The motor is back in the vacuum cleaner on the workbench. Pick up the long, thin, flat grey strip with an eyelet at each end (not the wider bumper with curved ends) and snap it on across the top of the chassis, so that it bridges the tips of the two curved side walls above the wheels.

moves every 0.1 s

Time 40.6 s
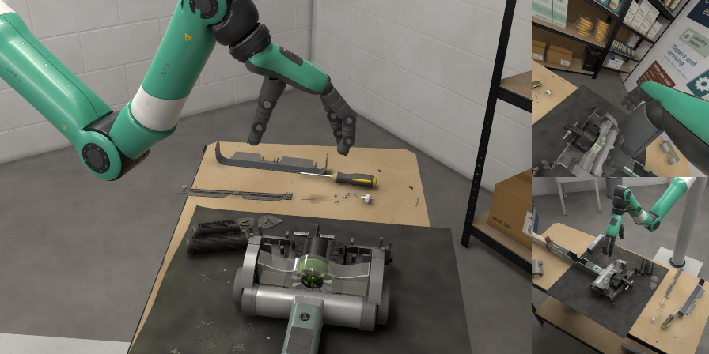C531 R510621477500600500599500489119t521486652i530630654m506630655

hold
Ri499500500m500498500
Ri497500500m500476498
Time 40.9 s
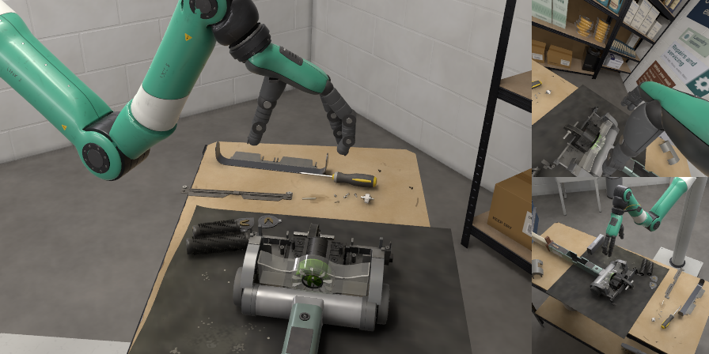C531 R510621477500600500599500489119t521486652i529630654m506629654

Ri494500500m501446482
Ri493500499m502433454
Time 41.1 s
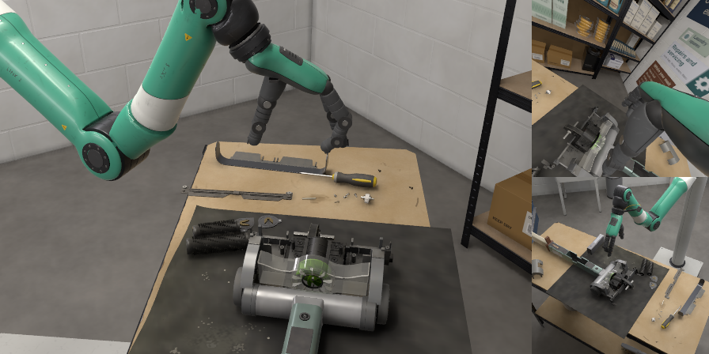C531 R510621477500600500599500489103t521486652i526629653m506590645

Rm502450448
Rm502478462
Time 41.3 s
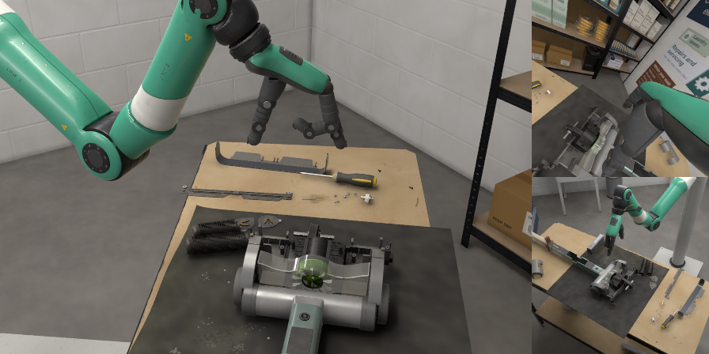C531 R510621477500600500599500489085t521486652i522626654m508557607

hold
Rm501498492
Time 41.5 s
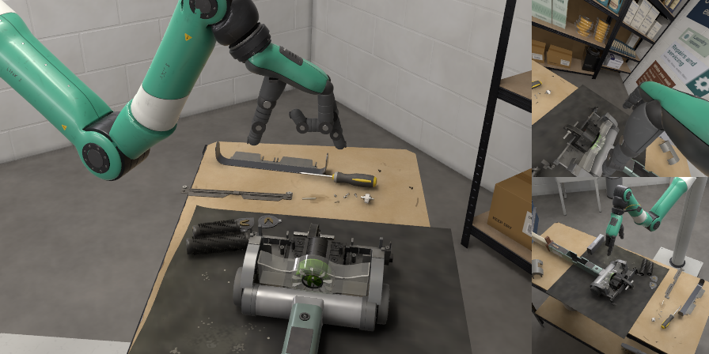C531 R510621477500600500599500489083t521486652i522625654m508555598

Ri499499500m500500494
R499501504500498500500t500506501i499494500
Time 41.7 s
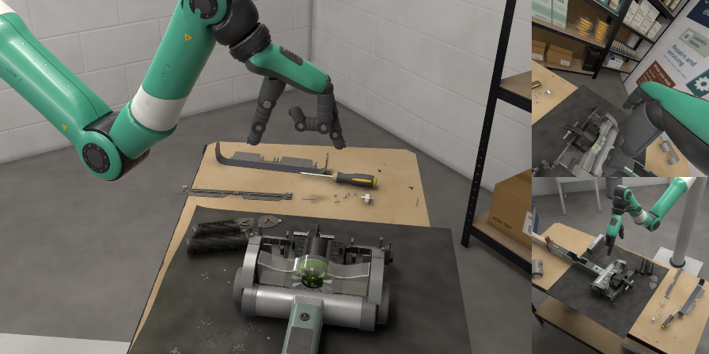C531 R510621477500600500599500490082t521486652i522623655m509554594

R497503509500494500500t500511501i500489500m500500498
R495507515500490500500t500513501i500491499
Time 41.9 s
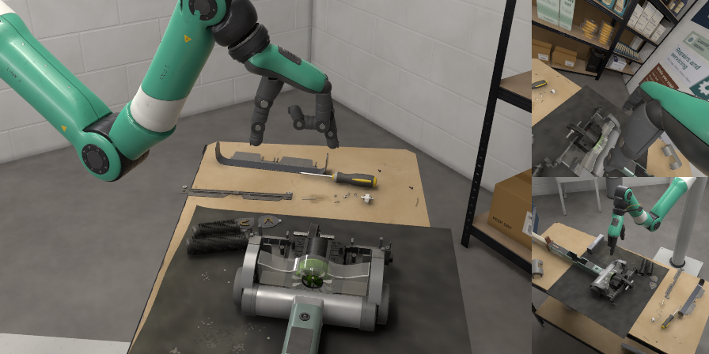C531 R509622480500600500600500496070t522494653i521615656m509555593

R493510521500488499500t500513500
R490513527500485498500t500512500i500495499
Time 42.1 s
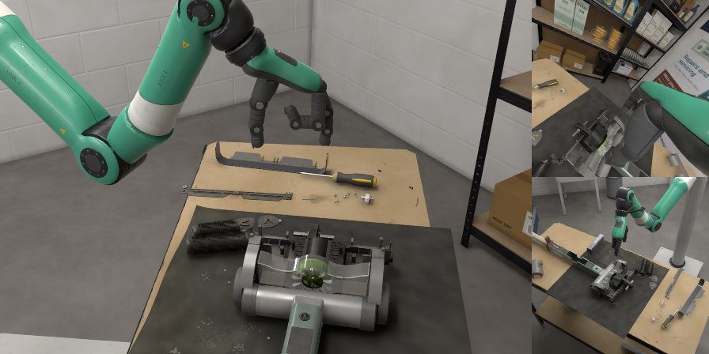C531 R508625485501600499600499506060t522502653i522611655m509554593

R489516532500483497500t500512500i500490496
R488519535500482498500t500511495i501487490
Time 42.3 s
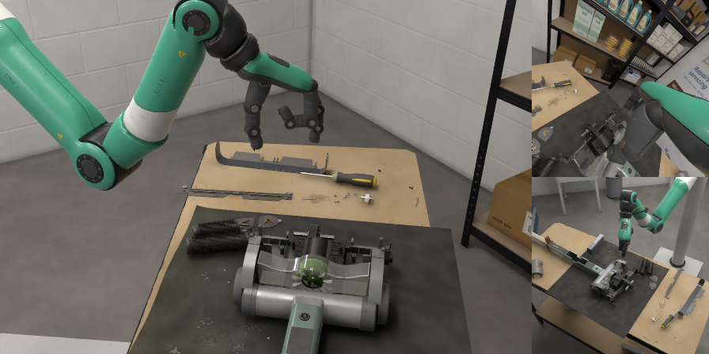C531 R505628492504600499598496519049t522509653i522604653m509554593

R487521538500482499500t501512488i502487484
R487523539501482499500t502510485i503489485
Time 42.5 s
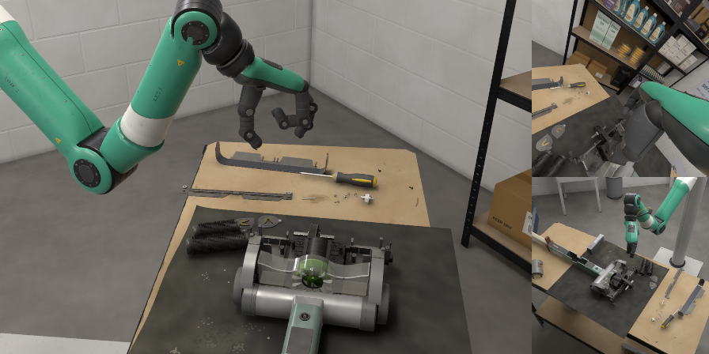C531 R502633501505600499595495532036t522518646i523595642m509554593

R486524541501481499500t502506488i503490490
R486526542500481500500t502508490i502490496
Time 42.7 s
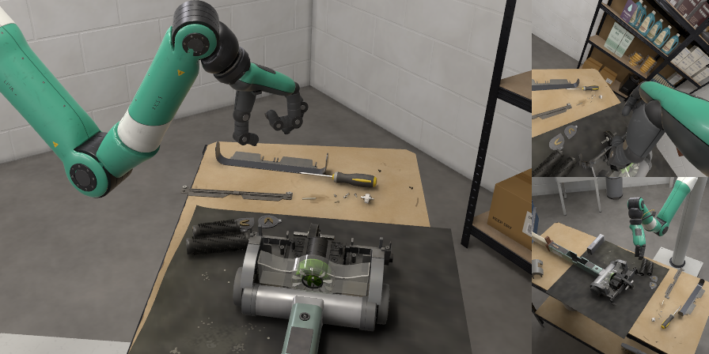C531 R499639510506600500589494546029t524522638i525589635m509554593

R486527542500482500500t501512494i501494499
R485529542500482501500i500495500
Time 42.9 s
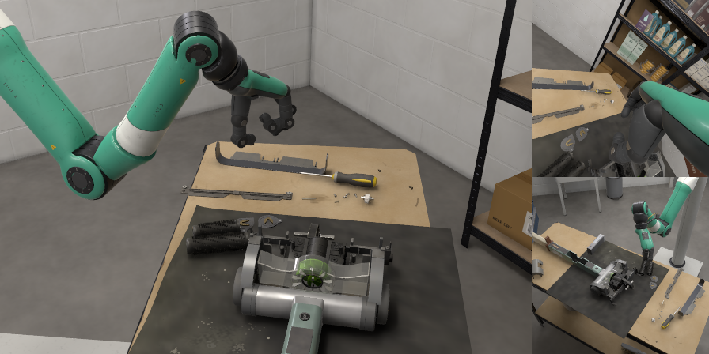C531 R496645519506600500582495557020t525529634i526584635m509554593

R485530541499482501500i500497500
R486531541499482502500t500502500
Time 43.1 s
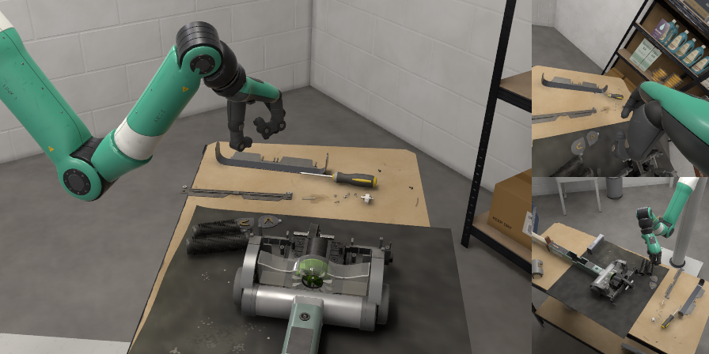C531 R493652528506600499573496568015t525533633i526582635m509554593

R486531540499482502500
R487532539498482503500t499501500i500499500
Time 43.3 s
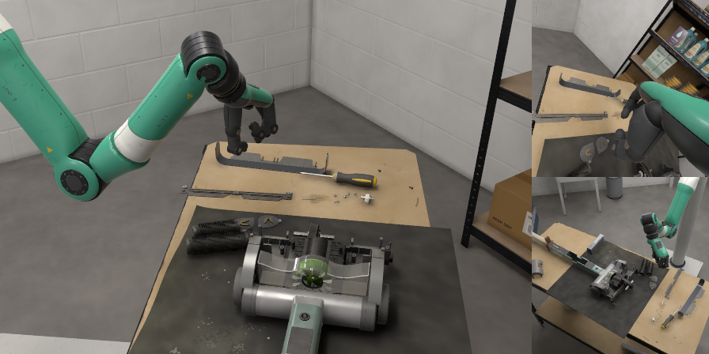C531 R490659537504600499563498578014t524533633i526582635m509554593

R487533537498482503500t500499500i500498500
R488533535498482503500t500505498i501493498m500500497
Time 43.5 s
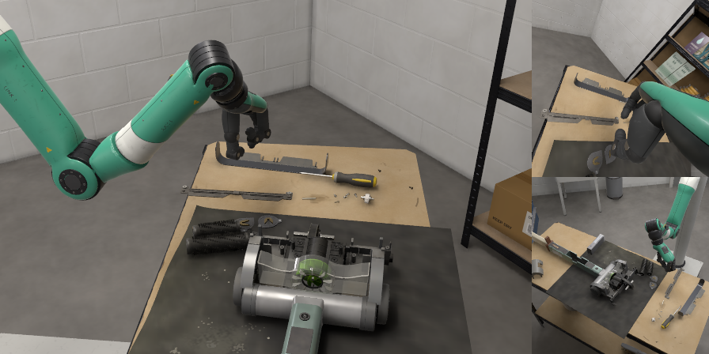C531 R487666545502600497552502586014t524533633i526580635m509554593

R488534533498482503500t500501500i500499500m499500500
R489537531499483503500t501506498i501496498m500500498
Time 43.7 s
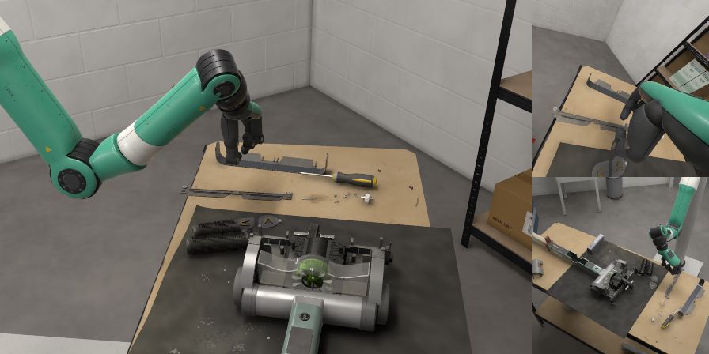C531 R484674552501600495539504592010t524536632i526578634m508554592

R490540528500483502500t500499501i500504501m500500502
R492538523500484500500
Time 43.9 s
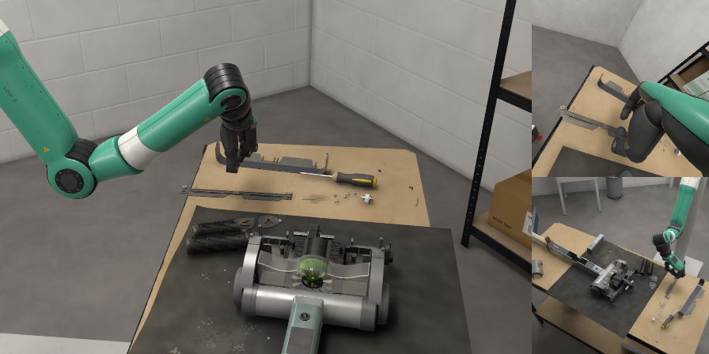C531 R482683558500600495527505596009t525537632i527579634m509554592

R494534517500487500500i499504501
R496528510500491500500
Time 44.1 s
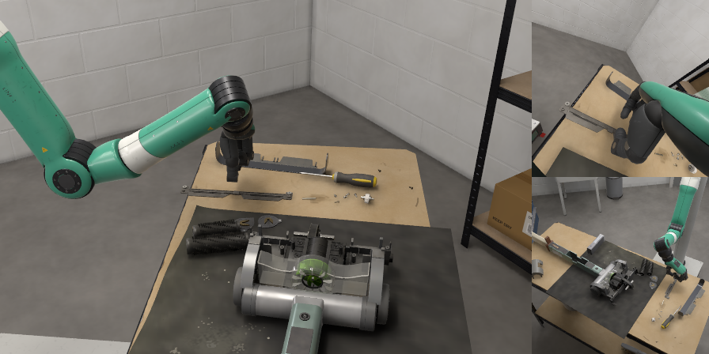C531 R481690561500600494518505598012t524535633i526581635m508554593

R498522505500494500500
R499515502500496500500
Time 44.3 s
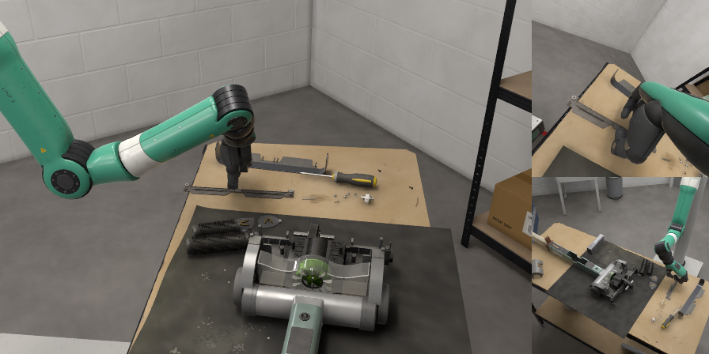C531 R480695562500600494514506599012t524535633i526581635m508554593

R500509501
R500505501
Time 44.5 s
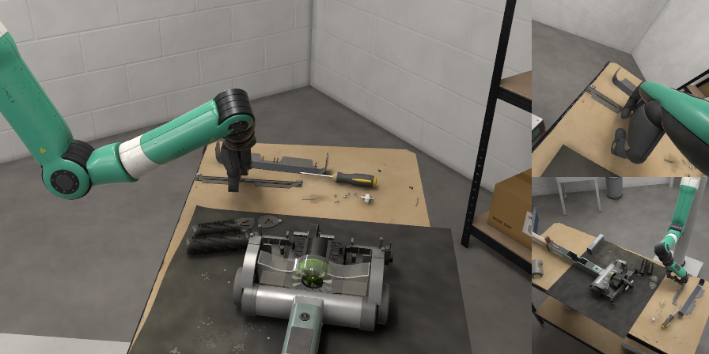C531 R480697562500600494513506599012t524535633i526581635m508554593

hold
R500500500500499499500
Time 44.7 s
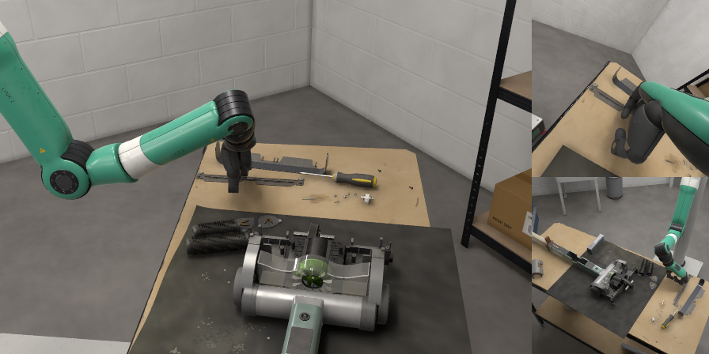C531 R480697562501600494513506599012t524535633i526581635m508554593

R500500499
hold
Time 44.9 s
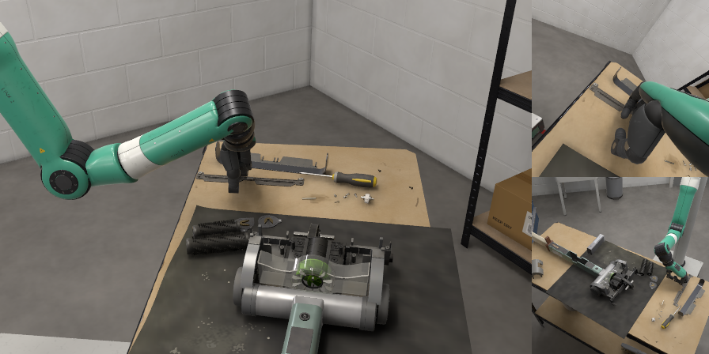C531 R480697562501600494512506599012t524535633i526581635m508554593

hold
R500499501
R502495505
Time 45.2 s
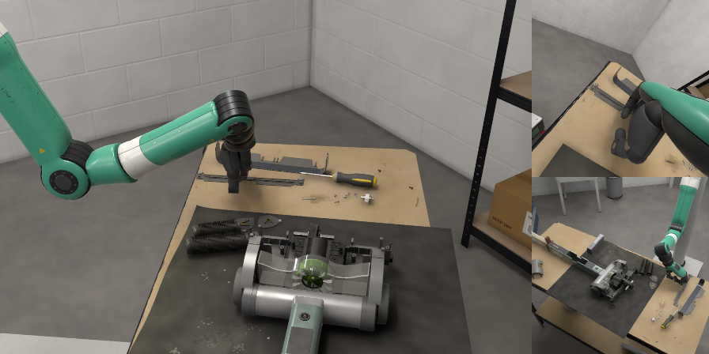C531 R480697562501600494512505599012t524535633i526581635m508554593

R505491511
R509491518500501500500
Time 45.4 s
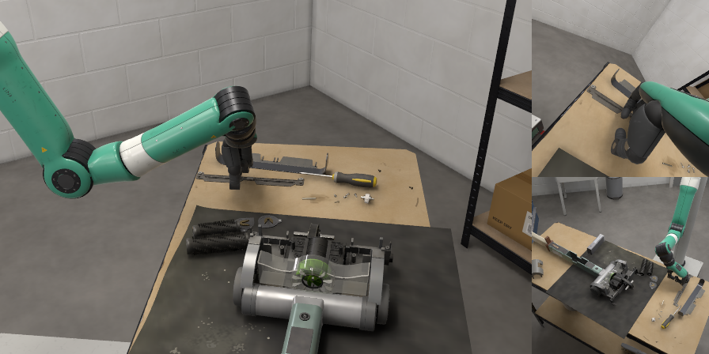C531 R481695565501600494512506599012t524535633i526581635m508554593

R512493523
R512498523
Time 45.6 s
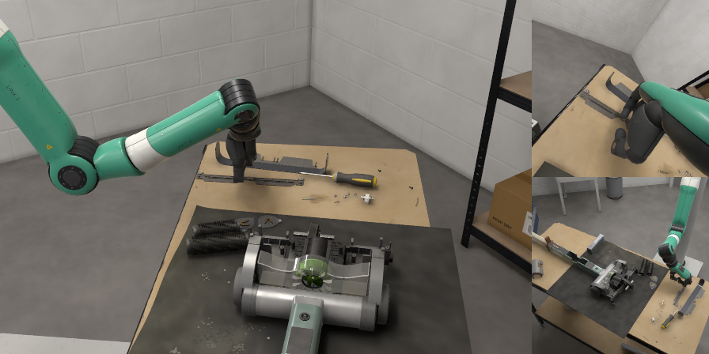C531 R484693570501600494513506599012t524535633i526581635m508554593

R511503521
R507507516
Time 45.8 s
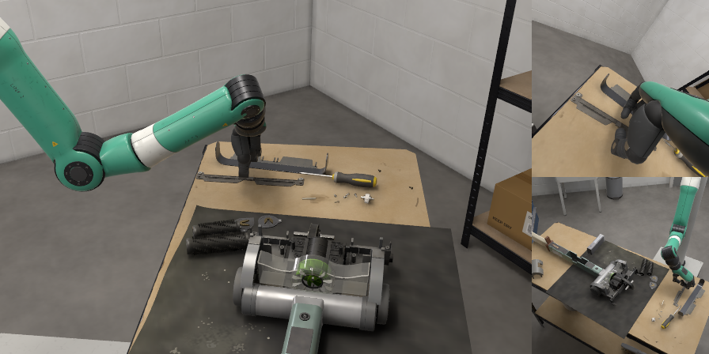C531 R486694574501600494513506599012t524535633i526581635m508554593

R505507511
R503505506501501500500
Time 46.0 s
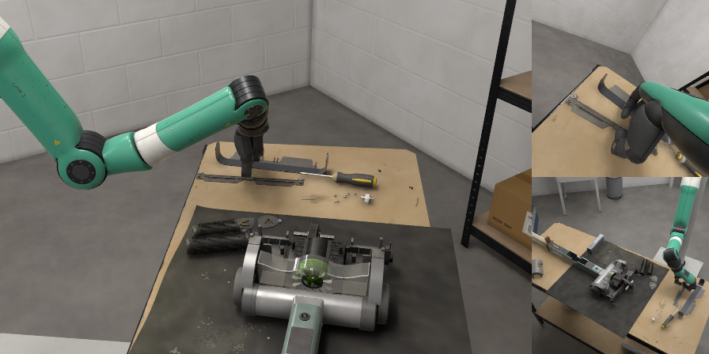C531 R488696577501600494513506599012t524535633i526581635m508554593

R502503503
R501502501
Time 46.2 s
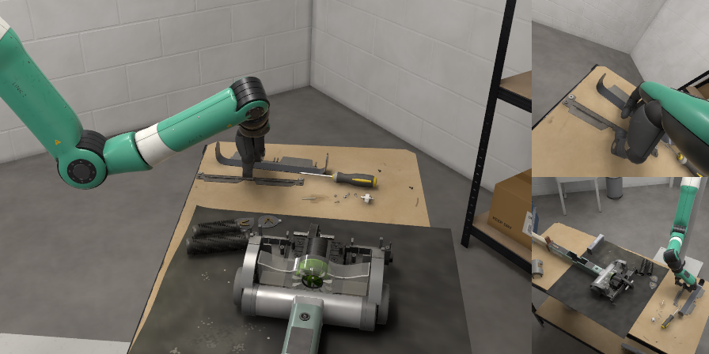C531 R488696578501600495514505599012t524535633i526581635m508554593

R500502501
hold
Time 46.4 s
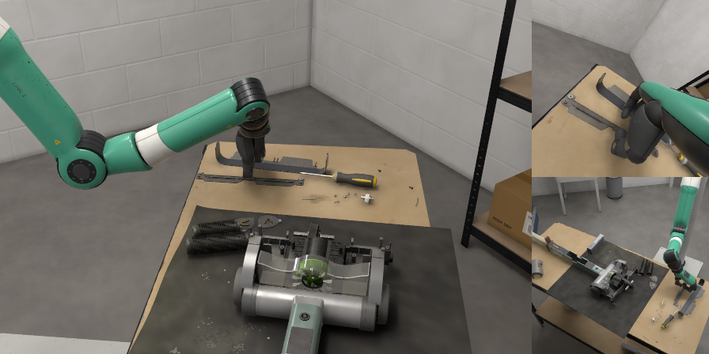C531 R488697578501600495514505599012t524535633i526581635m508554593

hold
hold
R500504500
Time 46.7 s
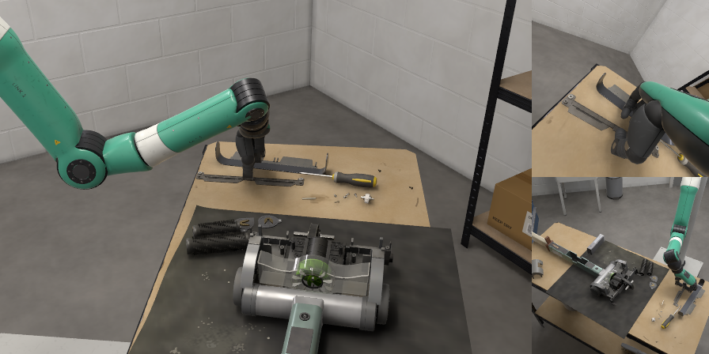C531 R488697578501600495514505599012t524535633i526581635m508554593

R499509500
R499511500
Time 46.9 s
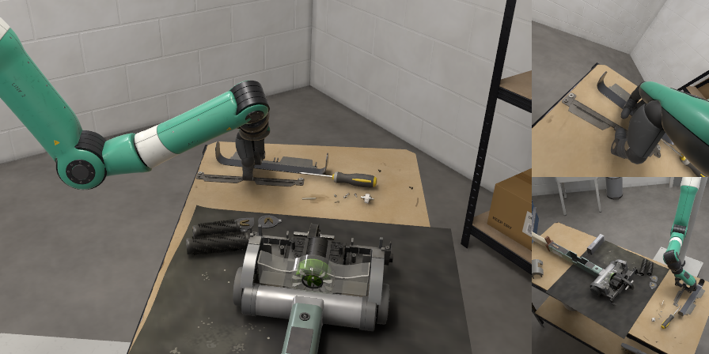C531 R488699578501600495514505599012t524535633i526581635m508554593

R500509500
R500507500
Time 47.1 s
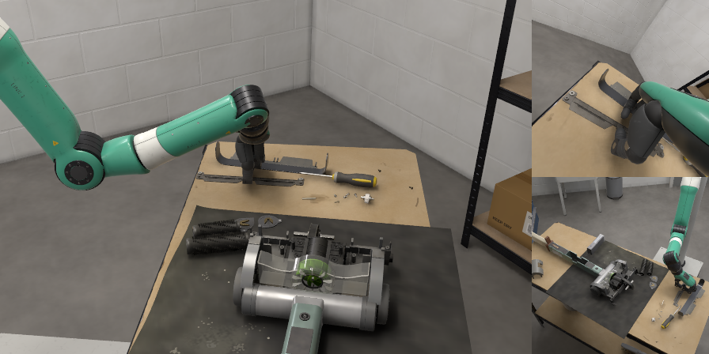C531 R488701578501600495514505599012t524535633i526581635m508554593

R500506500
hold
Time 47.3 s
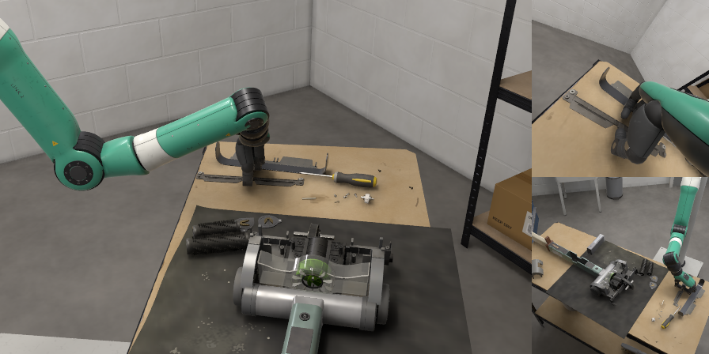C531 R488703578501600495514505599012t524535633i526581635m508554593

hold
Ri500500501
hold
hold
R500502500
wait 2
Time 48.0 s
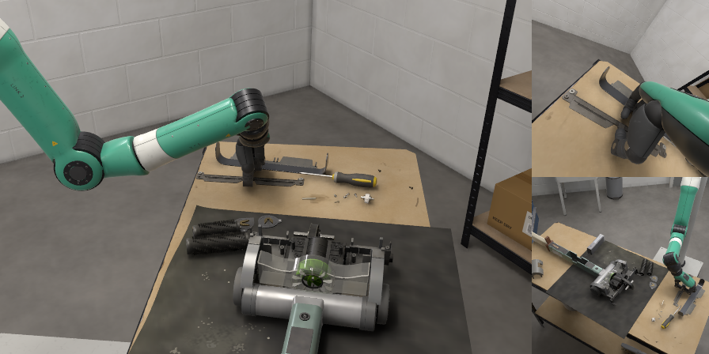C531 R488703578501600495514505599012t524535633i526581635m508554593

R499500500t500503500i500498501
R499497500t500505500i500496501
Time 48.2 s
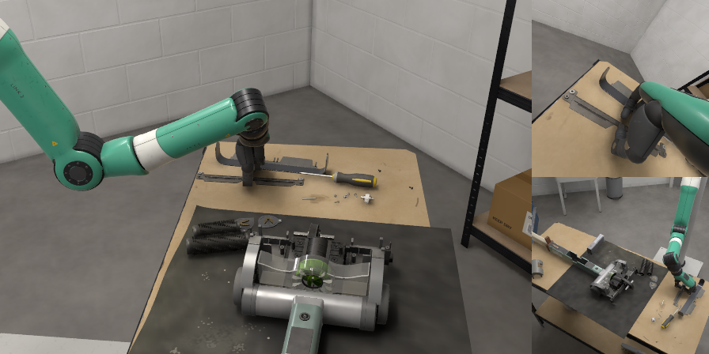C531 R488702578501600495514505599011t524536633i526580635m508554593

Ri501495500
Ri501495500
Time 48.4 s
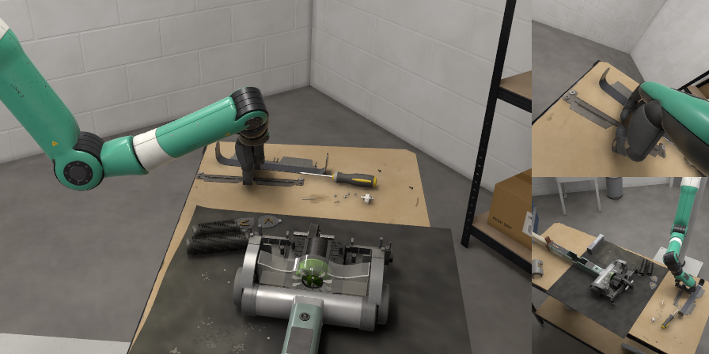C531 R488702578501600495514505599006t524539633i527577635m509554593

R501500500500499500500i501495500
Rt500502500i500495500
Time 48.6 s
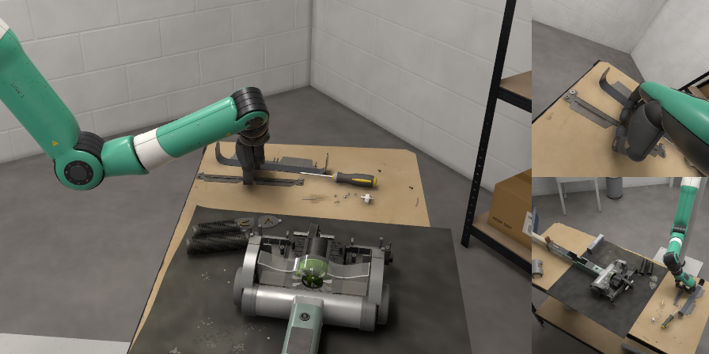C531 R488702578501600495513505599004t524540633i527574636m509554593

Rt500503500i500495500
Rt500504500i501495500
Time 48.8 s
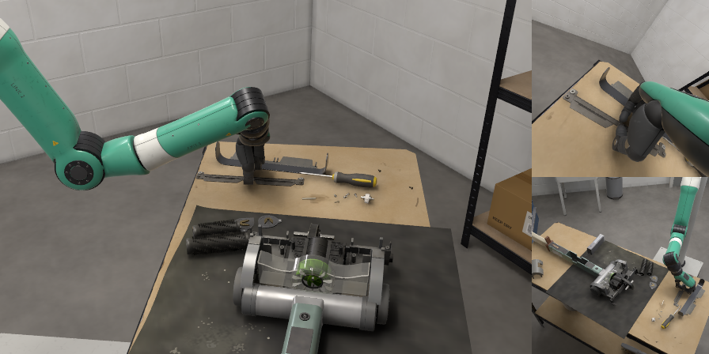C531 R488702578501600495513505599001t524541633i527571636m509554593

R500499500t500504500i501495500
Rt500500499i500499499
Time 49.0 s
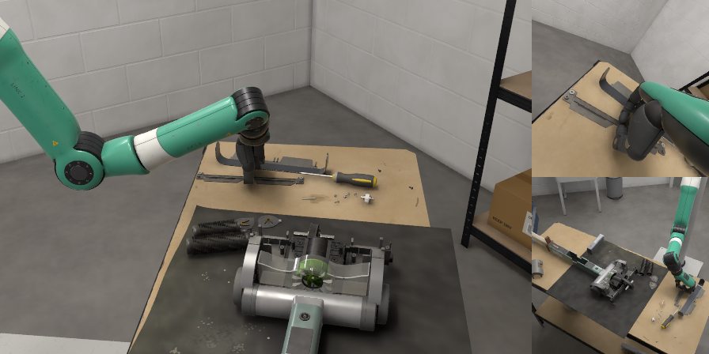C531 R488702578501600495513505599000t524542634i528569636m509554593

Rt500502498i500498498m500500498
Rt501504497i501496497m500499496
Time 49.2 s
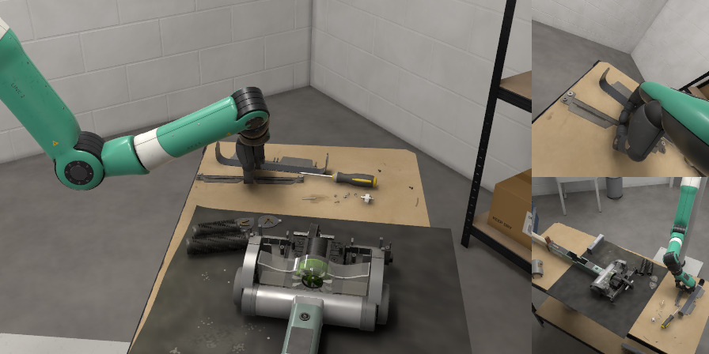C531 R488702578501600495513505599000t524542633i527569635m509554592

Ri501496498
Rt501505498i501495498m500500496
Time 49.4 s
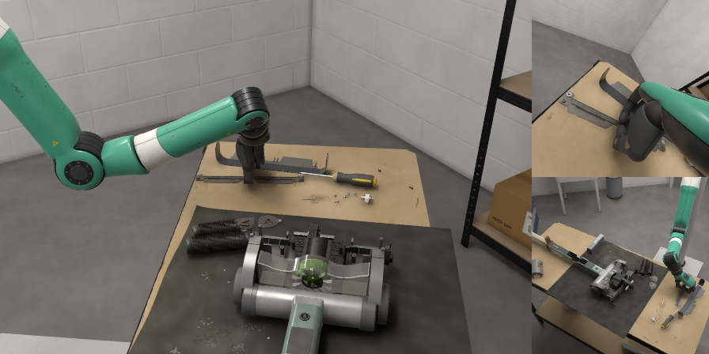C531 R488702578501600495513505599000t524542633i528569635m509553589

Rm500500496
R500497500m500500496
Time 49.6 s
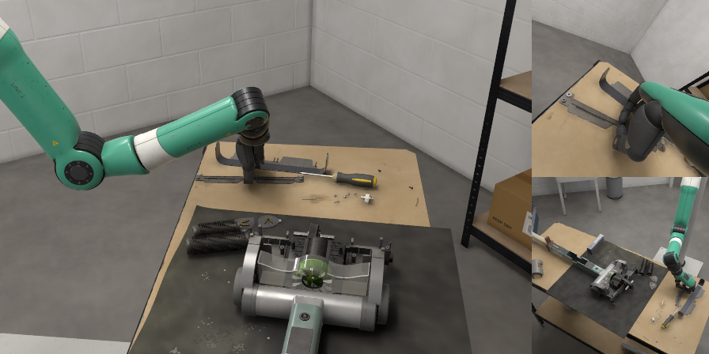C531 R488702578501600495513505599000t524542633i528569635m509554587

R500493500m500500496
R500489500
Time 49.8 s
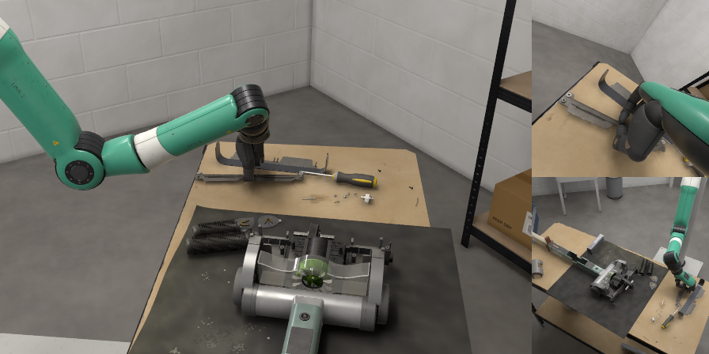C531 R488700578501600495513505599000t524542633i528569635m509554584

R500487499500501500500m500500496
R501482498500503500500
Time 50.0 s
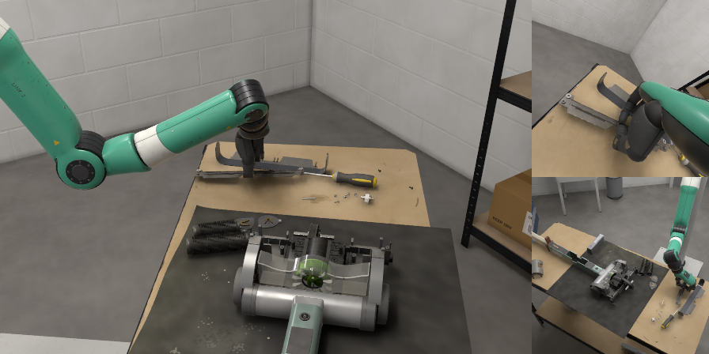C531 R488697578501600495514505599000t524542633i528569635m509554582

R501478496499505500500m500500496
R501478494499509501500
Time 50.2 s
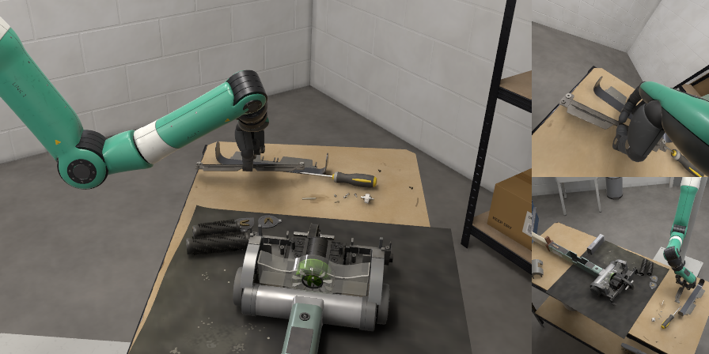C531 R488691577501600494519506598000t524542633i528569635m509554580

R502480493500513501500m500501498
R503481491499516500500
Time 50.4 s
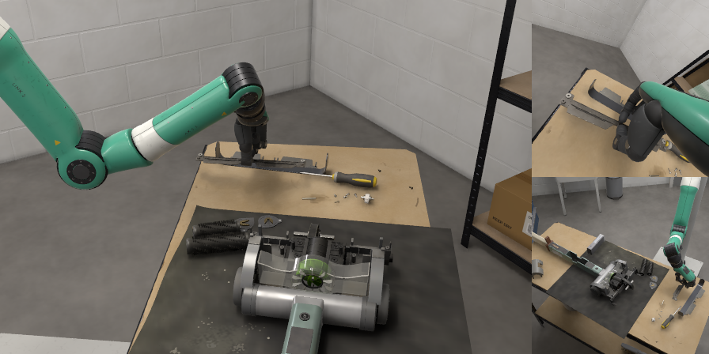C531 R489687575500600494530506595000t524542633i528569635m509554579

R503481490499518500500
R504482488499518501500
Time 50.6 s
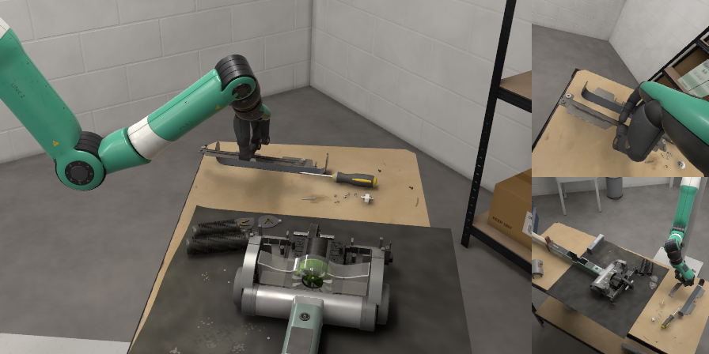C531 R489683573499600493543507590000t524542633i528569635m509555579

R504483487499518501500
R504484486499518500500
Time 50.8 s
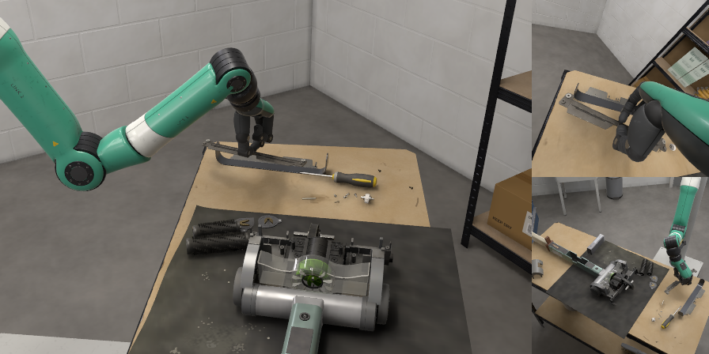C531 R490679570497600493555507583000t524542633i528569635m509555579

R504486485499518500500
R505487484499518501500
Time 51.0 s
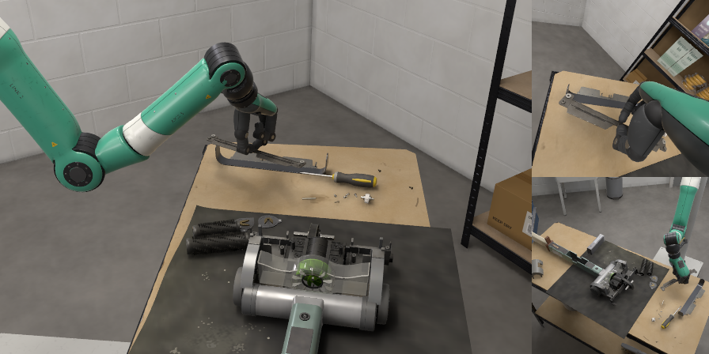C531 R491676566495600493566508574000t524542633i528569635m509555579

R505487483499518501500
R506488481499518500500
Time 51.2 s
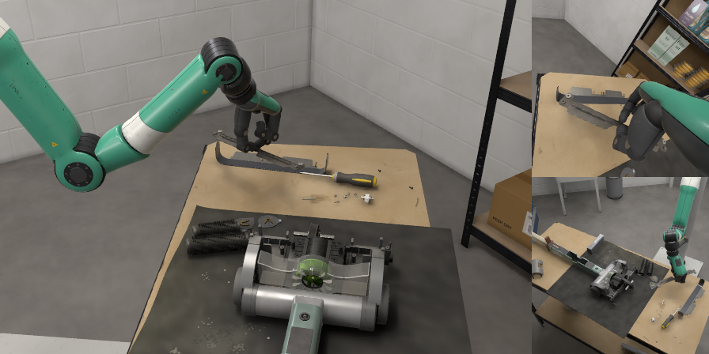C531 R492673562494600494576509564000t524542633i528569635m509555579

R506489480499518501500
R506489480499518501500
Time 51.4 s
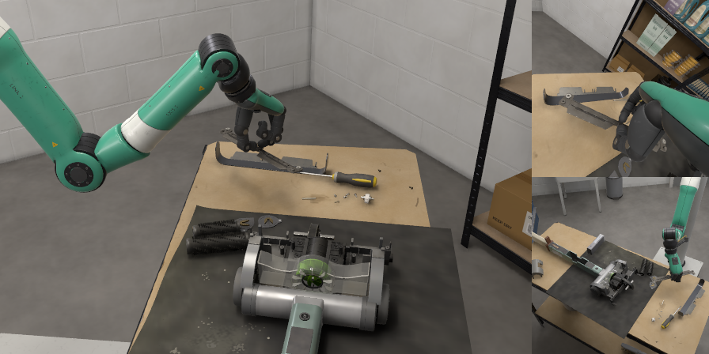C531 R494671558492600494584510553000t524542633i528569635m509555579

R505490480498518501500
R505491479499518501500
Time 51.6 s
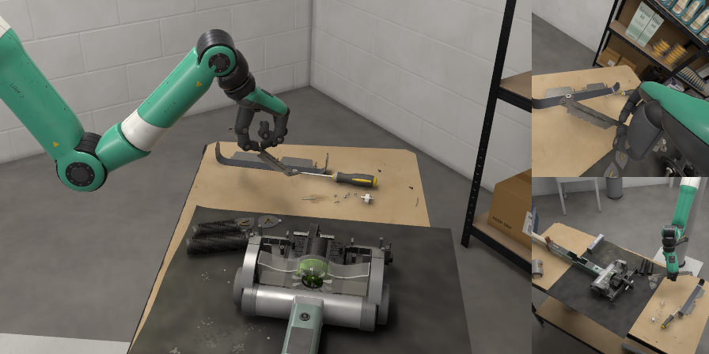C531 R495669553491599495591511540000t524542633i528569635m509555579

R507491478499518501500
R507492477499518501500
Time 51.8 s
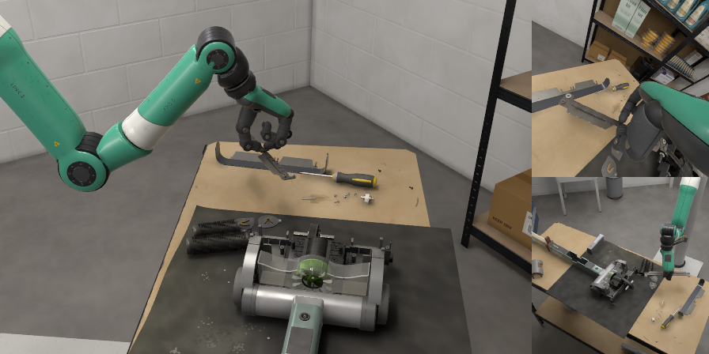C531 R496667548489599496596512527000t524542633i528569635m509555579

R506493477499518501500
R506493476499518500500
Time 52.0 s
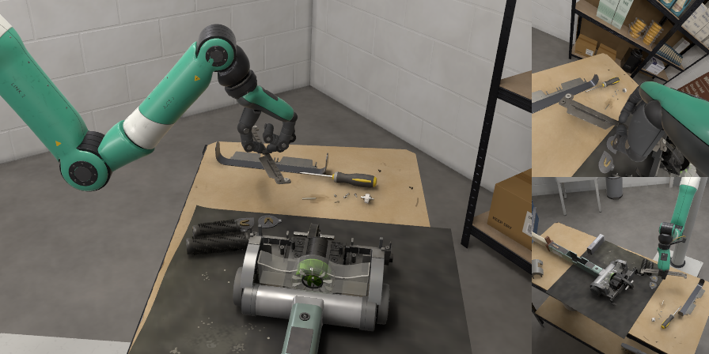C531 R498666543488599498598512513000t524542633i528569635m509555579

R507494476499518500500
R507495475499518501500
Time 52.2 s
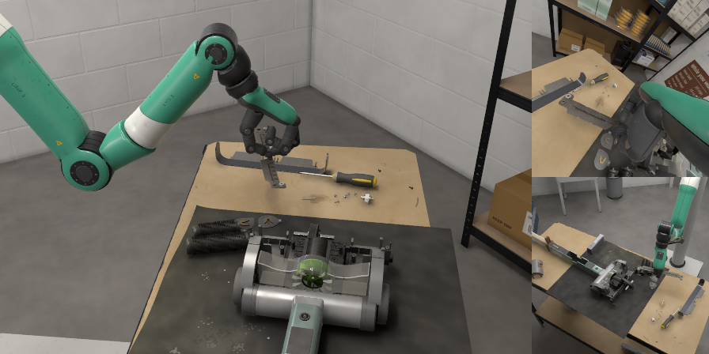C531 R499664537487599499599513499000t524542633i528569635m509555579

R507495475499518501500
R507495475500518501500
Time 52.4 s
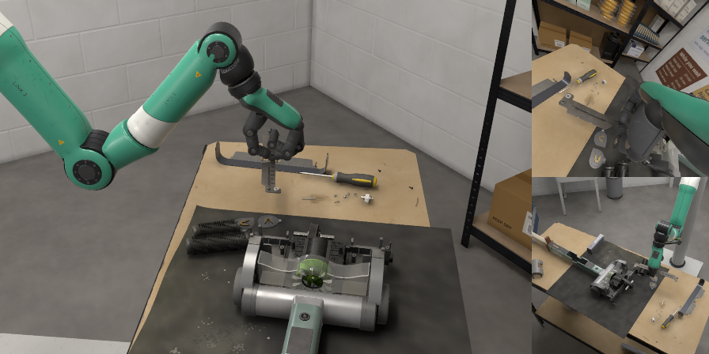C531 R501663532486599501598514486000t524542633i528569635m509555579

R507496475500518501500
R507496474499518501500
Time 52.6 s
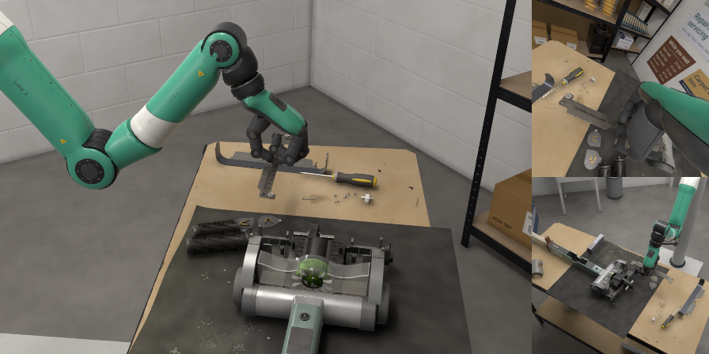C531 R502662526486599503595515472000t524542633i528569635m509555579

R507496475499518501500
R507498474500518501500
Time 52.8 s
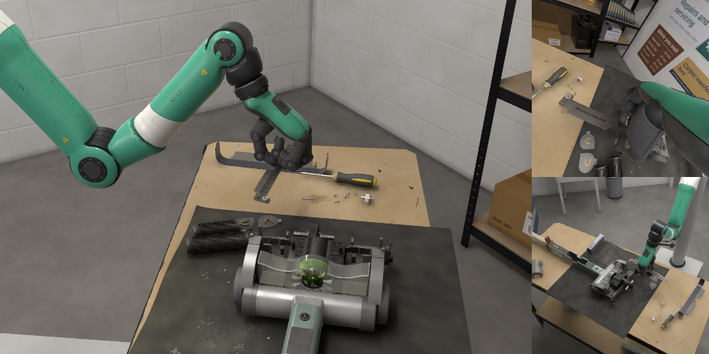C531 R504662521485599505590516459000t524542633i528569635m509555579

R507498474500518500500
R506498474500518500500
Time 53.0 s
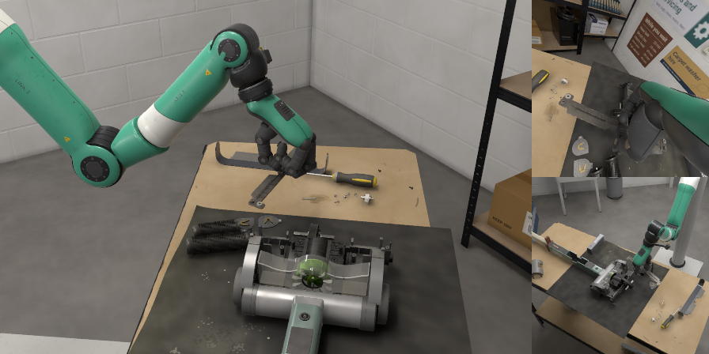C531 R505661515486599508583516447000t524542633i528569635m509555579

R506498475500518501500
R507499474500518501500
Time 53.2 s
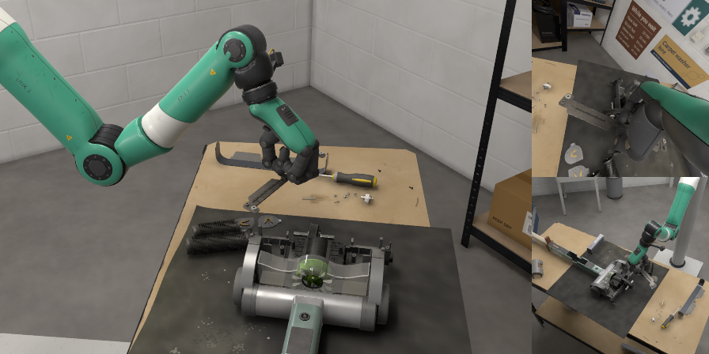C531 R507661509486598511574517436000t524542633i528569635m509555579

R507500475500518501500
R506500476500518500500
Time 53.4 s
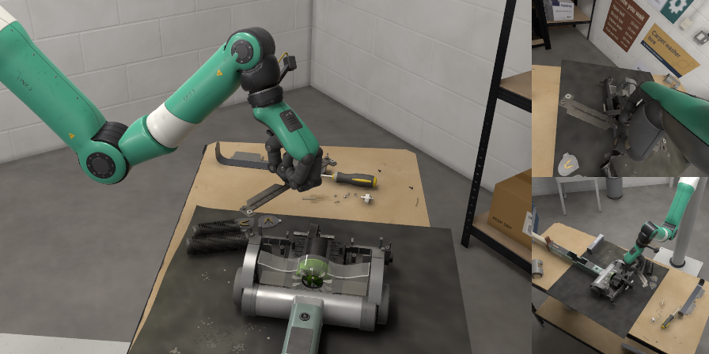C531 R508661504487598513564518426000t524542633i528569635m509555579

R506500475500518500500
R506500476500518501500
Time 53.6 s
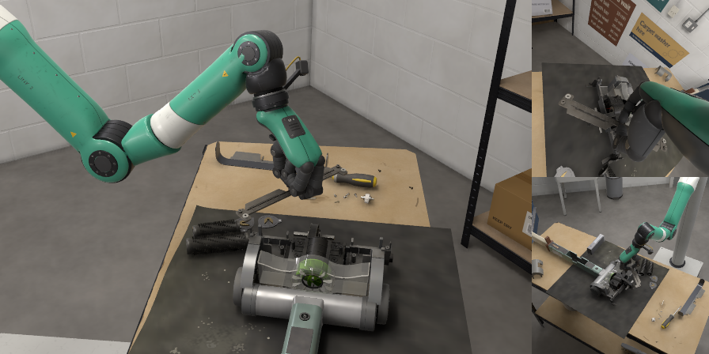C531 R510661498489598515553519418000t524542633i528569635m509555579

R506501477500518501500
R506501477500518500500
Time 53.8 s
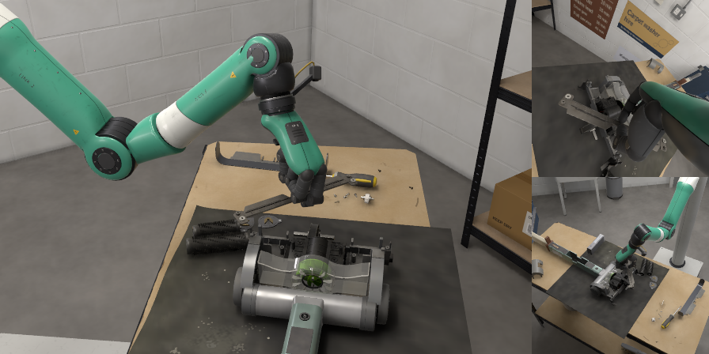C531 R511662493490598517541520411000t524542633i528569635m509555579

R505502477500518500500
R505502478500518500500
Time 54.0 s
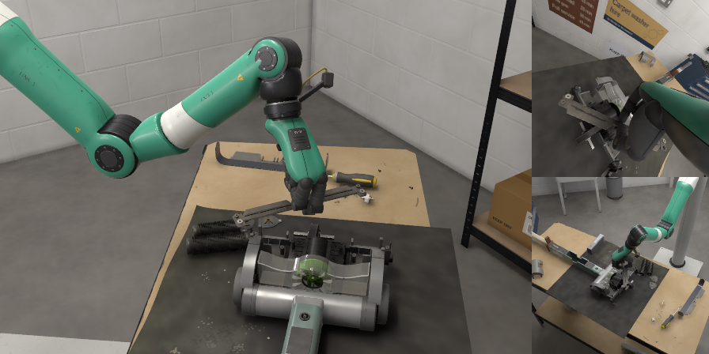C531 R512662488493598519528520406000t524542633i528569635m509555579

R506502478500518500500
R507502478500518500500
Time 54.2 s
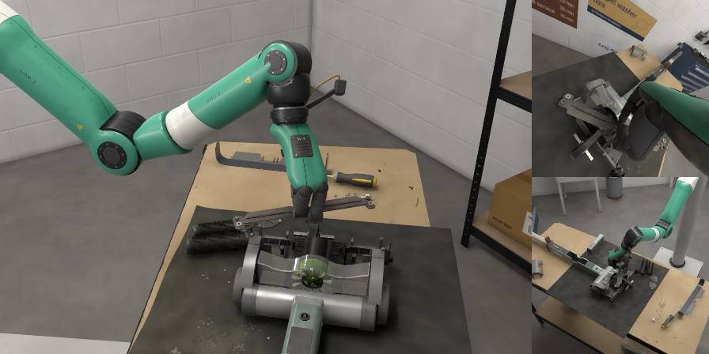C531 R514663483495598520515521403000t524542633i528569635m509555579

R508503479500518500500
R507504479500518499500
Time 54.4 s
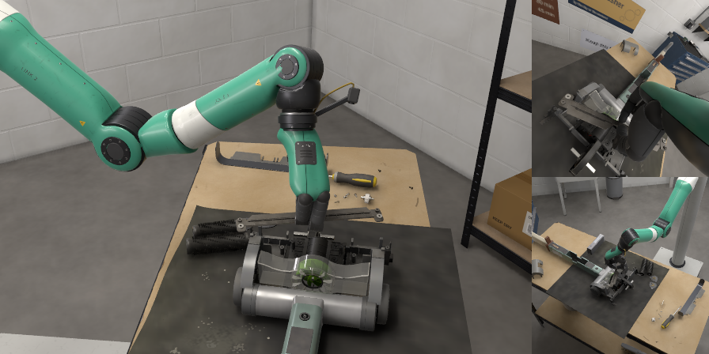C531 R516664479498598521501521402000t524542633i528569635m509555579

R507504480500518499500
R506503484500515500500
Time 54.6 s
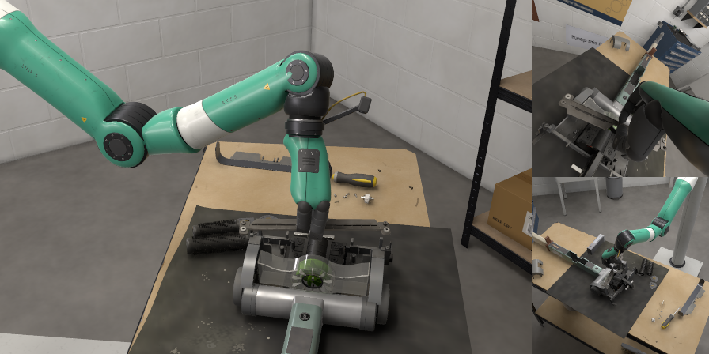C531 R517665474501598522488522403000t524542633i528569635m509555579

R505502488500512500500
R503501491500510499500
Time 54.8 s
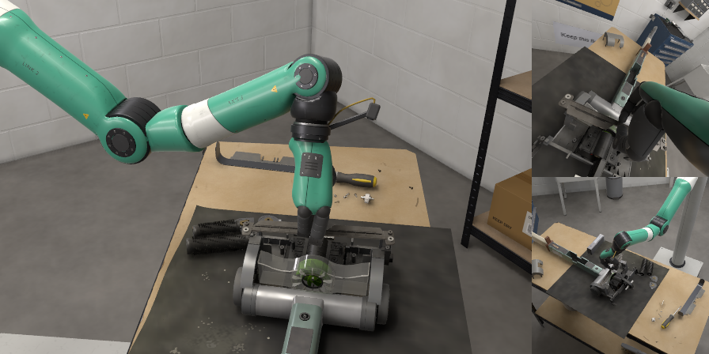C531 R518665472503598522479522405000t524542633i528569635m509555579

R503501493500507499500
R502501496500504500500
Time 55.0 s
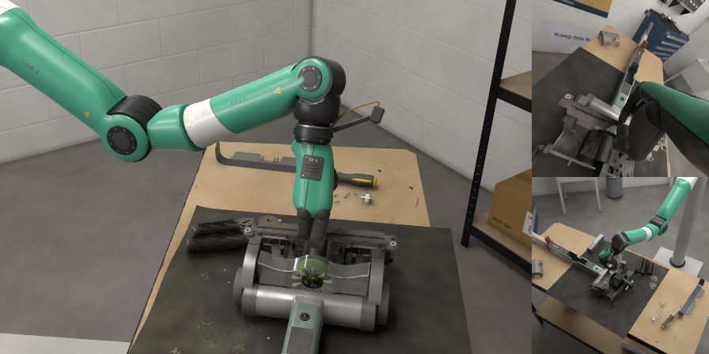C531 R519665471505598522475522406000t524542633i528569635m509555579

R501501498500503500500
hold
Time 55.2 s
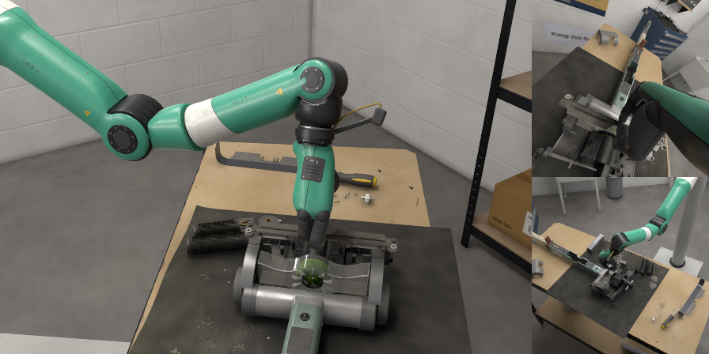C531 R519666470505598522473522406000t524542633i528569635m509555579

hold
hold
R499504502499501499500
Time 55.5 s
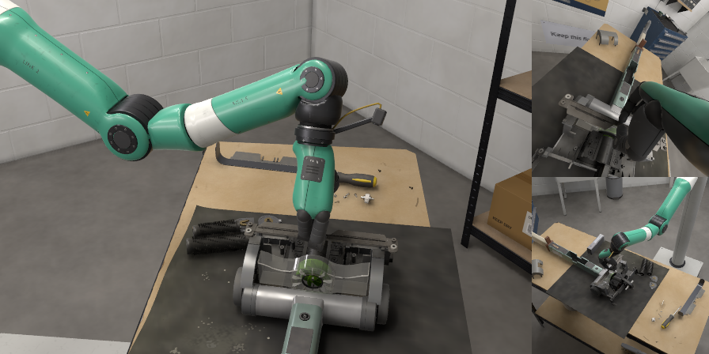C531 R519666470506598521473522406000t524542633i528569635m509555579

R497509504
R496513506499501500500
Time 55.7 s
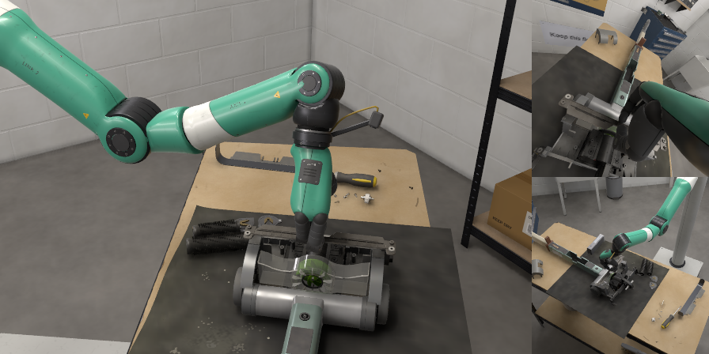C531 R518668471506598521472521406000t524542633i528569635m509555579

R496513506499501500500
R497512505499501499500t502505498m500501500
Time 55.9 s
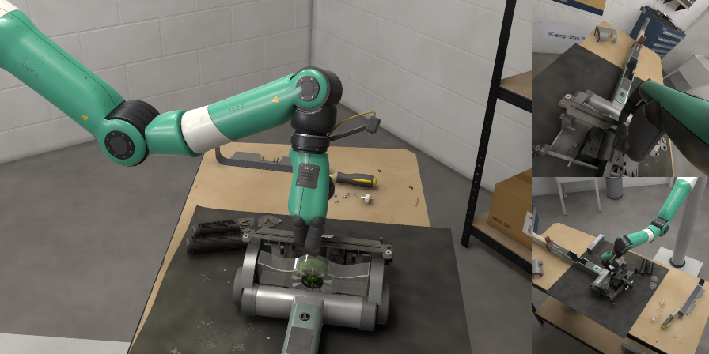C531 R518671473507598520472521406000t524542633i528569635m509555579

R498512503
R499509502
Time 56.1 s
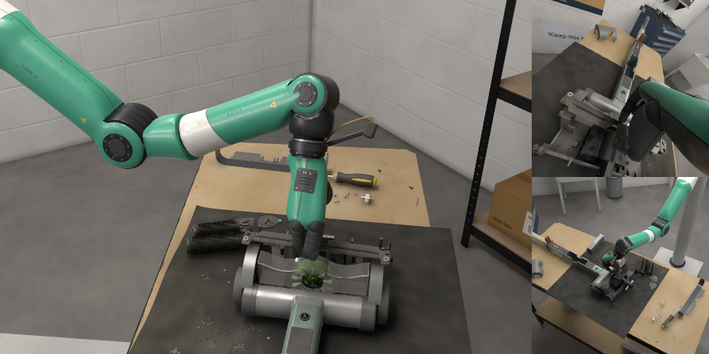C531 R517674473507598519471521406000t525542633i528569635m509555579

R500506501
R500504501
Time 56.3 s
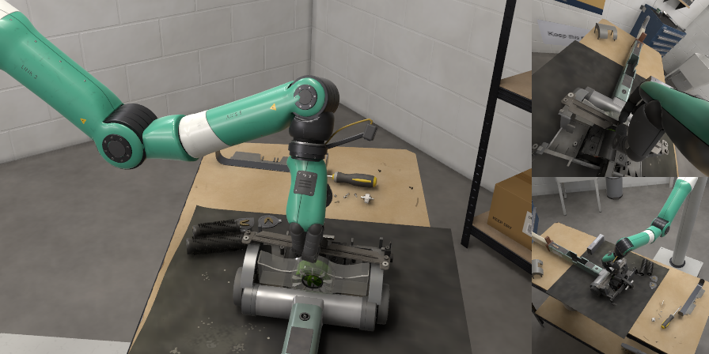C531 R517675473507598519471521406000t525542633i528569635m509556579

R500503501
hold
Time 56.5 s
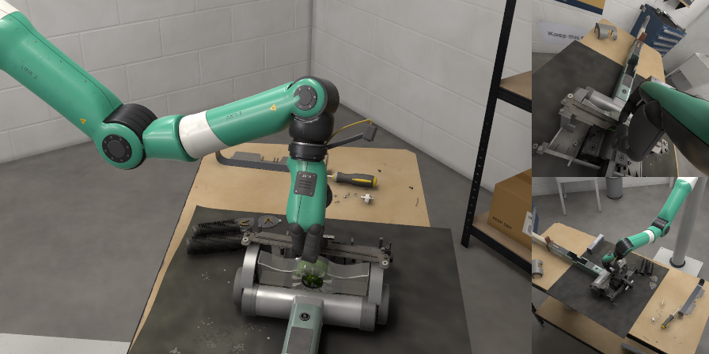C531 R517675474507598519471521406000t525542633i528569635m509556579

hold
hold
R500500500
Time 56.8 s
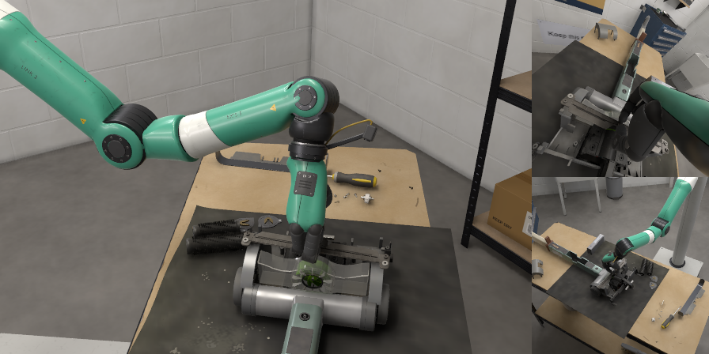C531 R517675474507598519471521406000t525542633i528569635m509556579

R500498500
R500496499
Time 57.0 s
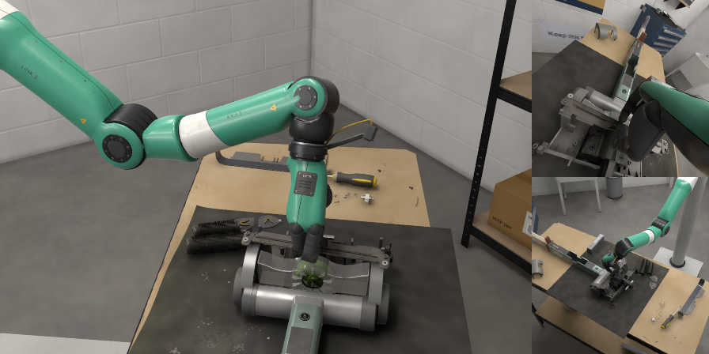C531 R517675474507598519471521406000t525542633i528569635m509556579

R500495499
R499496499
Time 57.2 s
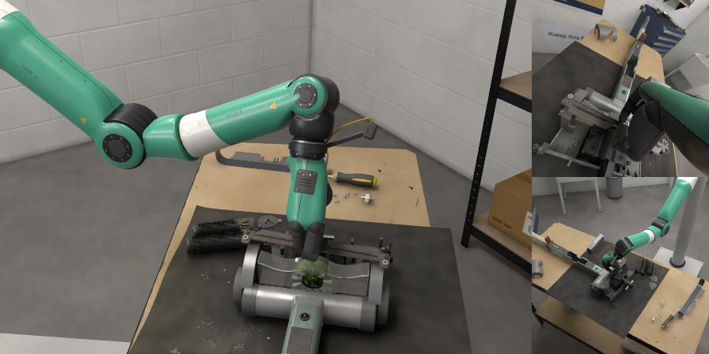C531 R517674473507598519471521406000t525542633i528569635m509556579

hold
R500499500
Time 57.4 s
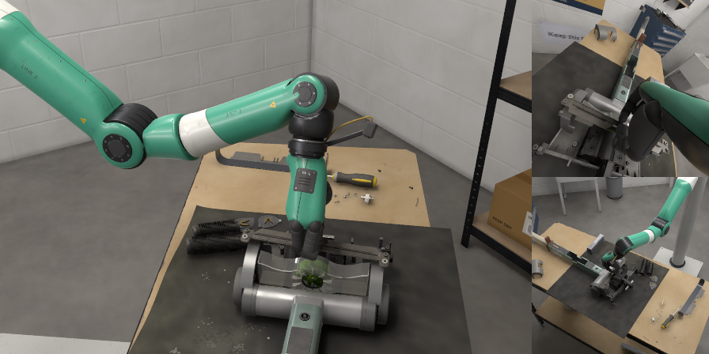C531 R517673473507598519471521406000t525542633i528569635m509556579

hold
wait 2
R500500500498499498500
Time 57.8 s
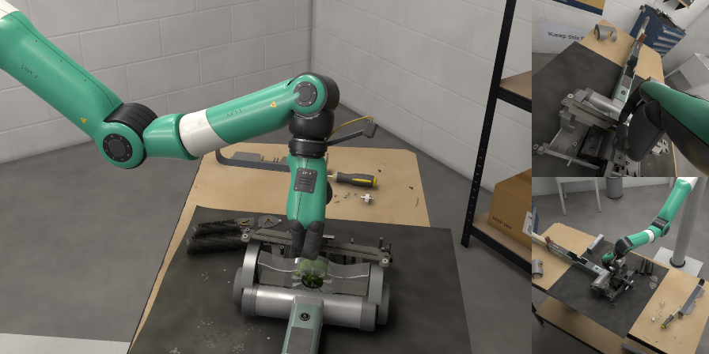C531 R517673473508598519472520406000t525542633i528569635m509556579

R500502501496497497500
R500504501497497498500
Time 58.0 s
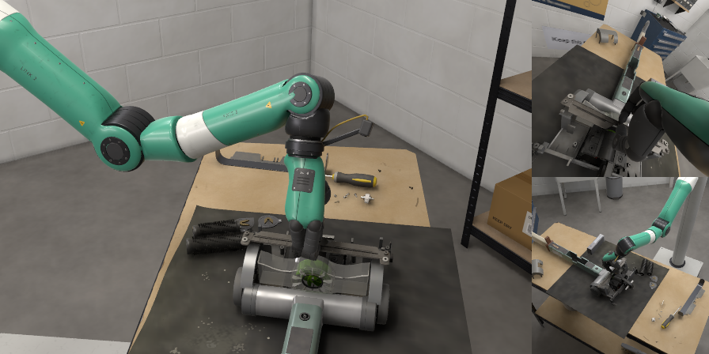C531 R517674473509598516474518405000t525542633i528569635m509556579

R501504501498498498500
R500504501
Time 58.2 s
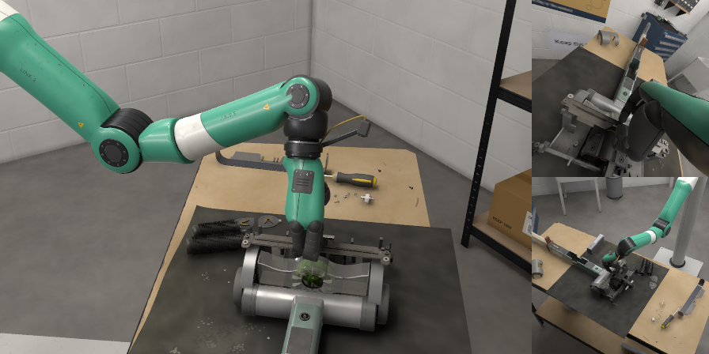C531 R518675473510598515476517405000t525542633i528569635m509556579

R500503501500500500500
hold
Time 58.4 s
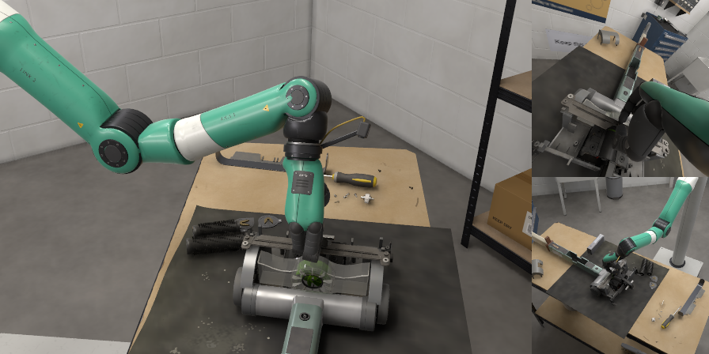C531 R518675473510598515476517405000t525542633i528569635m509556579

R500501500
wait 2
R500502500
R500503500
R500505501
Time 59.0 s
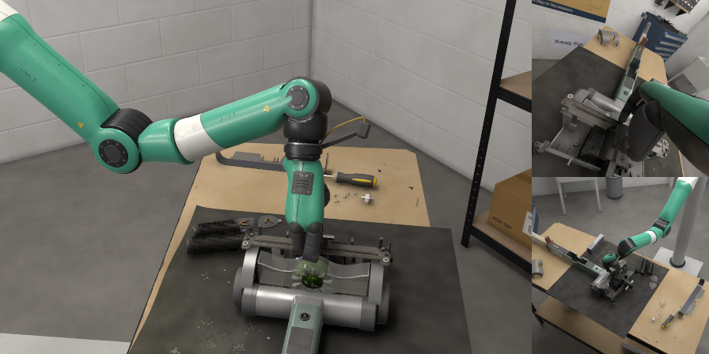C531 R518675473510598515476517405000t525542633i528569635m509556579

R500508501
R500509502
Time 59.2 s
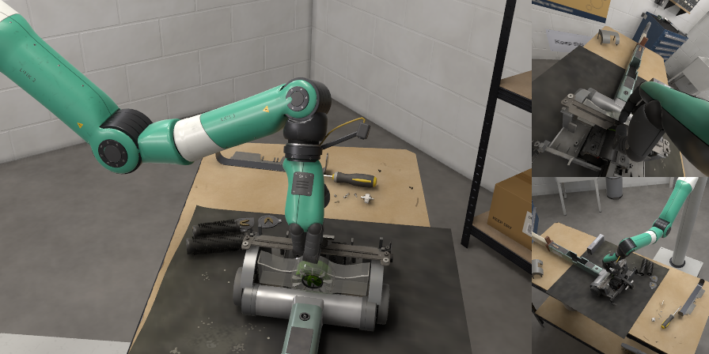C531 R518676474511598515476517405000t525542633i528569635m509556579

R500511502
R500512502
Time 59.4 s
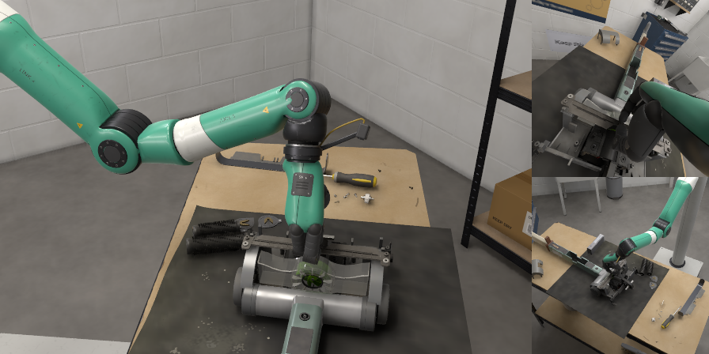C531 R518676474511598515476517405000t525541632i528569634m509556579

Rt499506499
R500511502
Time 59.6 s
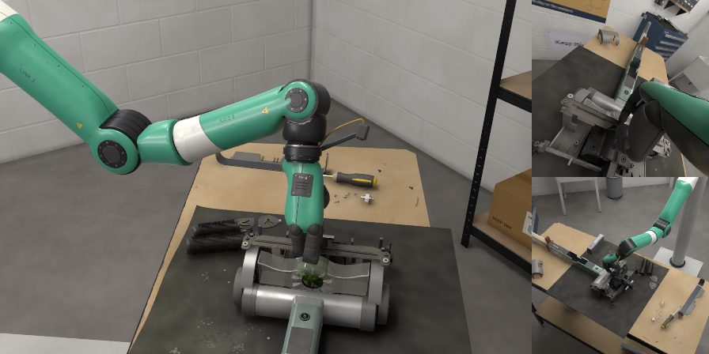C531 R518676474511598515476517405000t525541632i528569634m509556579

hold
hold
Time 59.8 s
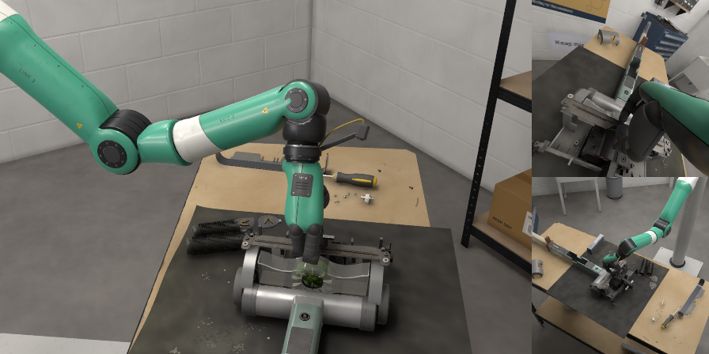C531 R518676474511598515476517405000t525541632i528569634m509556579

R500508501
R500505501
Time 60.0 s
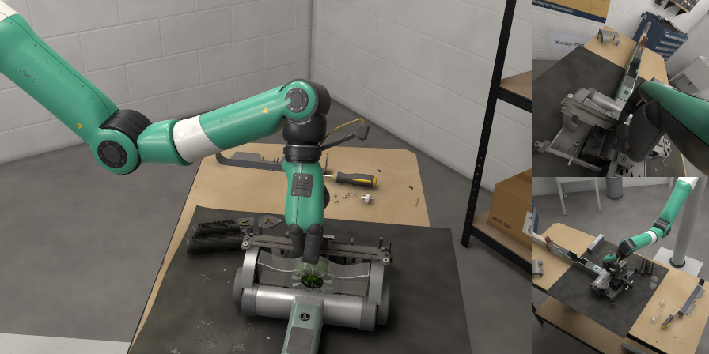C531 R518676474511598515476517405000t525541633i528569634m509556579

R500503501
R500501500
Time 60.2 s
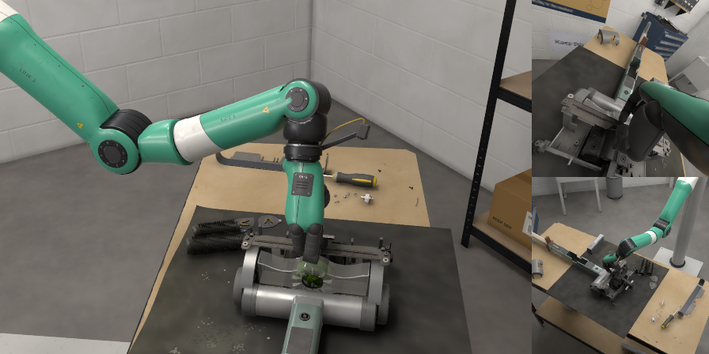C531 R518676474511598515476517405000t524542633i528569635m509556579

R499500500
R499499499
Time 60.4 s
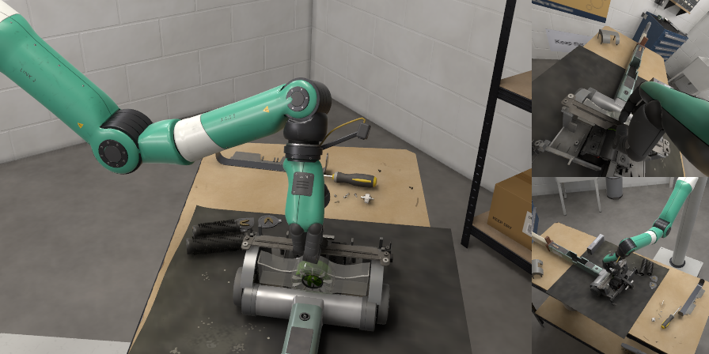C531 R518676474510598515476517405000t524542633i528569635m509556579

R499499499
R500498499
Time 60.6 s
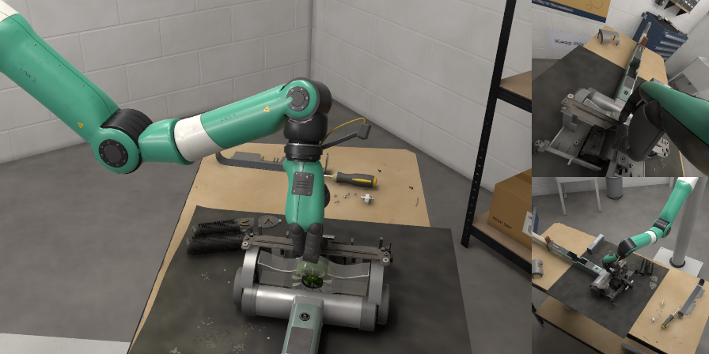C531 R518676474510598515476518405000t524542634i528569636m509556579

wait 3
Rt500503499i500498499
R499500500t500500499i500501500
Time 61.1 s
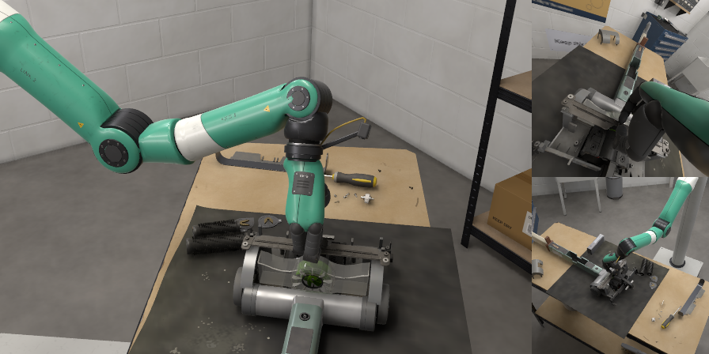C531 R518676474510598515475517405000t524542634i528568636m509556579

Rt500499500
Rt500498500i500502500
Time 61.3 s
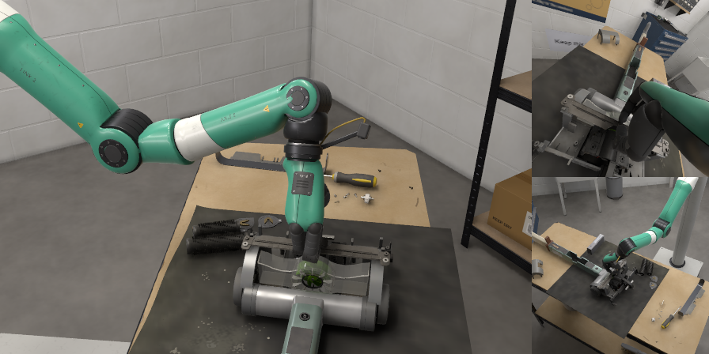C531 R518676474510598515475517405000t524541633i528569635m509556579

Rt500497500i500503500
Rt500496500i500503500
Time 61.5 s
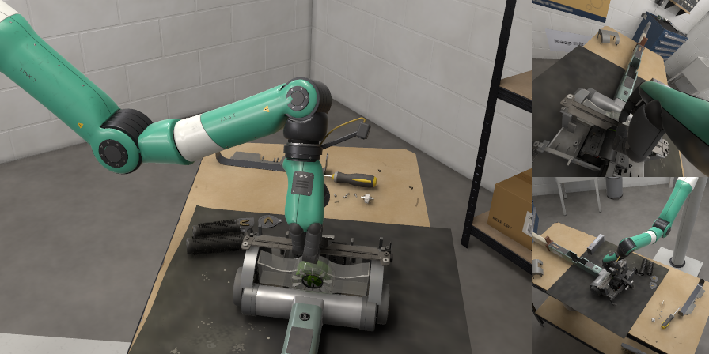C531 R518676473510598515475517405002t524540634i528570635m509556579

Rt500492500i499510500m500499505
Rt500488501i498515500m500498509
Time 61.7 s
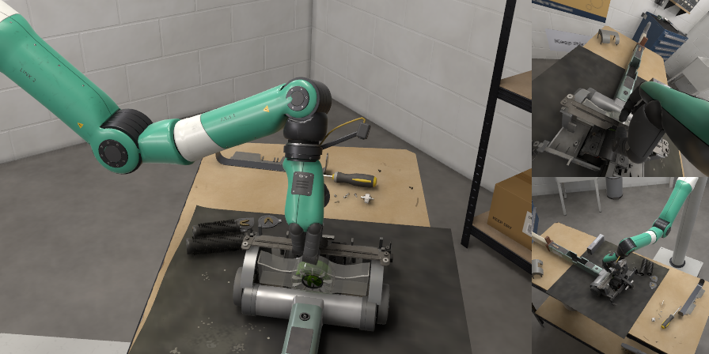C531 R518676473510598515475517405007t524537634i528574635m509555580

Rt500488501i497517500m500498509
Rm500500508
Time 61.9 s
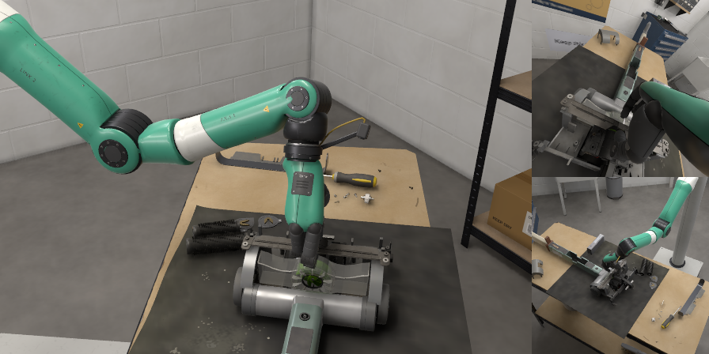C531 R518676474510598515476517405020t524529634i526585636m509553587

Rt500497499m500501505
Rm500501504
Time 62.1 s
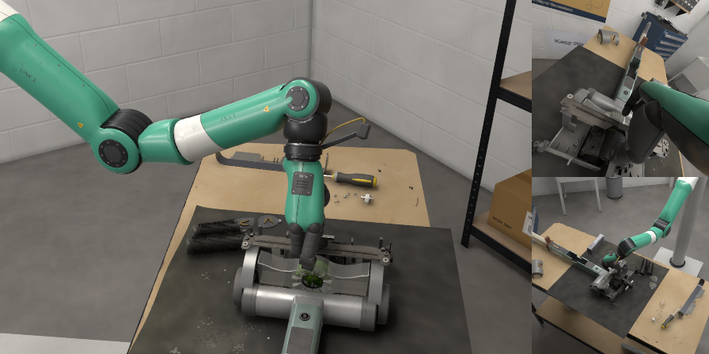C531 R518676474510598515476517405026t524526634i525590636m509554591

hold
R500499500
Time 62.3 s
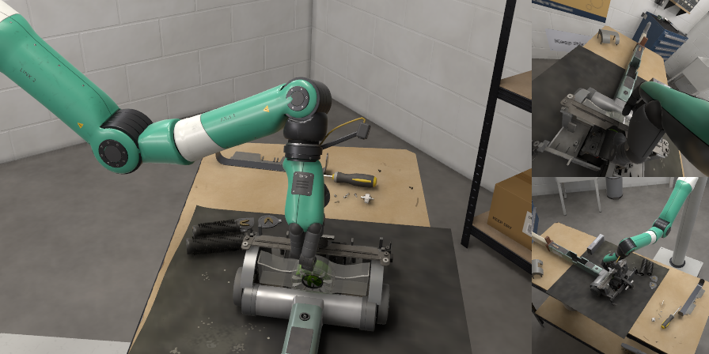C531 R518676474510598515476517405026t524526633i525590636m509554593

R500498500
R500496499
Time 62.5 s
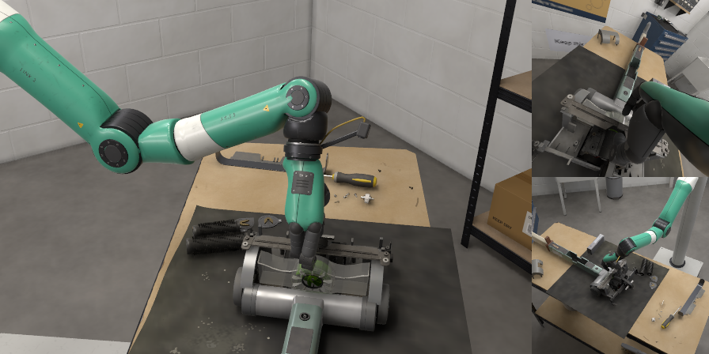C531 R518675474510598515476517405026t524526633i525590636m509554593

R500493499
R500489500
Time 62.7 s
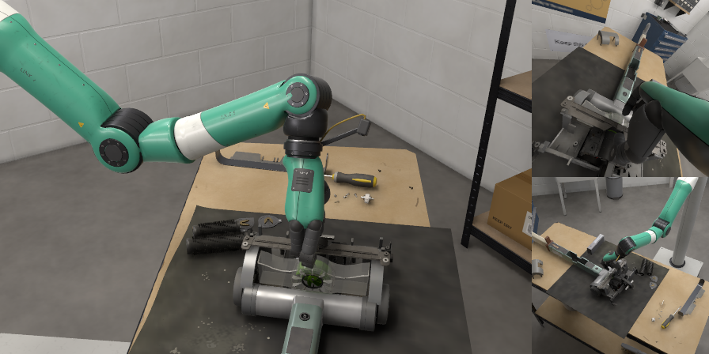C531 R518673473510598515476517405026t524526633i525590636m509554593

R499483500
R499474500
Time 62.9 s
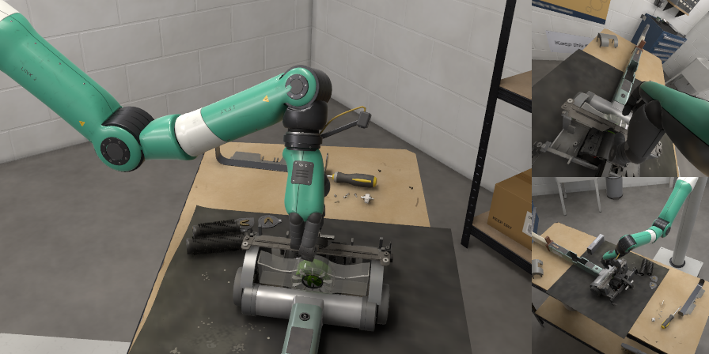C531 R517669473510598515476517405026t524526633i525590636m509554593

R500470499499500499500
R504471497497499498500
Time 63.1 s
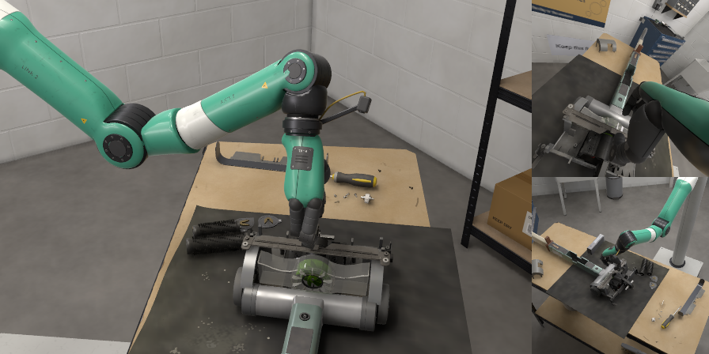C531 R518662473512598514476516404026t524526633i525590636m509554593

R505476496497499498500
R504483496498500498500
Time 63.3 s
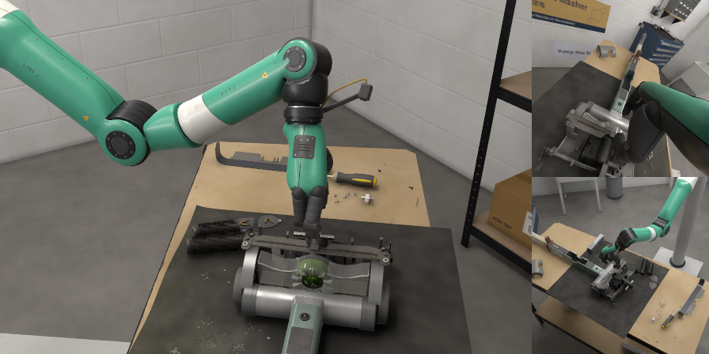C531 R519657472513598512477515404026t524526633i525590636m509554593

R502489497
hold
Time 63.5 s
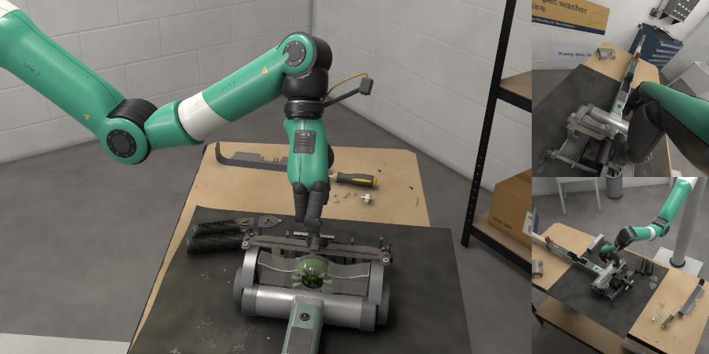C531 R519655471514598511477515404026t524526633i525590636m509554593

hold
hold
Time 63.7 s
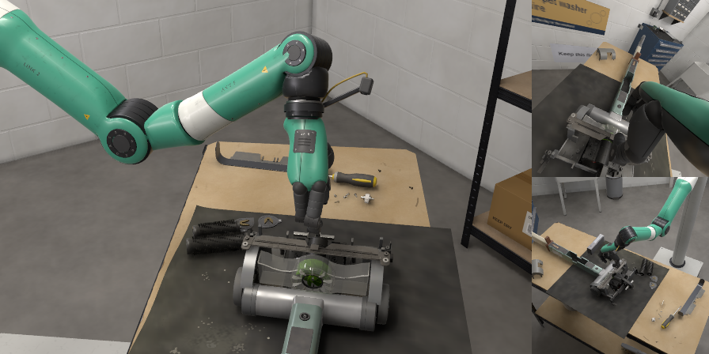C531 R519655471514598512477515404026t524526633i525590636m509554593

hold
hold
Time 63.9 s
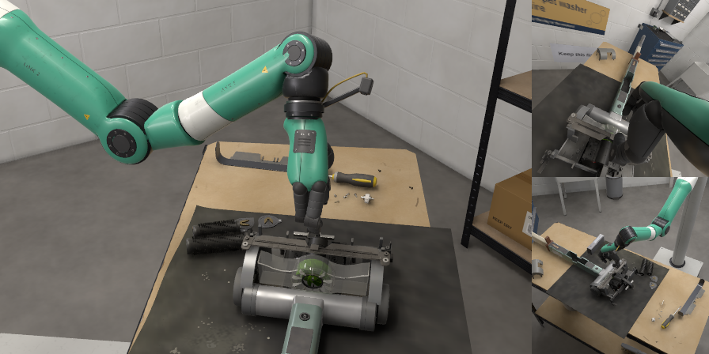C531 R519655471514598511477515404026t524526633i525590636m509554593

hold
hold
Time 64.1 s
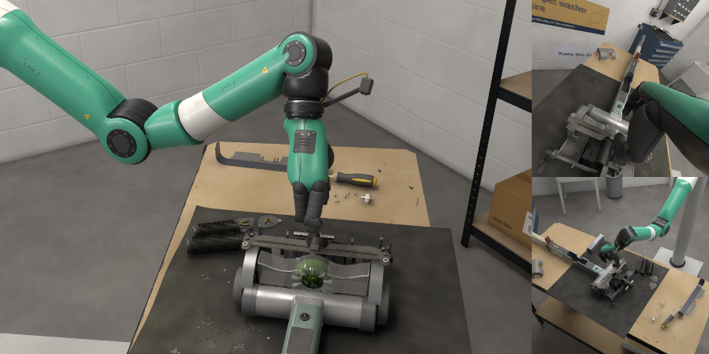C531 R519655471514598511477515404026t524526633i525590636m509554593

hold
hold
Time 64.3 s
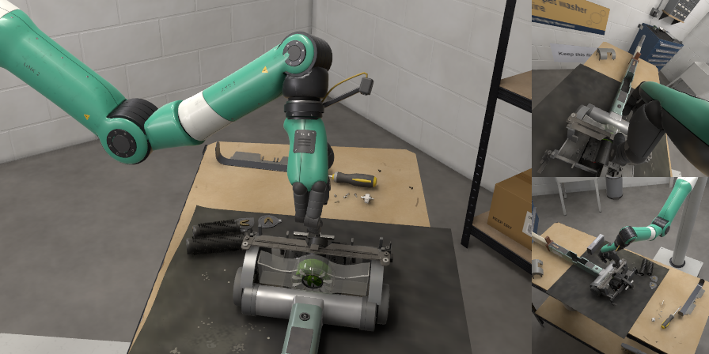C531 R519655471514598512477515404026t524526633i525590636m509554593

done
